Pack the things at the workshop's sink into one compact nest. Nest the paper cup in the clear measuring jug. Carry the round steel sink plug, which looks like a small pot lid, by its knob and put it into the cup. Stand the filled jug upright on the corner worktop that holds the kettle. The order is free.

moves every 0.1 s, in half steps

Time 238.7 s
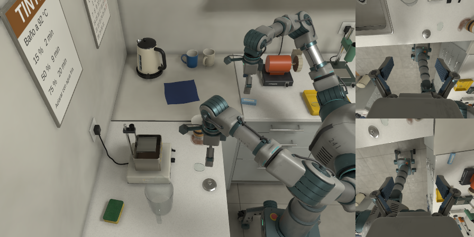C548 R567700483500600500512500599096e627660535 L522702398500600499512501599096e581661345

R504498498 L504498498
B502501504
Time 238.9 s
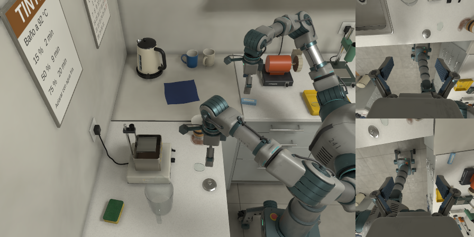C548 R567700483501600500512500599096e627660535 L522702398501600499512501599096e581661345

B506503515
L500498496 B511506530
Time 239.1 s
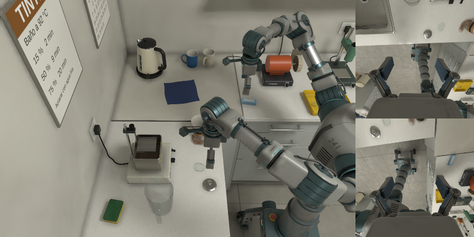C548 R564700480500600499509501600096e623660534 L522702394500600499509501600096e581661343

B516509545
R494496487 B521512556
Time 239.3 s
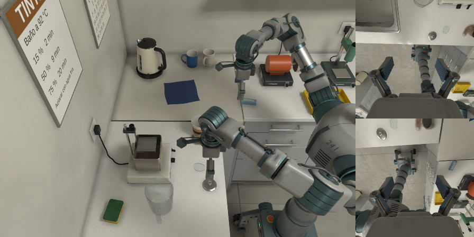C548 R555700472500600499502501600096e612660530 L520702382500600499502501600096e583661337

B524514564
B526515569
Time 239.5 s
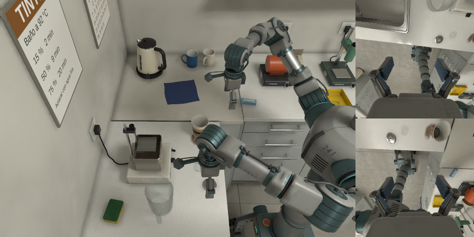C548 R544700457501600500491501600096e596659522 L518702365501600499492501600096e586661327

B526515571
B526515569
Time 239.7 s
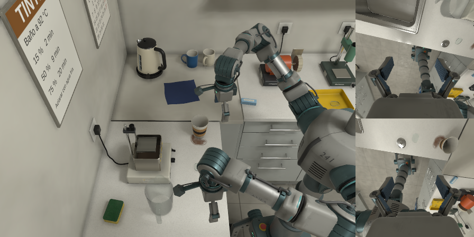C548 R535700441501600500481500598096e579659512 L518702346501600500481500598096e590661317

B523513563
B520511554
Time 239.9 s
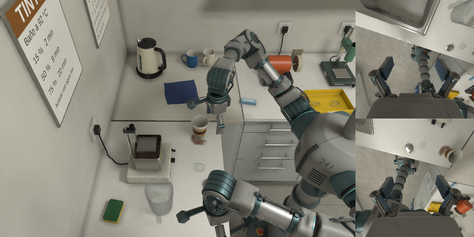C548 R528700427501600500472500596096e565660502 L520702331501600500472500596096e595661308

R505498507 B515508542
B511505529
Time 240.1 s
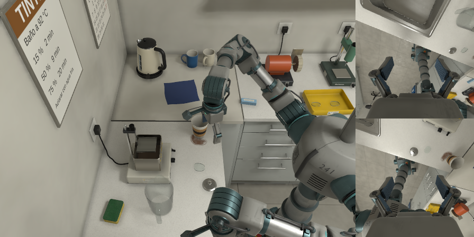C548 R525700419501600500467500594096e556660494 L522702323501600500467500595096e599661303

B505502514
hold
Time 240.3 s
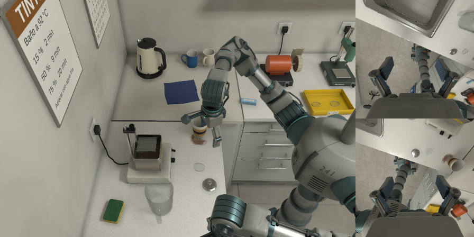C548 R524699415501600500465500594096e552660491 L523702319501600500465500594096e600661301

hold
hold
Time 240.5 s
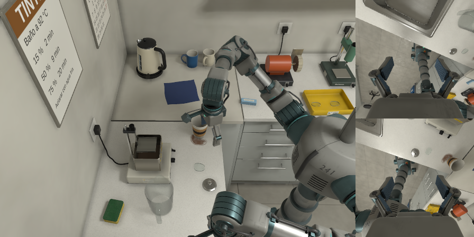C548 R524699417501600500465500594096e552660491 L524702320501600500465500594096e600661301

hold
hold
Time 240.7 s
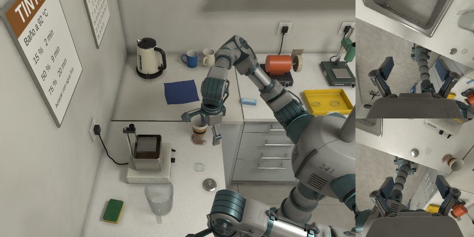C548 R524700417501600500465500594096e552660491 L523702321501600500465501594096e600661301

hold
hold
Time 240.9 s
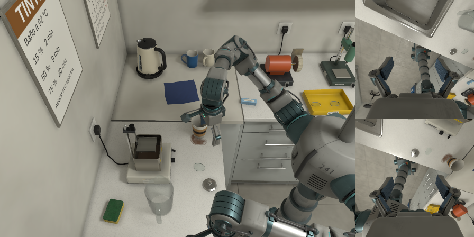C548 R524700417501600500465500594096e552660491 L523702321501600500465501594096e600661301

hold
hold
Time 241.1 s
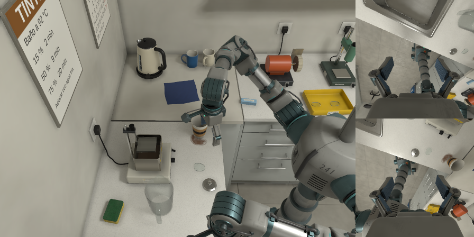C548 R524700417501600500465500594096e552660491 L523702321501600500465501594096e600661301

R507522501500502500496
R510550502500504500488
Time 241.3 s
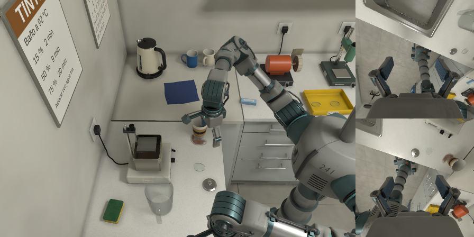C548 R524703417501600500466500594090e552661492 L523702321501600500465501594096e600661301

R511576504500506500500e487524515
R513594505500506500492e488528516
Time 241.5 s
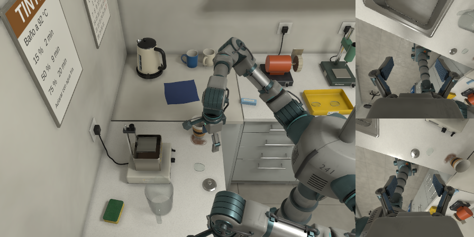C548 R525713418501600500468500595082e551663494 L523702321501600500465501594096e600661301

R517600508500506500500e485532515
R516600506500508500492e481534512
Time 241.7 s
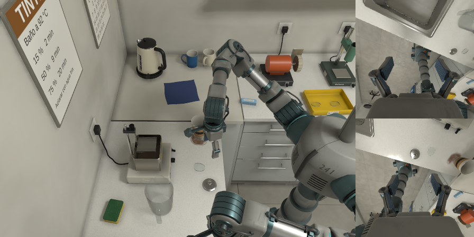C548 R527724419501600500471500596074e550667496 L523702321501600500465501594096e600661301

R513600505500508500500e481530506
R513600505498508501492
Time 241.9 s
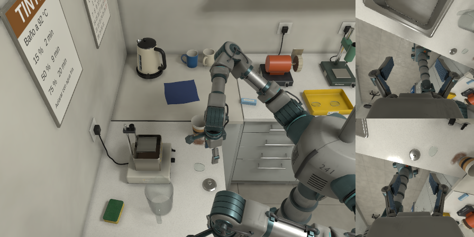C548 R528736419501600500473500596067e548670496 L523702321501600500465501594096e600661301

R513600505499506503500
R511600504501506502492e467554499
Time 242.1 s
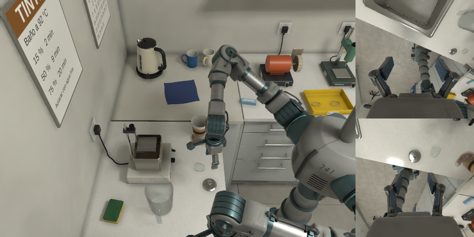C548 R529745420500600500475500597061e545674497 L523702321501600500465501594096e600661301

R508600503500508500500
R505600502500508500492
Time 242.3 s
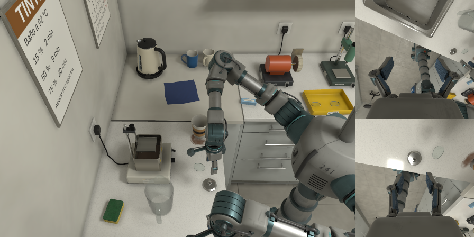C548 R529759420501600500479500598052e542680497 L523702321501600500465501594096e600661301

R505598502500506500500e470556487
R504592500499506503497e472570495
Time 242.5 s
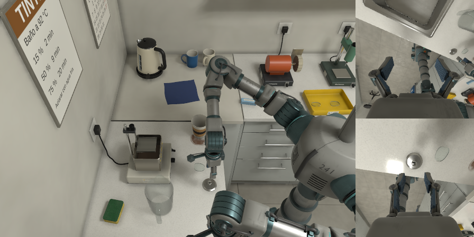C548 R530770420501600501481500598044e538686495 L523702321501600500465501594096e600661301

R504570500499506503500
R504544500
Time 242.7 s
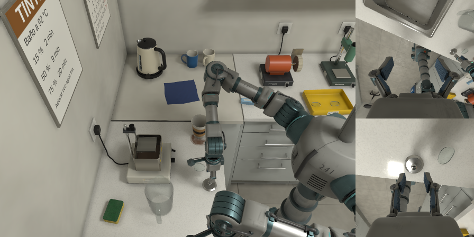C548 R530777420500600500483500599044e536692495 L523702321501600500465501594096e600661301

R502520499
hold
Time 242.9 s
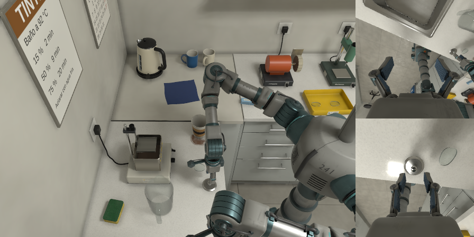C548 R530779420500600500483500599044e535694494 L523702321501600500465501594096e600661301

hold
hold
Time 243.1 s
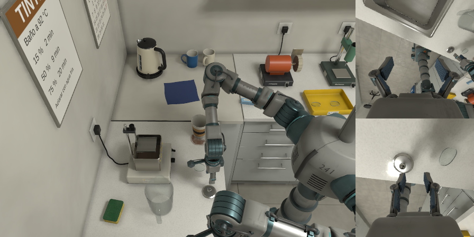C548 R530779420500600500483500599044e535694494 L523702321501600500465501594096e600661301

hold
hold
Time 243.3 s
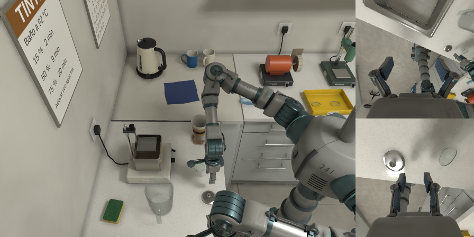C548 R530779420500600500483500599044e535694495 L523702321501600500465501594096e600661301

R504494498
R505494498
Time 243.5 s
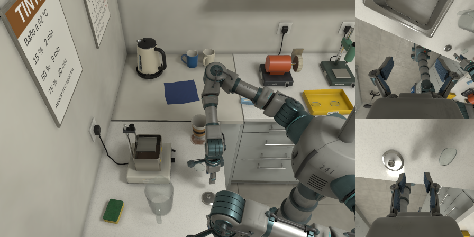C548 R530779420500600500483500599044e535694495 L523702321501600500465501594096e600661301

hold
hold
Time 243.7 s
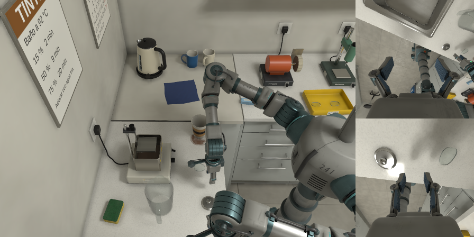C548 R530779420500600500483500599044e535694494 L523702321501600500465501594096e600661301

R500502476
R495508450500502500497
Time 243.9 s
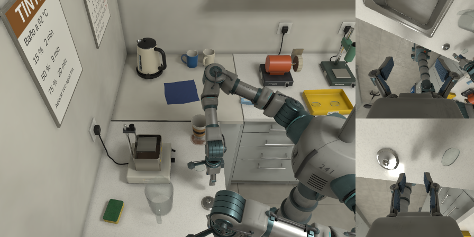C548 R530779417500600500483500599044e534694492 L523702321501600500465501594096e600661301

R491514425
R489518411500500500497
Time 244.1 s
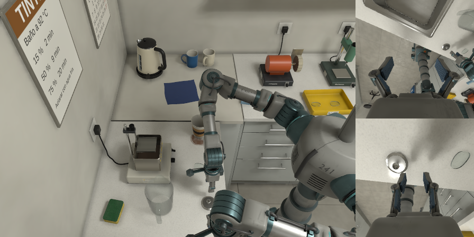C548 R528781408500600500484500599040e531694484 L523702321501600499465501594096e600661301

R492518421
R494516441
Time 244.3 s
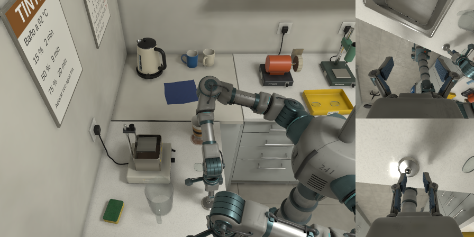C548 R527783401501600501484499599039e528696475 L523702320501600500465501594096e600661301

R498520466e489512461
R500528485e492516473
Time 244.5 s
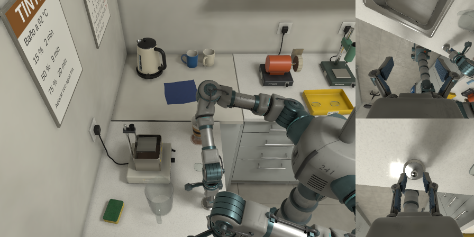C548 R527787397500600501484499599039e527697470 L523702320501600500465501594096e600661301

R500532496e494516487
R503532501
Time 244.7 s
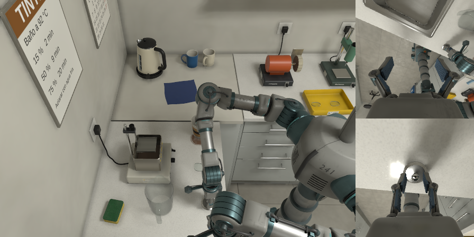C548 R527790396500600500484500599040e526699468 L523702320501600500465501594096e600661301

R503518501
hold
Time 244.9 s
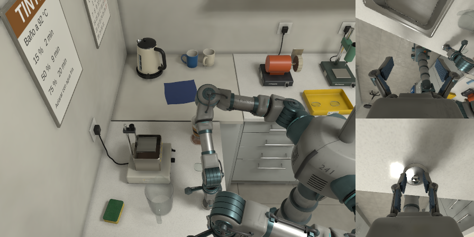C548 R527792396500600500484500599040e526700468 L523702320501600500465501594096e600661301

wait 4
R501498502
hold
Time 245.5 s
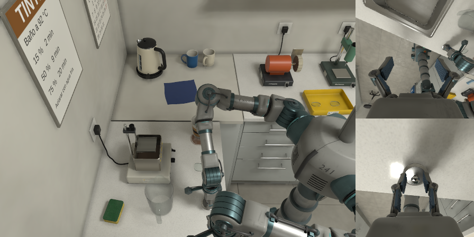C548 R527792396500600500484500599040e526700468 L523702320501600500465501594096e600661301

hold
hold
R503498501500500500460
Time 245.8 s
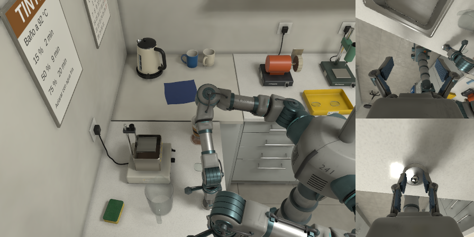C548 R527792396500600500484500599040e526700468 L523702321501600500465501594096e600661301

hold
hold
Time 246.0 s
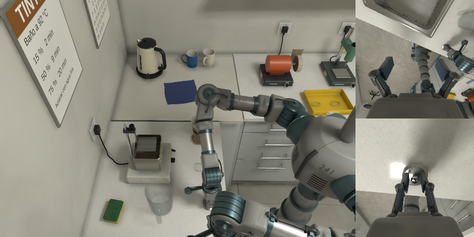C548 R527792397500600500484500599019e526700468 L523702321501600500465501594096e600661301

hold
hold
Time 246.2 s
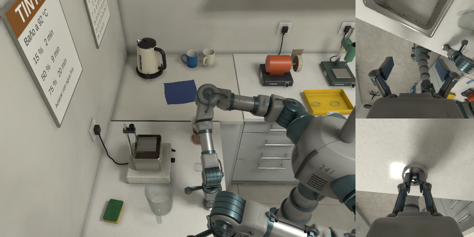C548 R527792397500600500484500599018e526700468 L523702321501600500465501594096e600661301

hold
R503484501
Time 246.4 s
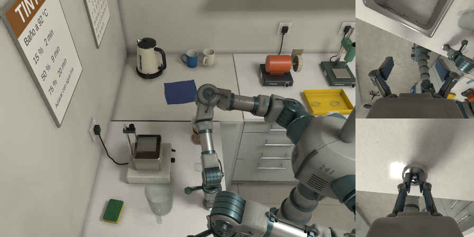C548 R527792397500600500484500599018e526700468 L523702321501600500465501594096e600661301

R503460501500502500500
R502434505500504500500
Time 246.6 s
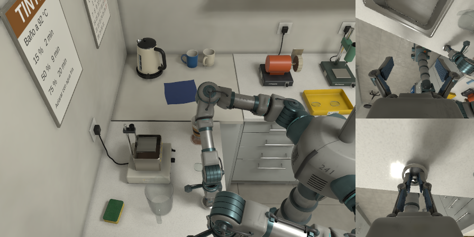C548 R527787397500600500485500599018e526698469 L523702320501600500465501594096e600661301

R504412514500506500500
R502406530500506500500
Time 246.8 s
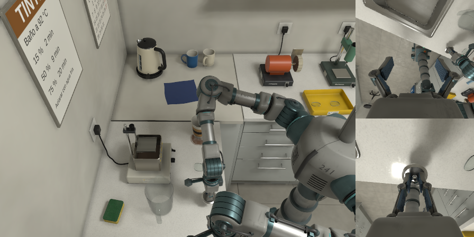C548 R527777399500600500487500599018e528694473 L523702320501600500465501594096e600661301

R499412548500506500500e526460559
R497428569502506499500e530470574
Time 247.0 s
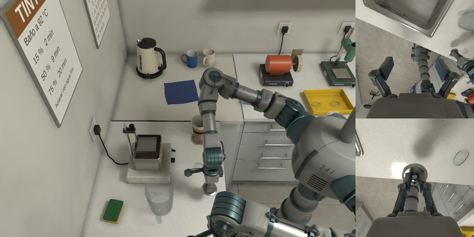C548 R526768405499600499489501599018e531689479 L523702320501600500465500594096e600661301

R498446586502508499500e536486587
R499460597e541502593
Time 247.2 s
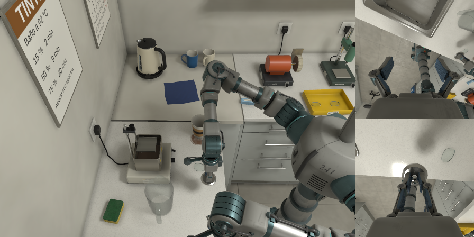C548 R526763414500600499492501600018e535687489 L523702320501600500465500594096e600661301

R498468601502506499500e547508593
R497472602502506499500
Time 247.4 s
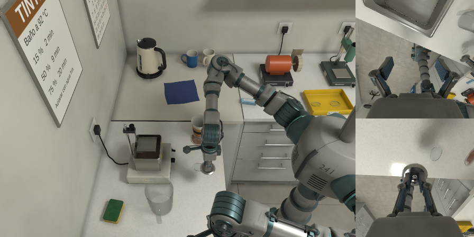C548 R525760425500600499494501600018e540688500 L523702321501600500465501594096e600661301

R497474602502506499500
R497476602502506499500
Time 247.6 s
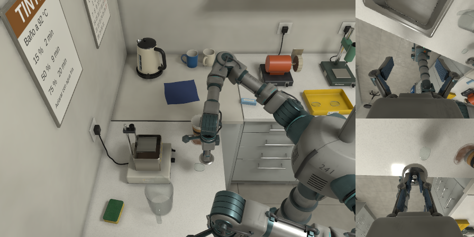C548 R525757436500600499496501600018e547692511 L523702321501600500465501594096e600661301

R498480601502506499500
R498484601502506499500
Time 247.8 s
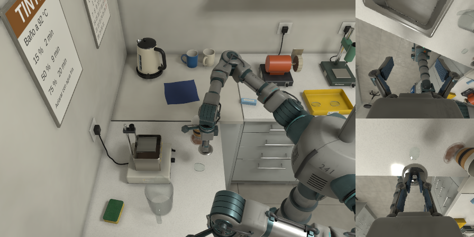C548 R524755447500600499498501600018e555697520 L523702321501600500465501594096e600661301

R498486601502506499500
R497488602504506498500
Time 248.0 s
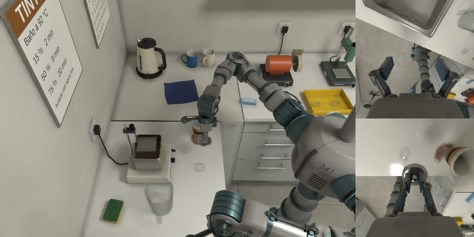C548 R524754456500600498499502600018e562703527 L523702321501600500465501594096e600661301

R497492602504506498500
R497494602502506499500
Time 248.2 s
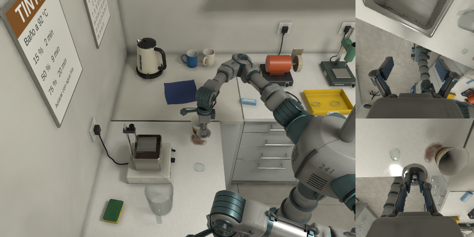C548 R523754470500600499502501600018e570709532 L523702321501600500465501594096e600661301

R499496603503506501500
R498496601503506501500e555554520
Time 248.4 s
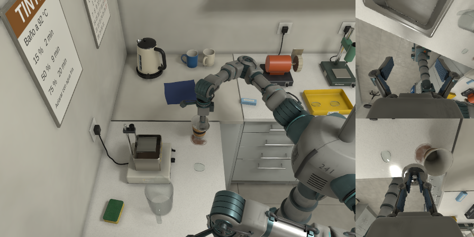C548 R522753481500600499504501600018e577715536 L523702321501600500465501594096e600661301

R499496597502506499500e543540514
R498496580502506499500
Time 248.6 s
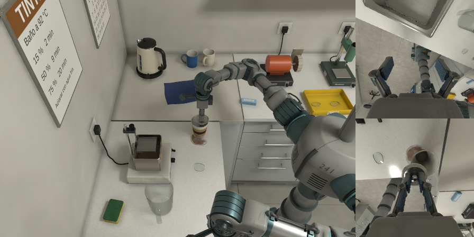C548 R521753491500600498506502600018e583721537 L523702321501600500465501594096e600661301

R499498557504504498500
R501496532
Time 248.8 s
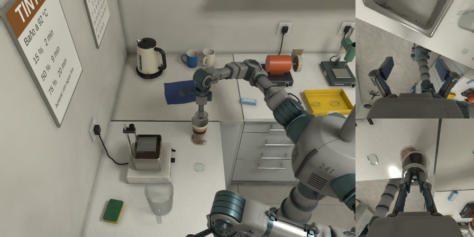C548 R521753496500600499507501600018e585723538 L523702321501600500465501594096e600661301

R503496512
hold
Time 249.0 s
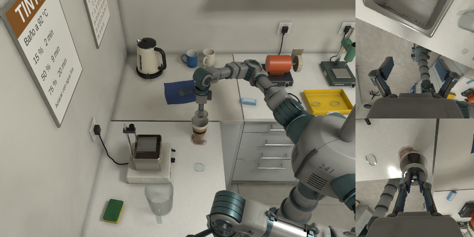C548 R521753497500600500507500600018e586723538 L523702321501600500465501594096e600661301

hold
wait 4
R503496497
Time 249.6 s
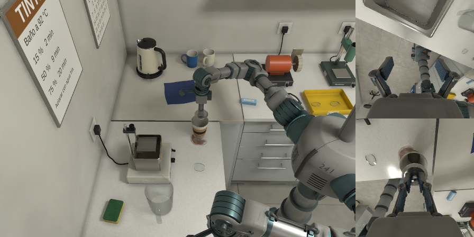C548 R521753497500600500507500600018e586723538 L523702321501600500465501594096e600661301

hold
R504496498
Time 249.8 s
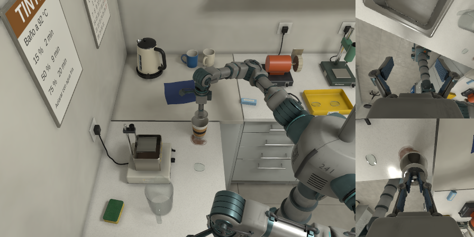C548 R521753497500600500507500600018e586723538 L523702321501600500465501594096e600661301

hold
R504500498
R500522496501502502500
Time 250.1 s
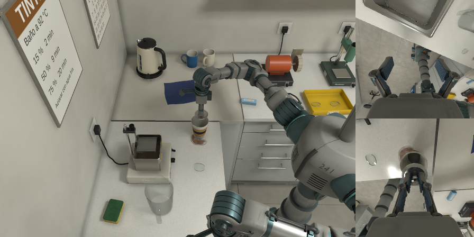C548 R521753497500600500507500600018e586723538 L523702321501600500465501594096e600661301

R498548495
R498566496
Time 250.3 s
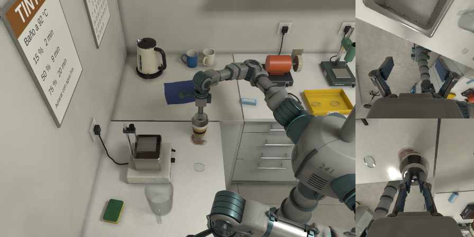C548 R521757496500600500508500600018e587723538 L523702321501600500465501594096e600661301

R499572498
R502564499
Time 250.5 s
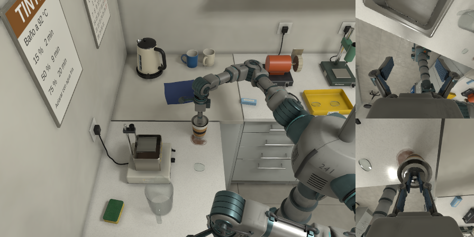C548 R520765496500600500508500600018e588723539 L523702321501600500465501594096e600661301

R504550498
R504536498
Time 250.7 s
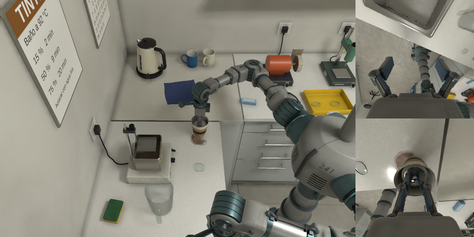C548 R520774496500600500508500600018e588724539 L523702321501600500465501594096e600661301

R504524498
hold
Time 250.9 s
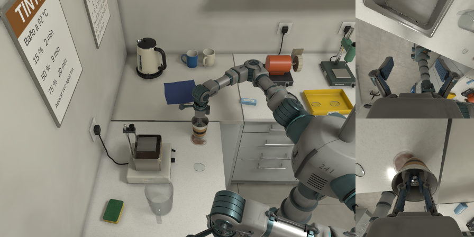C548 R520777496500600500508500600018e589724539 L523702321501600500465501594096e600661301

R502500499
R502496499
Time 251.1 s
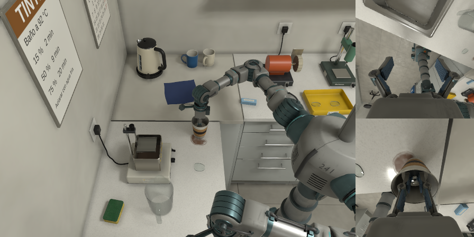C548 R520778496500600500508500600018e589724539 L523702321501600500465501594096e600661301

hold
R504496498500500500512
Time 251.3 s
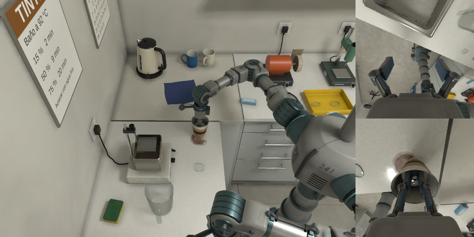C548 R520778496500600500508500600018e589724539 L523702321501600500465501594096e600661301

hold
hold
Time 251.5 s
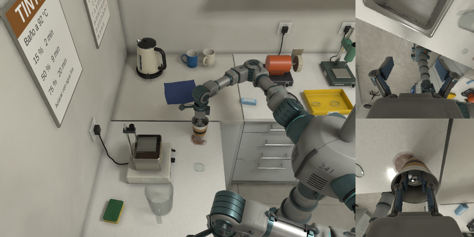C548 R520777496500600500508500600030e589724539 L523702321501600500465501594096e600661301

hold
R502492499
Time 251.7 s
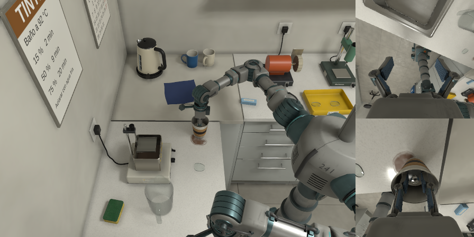C548 R520777496500600500508500600030e589724539 L523702321501600500465501594096e600661301

R502474499
R502454499
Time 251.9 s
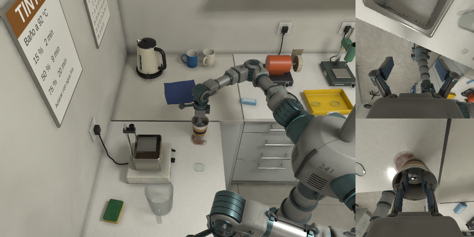C548 R520774496500600500508500600030e589723539 L523702321501600500465501594096e600661301

R504444498
R504442500
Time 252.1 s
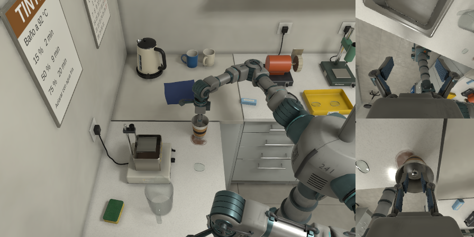C548 R520768496499600500508500600030e589723539 L523702321501600500465501594096e600661301

R503454507498500501500
R503472516494500501497
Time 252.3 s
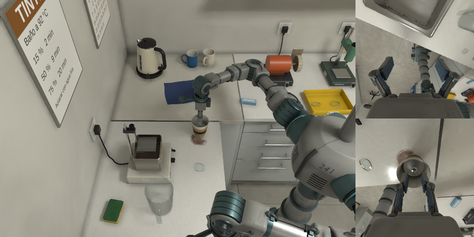C548 R520764498499600499508501600030e589723539 L523702321501600500465501594096e600661301

R503488531489498500500
R503498542485498500500e525524502
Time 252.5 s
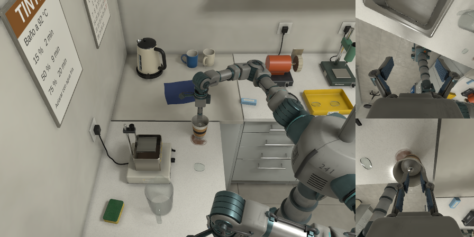C548 R520763500499600495508505600027e591724540 L523702321501600500465501594096e600661301

R505502541485500500500
R504502535487500501500
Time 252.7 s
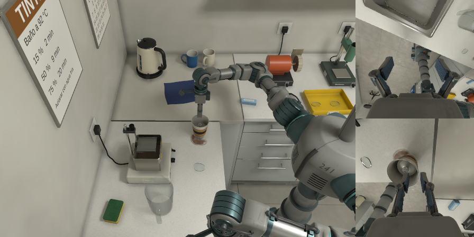C548 R520764506499599488508512599027e594727540 L523702321501600500465501594096e600661301

R504500520
hold
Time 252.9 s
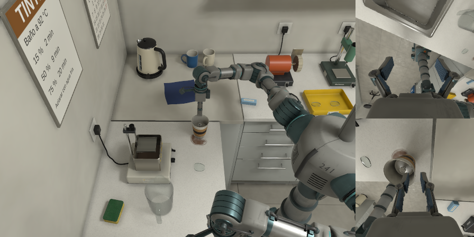C548 R520764508499599486507514599027e596728540 L523702321501600500465501594096e600661301

hold
hold
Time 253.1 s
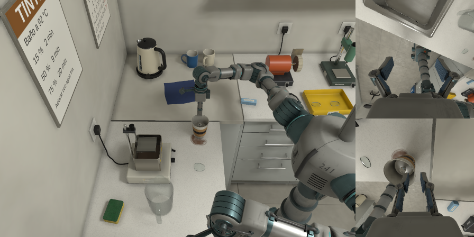C548 R520764508499599486507514599027e596728540 L523702321501600500465501594096e600661301

R504510494500500500497
R505524491
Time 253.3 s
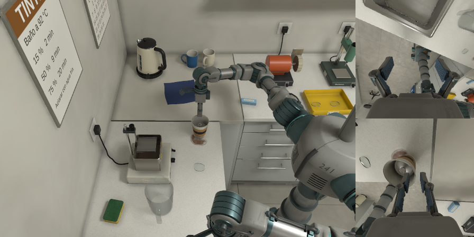C548 R521766507499599486507514599024e596728540 L523702321501600500465501594096e600661301

R505528491500502500500
R504522494
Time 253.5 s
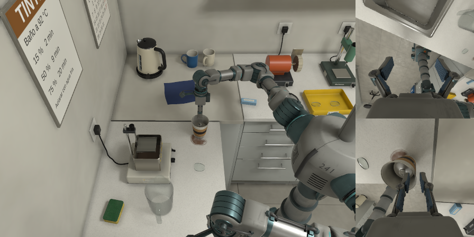C548 R521770507499599486508514599024e597728540 L523702321501600500465501594096e600661301

R503512497
hold
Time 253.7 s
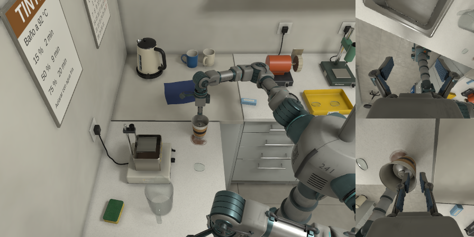C548 R521771506499599486508514599024e597728540 L523702321501600500465501594096e600661301

hold
hold
R504496498500500500482
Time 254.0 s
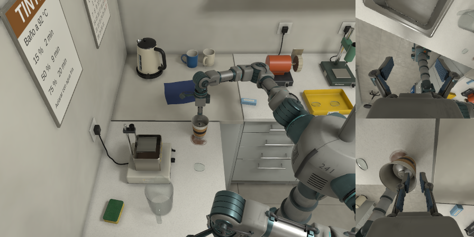C548 R521771507499599486508514599024e597728540 L523702321501600500465501594096e600661301

hold
hold
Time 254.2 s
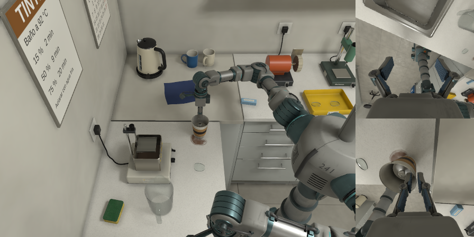C548 R521771506499599486508514599006e597728540 L523702321501600500465501594096e600661301

R502496499
hold
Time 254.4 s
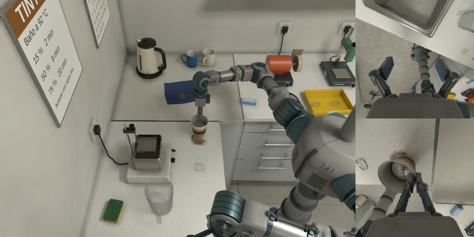C548 R521771507499599486508514599004e597728540 L523702321501600500465501594096e600661301

hold
R502482499500502500497
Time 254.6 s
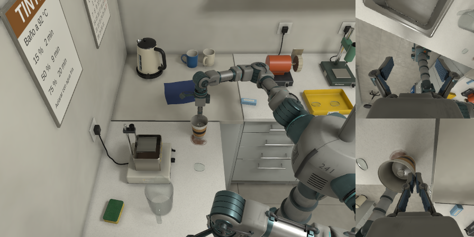C548 R521771507499599486508514599004e597728540 L523702321501600500465501594096e600661301

R502460499502506499500e488500499
R501434493502512499500e481498497
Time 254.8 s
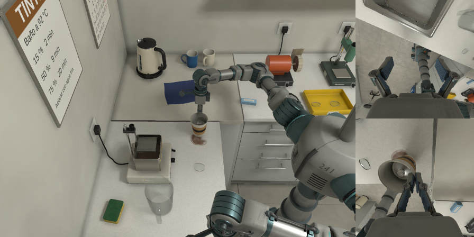C548 R521765507499599487512513598004e596728540 L523702321501600500465501594096e600661301

R497410484502520499500
R489406465504524498500
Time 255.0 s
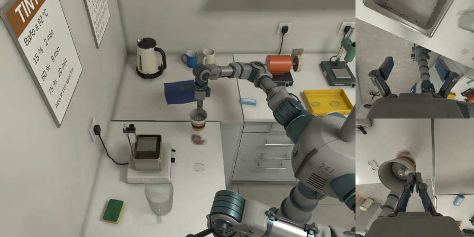C548 R520758505498599487517513598004e593727540 L523702321501600500465501594096e600661301

R483418442504524498500
R477434423502524499500
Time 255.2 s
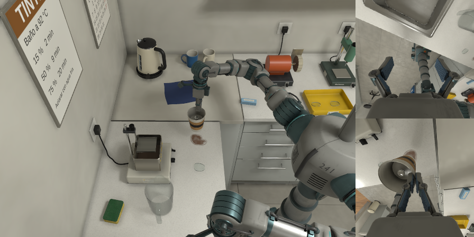C548 R518749499498599489526511596004e587722539 L523702321501600500465501594096e600661301

R472450412502522499500
R472462405502522499500
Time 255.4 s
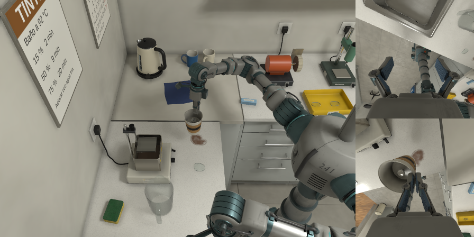C548 R514743487498600491537510593004e580716537 L523702321501600500465501594096e600661301

R471464404502522499500
R471464404502520499500
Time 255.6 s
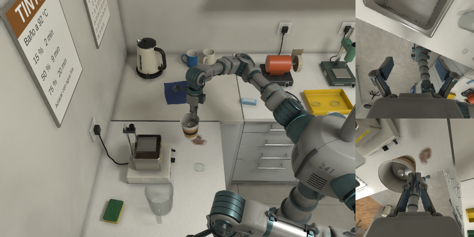C548 R511739477497600492544508589004e572710533 L523702321501600500465501594096e600661301

R471466404500520500500
R472466405500522500500e434442448
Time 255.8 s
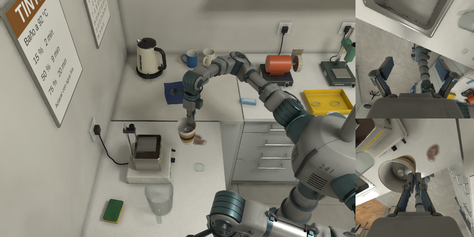C548 R507736466498600493551507586004e564704528 L523702321501600500465501594096e600661301

R471468404502522499500e438438442
R470470402503520501500
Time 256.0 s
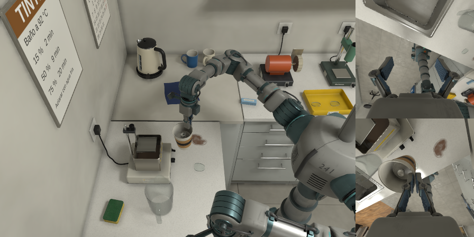C548 R504733456498600494558506581004e557697522 L523702321501600500465501594096e600661301

R468472403501520502500
R466476403500522500500
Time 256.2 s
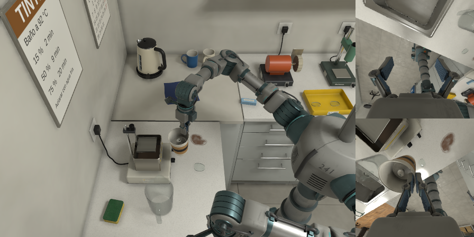C548 R500731445498600495564505576004e550691514 L523702321501600500465501594096e600661301

R466478403500522500500
R466482402500520500500
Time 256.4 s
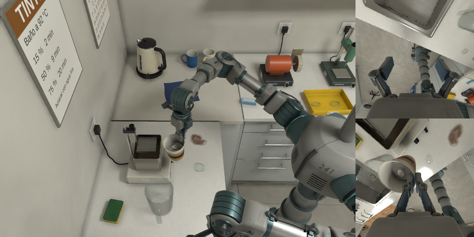C548 R496729435498600496570504571004e544687505 L523702321501600500465501594096e600661301

R464486402501520502500e454466404
R462490403501522502500e460468399
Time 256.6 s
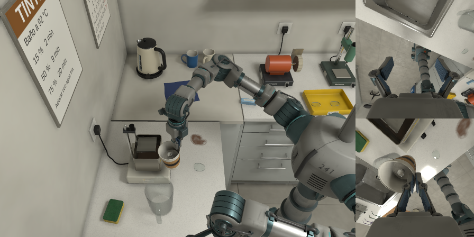C548 R492728424498600497576503565004e539683495 L523702321501600500465501594096e600661301

R462492403502522499500e462482394
R463494405502520499500e465494391
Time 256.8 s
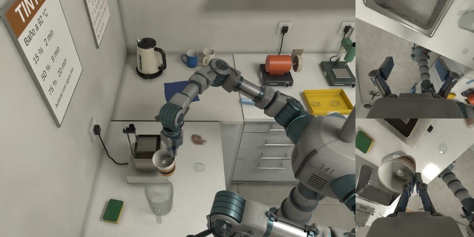C548 R488728413499600499581501559004e535680483 L523702321501600500465501594096e600661301

R464494409501520502500e472496392
R471496423501516502500e481502406
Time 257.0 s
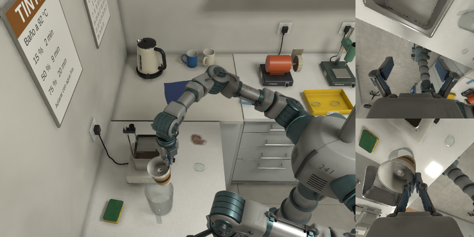C548 R484727403499600499585501553004e532680472 L523702321501600500465501594096e600661301

R480496450501510502500e487506431
R489496474499506503500e494504461
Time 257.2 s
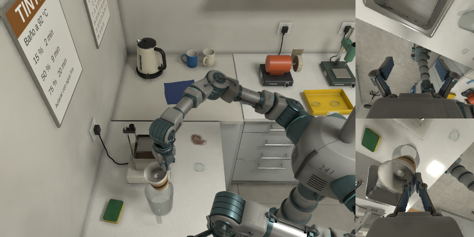C548 R482727398500600500586500550004e531680464 L523702320501600500465501594096e600661301

R497496493
hold
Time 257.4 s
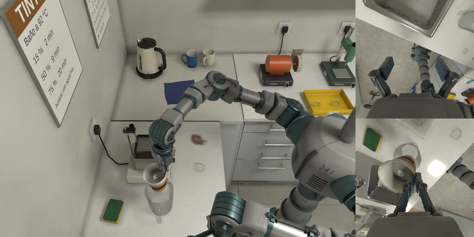C548 R482727398499600500587501550004e531680463 L523702320501600500465501594096e600661301

hold
hold
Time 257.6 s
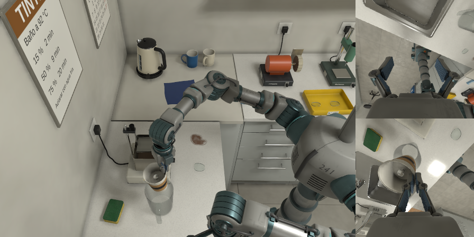C548 R482727398499600499587501550004e531680463 L523702321501600500465501594096e600661301

hold
hold
R502496504
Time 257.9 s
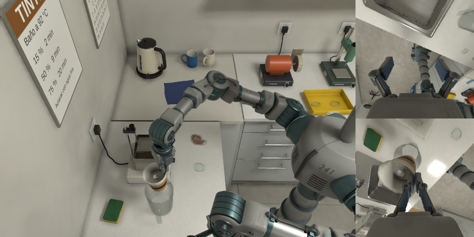C548 R481727398499600499587502550004e531680463 L523702320501600500465501594096e600661301

hold
hold
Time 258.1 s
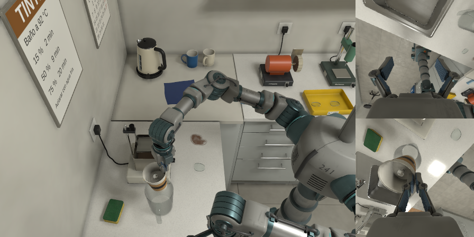C548 R481727398499600499587502550004e531680463 L523702321501600500465501594096e600661301

hold
R504520498
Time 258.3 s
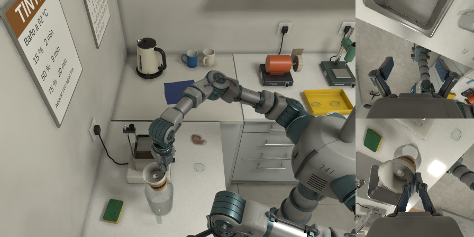C548 R481728398499600499587502550004e531680463 L523702321501600500465501594096e600661301

R504548498
R500572500
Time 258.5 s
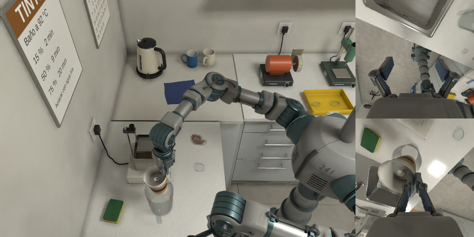C548 R481733398499600499587502550004e530682464 L523702321501600500465501594096e600661301

R500582500
R502588499
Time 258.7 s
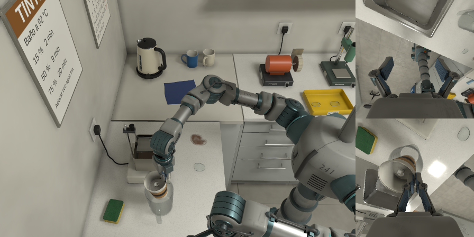C548 R481745398499600499587501550004e529686465 L523702321501600500465501594096e600661301

R503584501
R503572501e491530495
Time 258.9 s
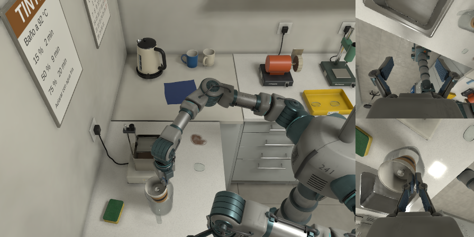C548 R481752398499600499587501550004e527691465 L523702321501600500465501594096e600661301

R504560500
R504548500
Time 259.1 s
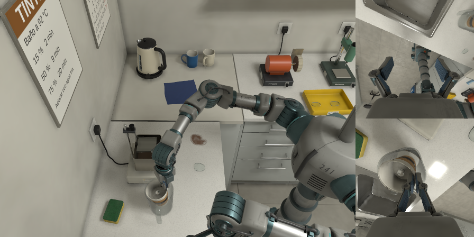C548 R481761398499600499587501550004e527693465 L523702321501600500465501594096e600661301

R503540501
R503528501
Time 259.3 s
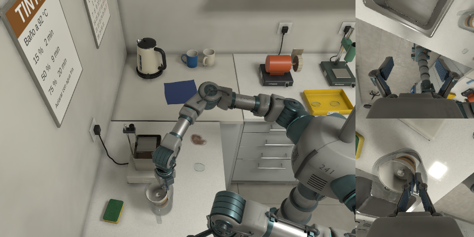C548 R481764398499600499587501550004e526695465 L523702321501600500465501594096e600661301

R503520501
R503510501
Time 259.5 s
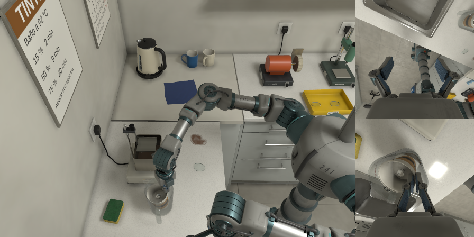C548 R481767398499600499587501549004e526697465 L523702321501600500465501594096e600661301

hold
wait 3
R502496499501500502506
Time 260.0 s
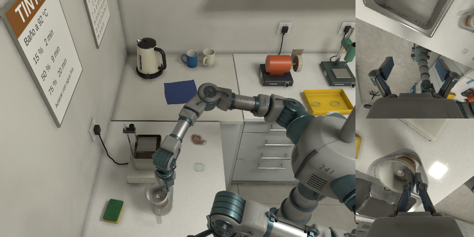C548 R481768398499600499587501549004e526697465 L523702321501600500465501594096e600661301

hold
hold
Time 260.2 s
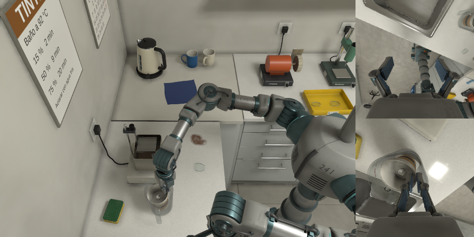C548 R481768398498600499587502549009e526697465 L523702321501600500465501594096e600661301

R504496500
R503484501
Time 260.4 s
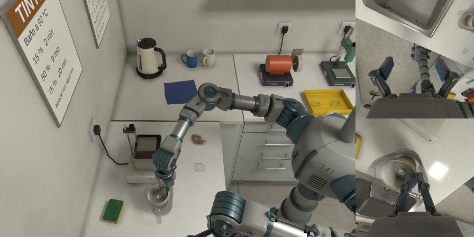C548 R481767398498600500587502550012e526697465 L523702321501600500465501594096e600661301

R501464502
R503448501
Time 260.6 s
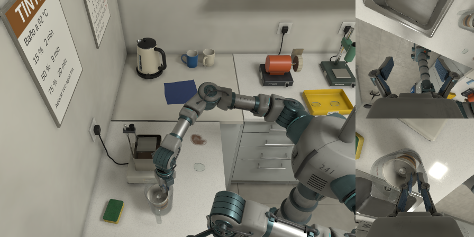C548 R481764398498600499587502550012e526695465 L523702321501600500465501594096e600661301

R503444501
R508454503498502501504
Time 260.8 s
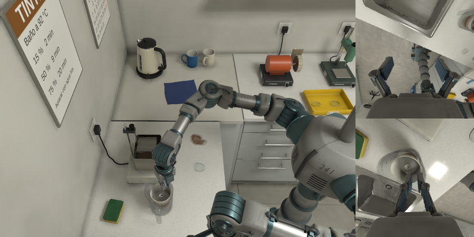C548 R481760398498600499587502550012e527693466 L523702321501600500465501594096e600661301

R517472508499502503500
R525488513498500505505
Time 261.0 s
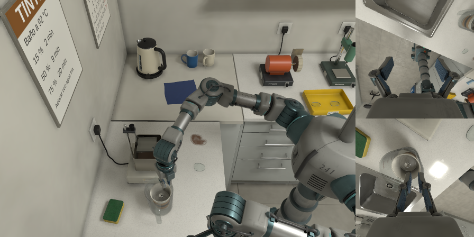C548 R482755399497600499587503549016e528691468 L523702320501600500465501594096e600661301

R531498517496500506500
R526502515
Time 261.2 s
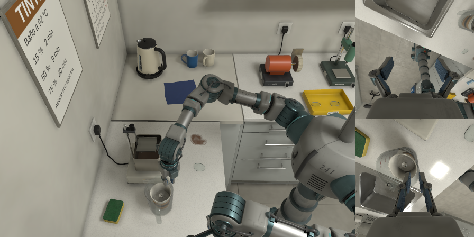C548 R484755400495600498587505549020e529691472 L523702320501600500465501594096e600661301

R514498507499500503500
R505498502
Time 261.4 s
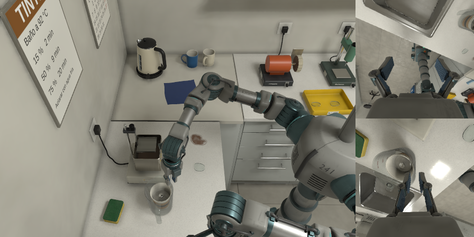C548 R487755402493600497587507549020e529690474 L523702321501600500465501594096e600661301

hold
hold
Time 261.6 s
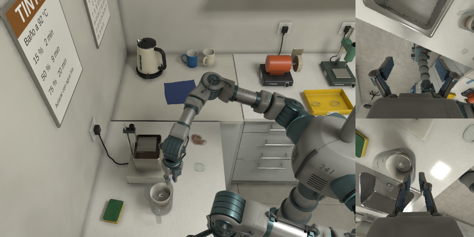C548 R487756402493600497587507549020e529690474 L523702321501600500465501594096e600661301

R502516499499500498500
R499534498e493518488
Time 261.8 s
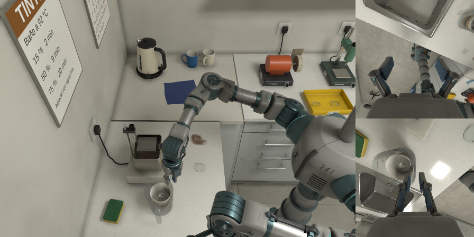C548 R487757402494600497587507549020e529691474 L523702321501600500465501594096e600661301

R499540498e494514485
R499534498e495514489
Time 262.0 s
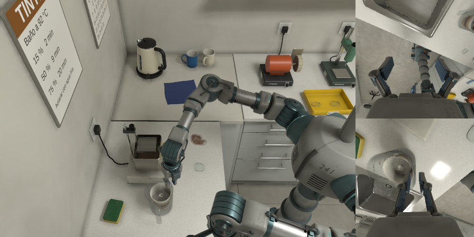C548 R486762402494600497587507549020e528692473 L523702321501600500465501594096e600661301

R502518499
hold
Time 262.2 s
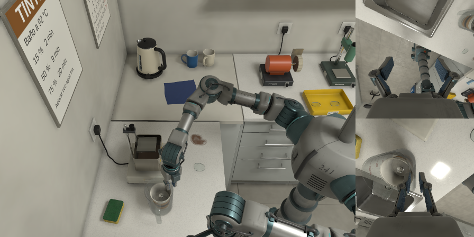C548 R486765401494600497587507549020e528694473 L523702321501600500465501594096e600661301

hold
hold
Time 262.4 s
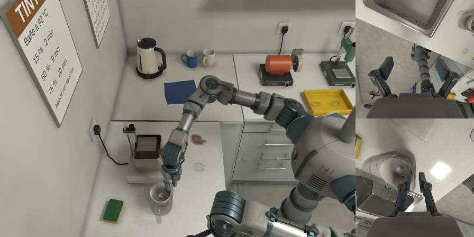C548 R486765401494600497587507549020e528694473 L523702321501600500465501594096e600661301

R502498499500498500480
R502498499
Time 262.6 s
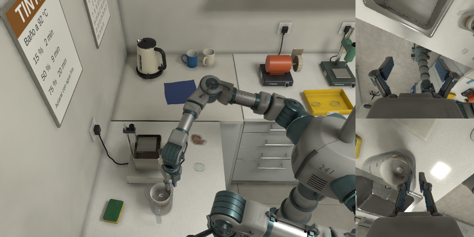C548 R486765401494600497587507549020e528694473 L523702321501600500465501594096e600661301

R504496500500500500500
hold
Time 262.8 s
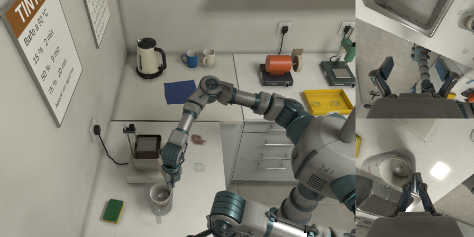C548 R486765401494600497587507549003e528694473 L523702321501600500465501594096e600661301

R503492501
R503472501
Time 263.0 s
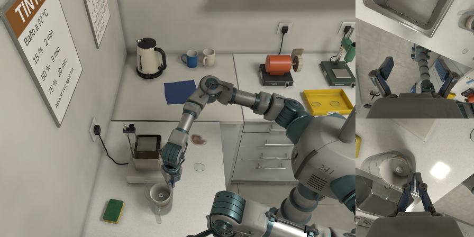C548 R486765401494600497587507549003e528694473 L523702321501600500465501594096e600661301

R504448500500498500500
R516434506498496501500
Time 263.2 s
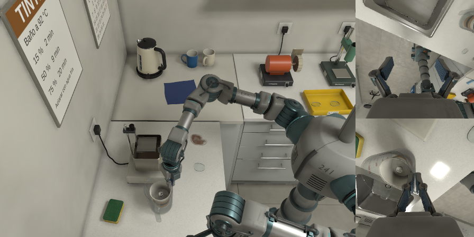C548 R486760402495600497586506550003e528692473 L523702321501600500465501594096e600661301

R532432514499496503500
R557446525501494502500
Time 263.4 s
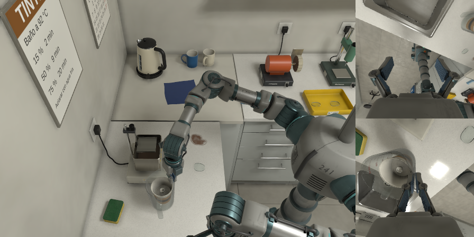C548 R489753403494600496586507551003e530689477 L523702320501600500465501594096e600661301

R575462533500494500500
R587474540497496499500e526484559
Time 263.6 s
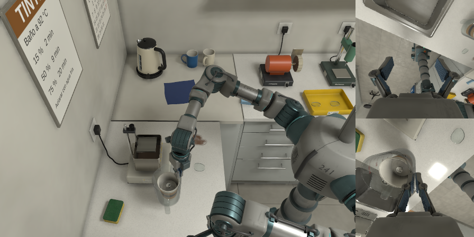C548 R497749407494600496584507553003e533687483 L523702321501600500465501594096e600661301

R594480546499496498500
R593484553500494500500
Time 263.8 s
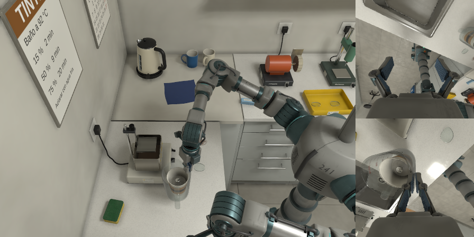C548 R507747412494600496583508555003e536685490 L523702321501600500465501594096e600661301

R588488562500494500500
R577490576499494498500
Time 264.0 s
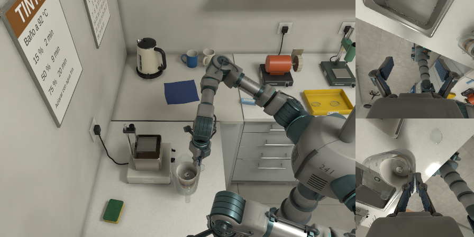C548 R516746418493600495582508557003e541686499 L523702321501600500465501594096e600661301

R564492586499494498500
R548496595500494500500
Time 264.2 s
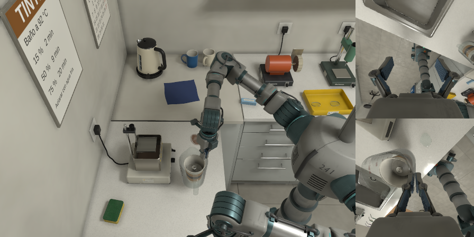C548 R521745425494600495581508558003e546689509 L523702321501600500465501594096e600661301

R535500600502494499500e564542581
R525502602502494499500
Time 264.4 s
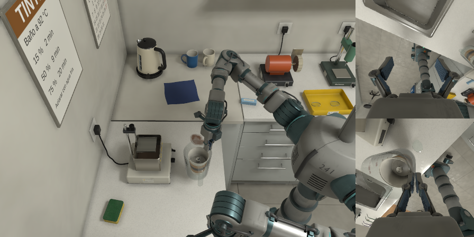C548 R526745439494600495579508560003e554694519 L523702321501600500465501594096e600661301

R522502604500494500500
R520504605500496500500
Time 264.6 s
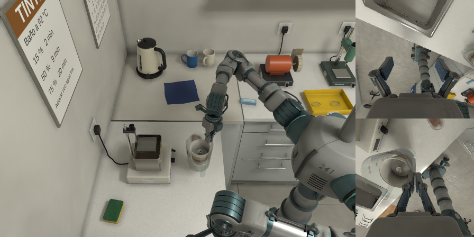C548 R528746450494600494578509562003e563702527 L523702321501600500465501594096e600661301

R520504605502496499500
R519502603502494499500
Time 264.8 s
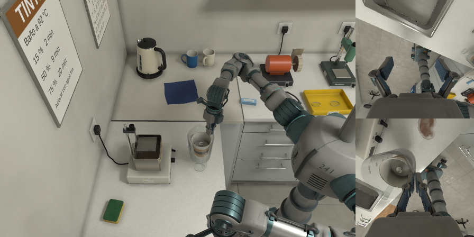C548 R530747462494600494577509563003e572710533 L523702321501600500465501594096e600661301

R519502603502494499500
R520502605500496500500e580576524
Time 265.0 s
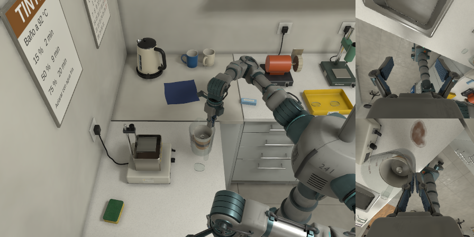C548 R532747473494600494575509565003e581718537 L523702321501600500465501594096e600661301

R520504605500496500500e580562518
R518504606502494499500e578534514
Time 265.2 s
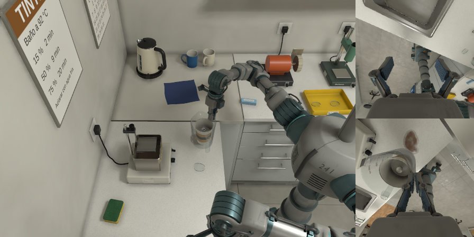C548 R534748485494600493574509566003e590726539 L523702321501600500465501594096e600661301

R519502608503494501500e582510512
R520500607501496502500e581498510
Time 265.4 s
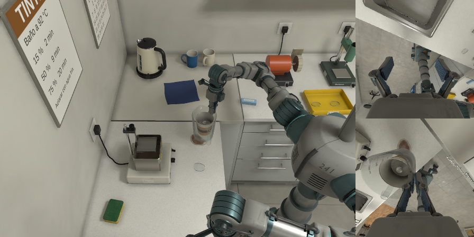C548 R535748496494600493572509568003e600727540 L523702321501600500465501594096e600661301

R520502607503496501500e573484507
R518500606502494499500e570470506
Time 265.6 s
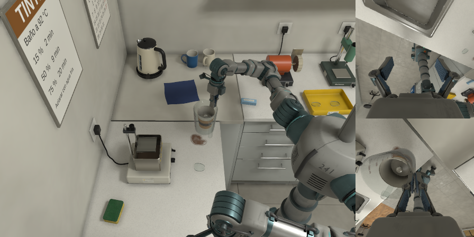C548 R537749508494600493571509569003e608726541 L523702321501600500465501594096e600662301

R518500606500494500500e567460503
R520500607501494502500e559454500
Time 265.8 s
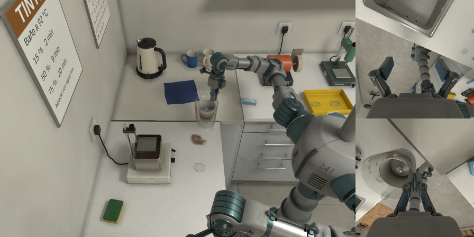C548 R538750519495600492570509571003e615722542 L523702321501600500465501594096e600661301

R520500607e550448500
R518500606503496501500e538444497
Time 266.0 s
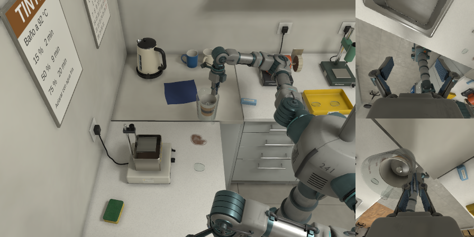C548 R540750528494600492569509572003e621717541 L523702321501600500465501594096e600661301

R518500606503494501500e521462497
R519500603501494502500
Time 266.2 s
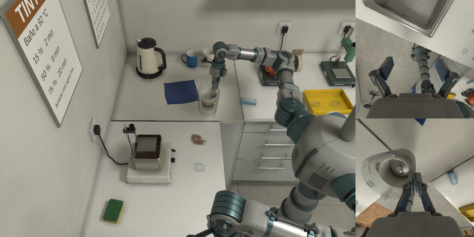C548 R542751542494600493567509574003e624712541 L523702321501600500465501594096e600661301

R518502597501496502500
R516506576501496502500
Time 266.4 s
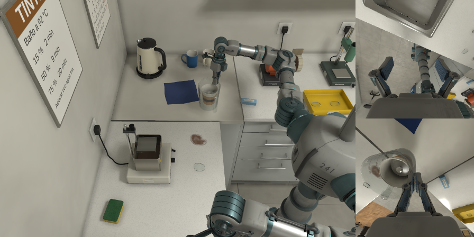C548 R543751553494600492565510575003e625712541 L523702321501600500465501594096e600661301

R512512553
R507528530
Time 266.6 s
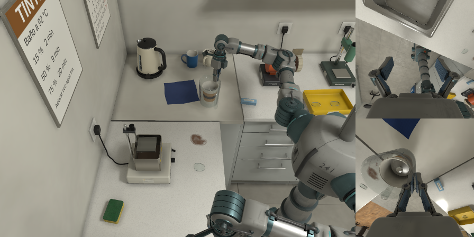C548 R544753559494599492564510576003e625712541 L523702321501600500465501594096e600661301

R504540514502500499500e498514501
R504540505 Le495504504
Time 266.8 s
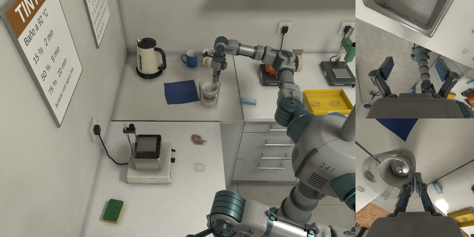C548 R544758561494600493565509576003e625713541 L523702321501600500465501594096e600661301

R504534500e500512500
R504524498e500504500
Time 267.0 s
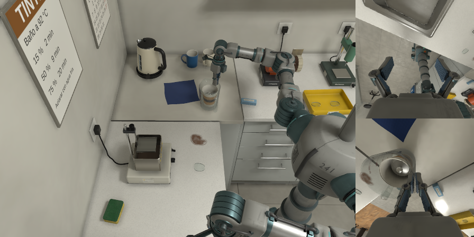C548 R545763561494600493565509576003e625715541 L523702321501600500465501594096e600661301

R504512498e498500501
R504506498e496500500
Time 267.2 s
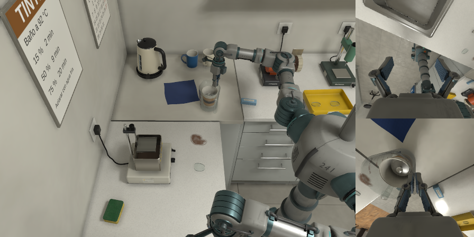C548 R545764561494600493565509576003e625715541 L523702321501600500465501594096e600661301

hold
hold
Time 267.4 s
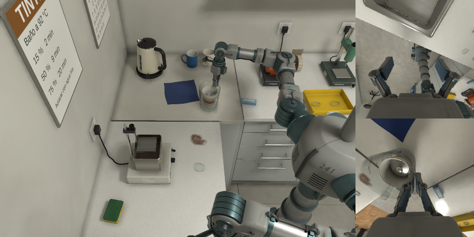C548 R545764561494600493564509576003e625714541 L523702320501600500465501594096e600662301

hold
R503496501500500500500
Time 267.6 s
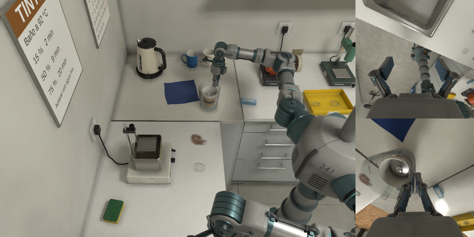C548 R545764561494600493564509576003e625714541 L523702321501600500465501594096e600661301

hold
hold
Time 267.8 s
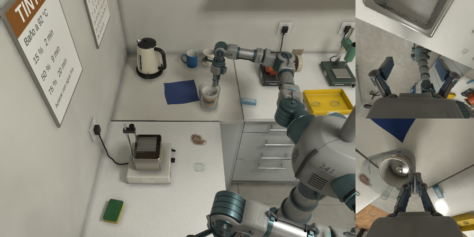C548 R545764561494600493564509576003e625714541 L523702321501600500465501594096e600661301

hold
hold
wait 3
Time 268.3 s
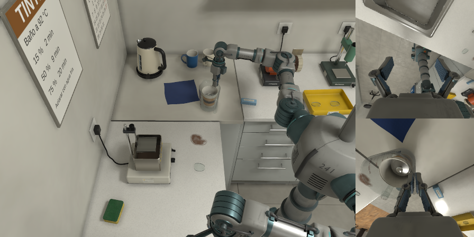C548 R545764561494600493564509576003e625714541 L523702321501600500465501594096e600661301

R504496498500500500514
hold
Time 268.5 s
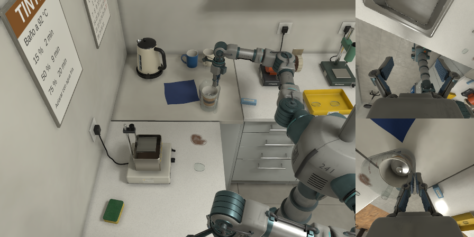C548 R545764561494600493564509576004e625714541 L523702321501600500465501594096e600661301

hold
hold
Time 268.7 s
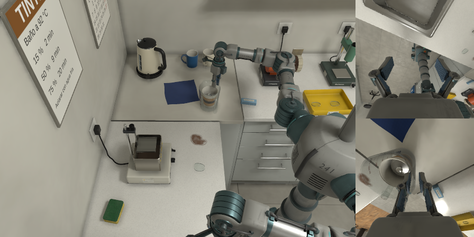C548 R545764561494600493564509576020e625714541 L523702321501600500465501594096e600661301

hold
R502484499
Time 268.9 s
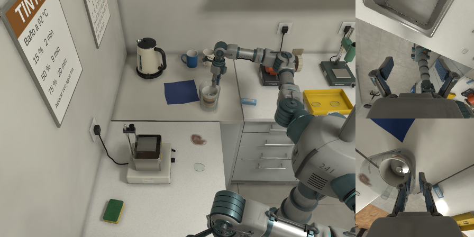C548 R545764561494600493564509576020e625714541 L523702321501600500465501594096e600661301

R504462500498500501512
R510438498
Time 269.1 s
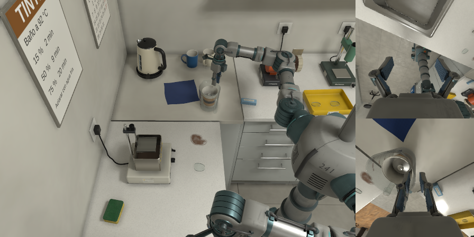C548 R545759562494600492564510576029e625713541 L523702321501600500465501594096e600661301

R517418495500500500536e502488499
R527410486e514474496
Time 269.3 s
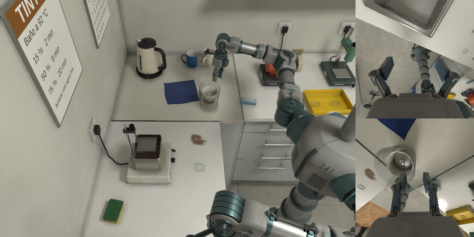C548 R547750561494600493564510576048e626712541 L523702321501600500465501594096e600662301

R536412478500500500530e523452492
R535428476e526454491
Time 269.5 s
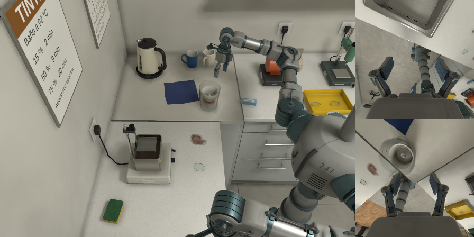C548 R551741558494600493564509576070e629707540 L523702321501600500465501594096e600661301

R528448479e518466492
R517468488e507474495
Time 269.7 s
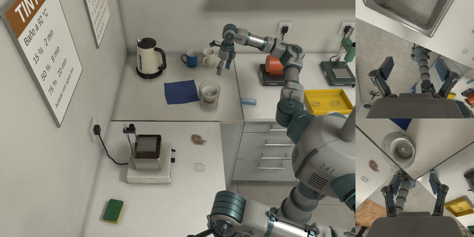C548 R553737556494600493564509576070e632703539 L523702321501600500465501594096e600661301

hold
hold
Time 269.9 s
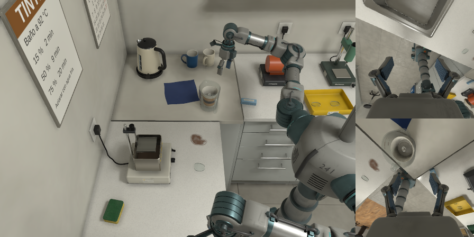C548 R553736556494600493564509576070e632701538 L523702321501600500465501594096e600662301

R502498499
hold
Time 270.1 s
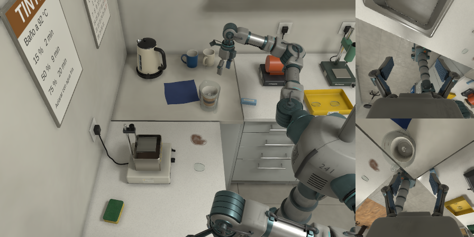C548 R553736556494600492564509576070e632701538 L523702321501600500465501594096e600662301

hold
hold
R505496496
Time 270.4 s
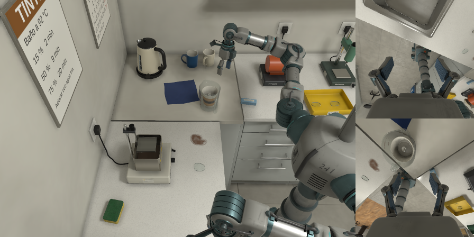C548 R553736556494600492564509576070e632701538 L523702321501600500465501594096e600662301

hold
hold
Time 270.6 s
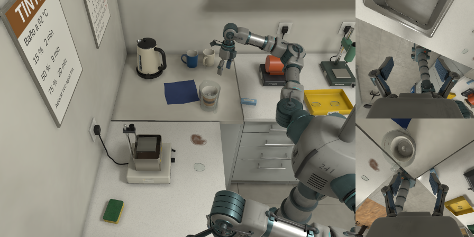C548 R554736556494600493564509576070e632701538 L523702321501600500465501594096e600662301

hold
hold
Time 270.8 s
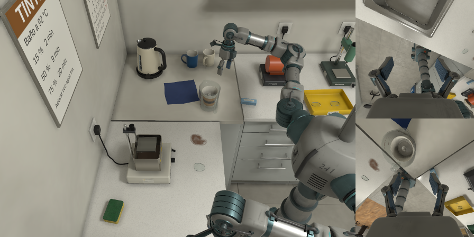C548 R554736556494600492564509576070e632701538 L523702321501600500465501594096e600662301

hold
hold
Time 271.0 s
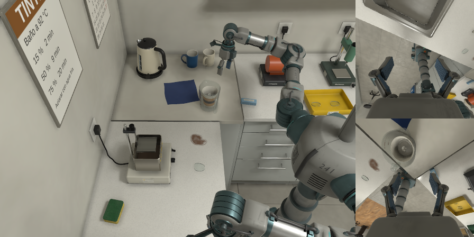C548 R554736556494600492564509576070e632701538 L523702321501600500465501594096e600662301

hold
hold
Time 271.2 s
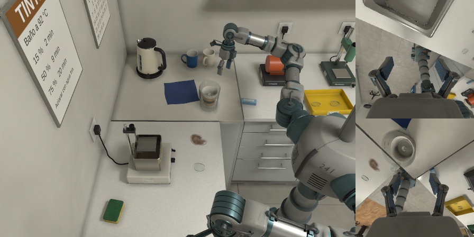C548 R554736556494600492564509576070e632701538 L523702321501600500465501594096e600662301

done
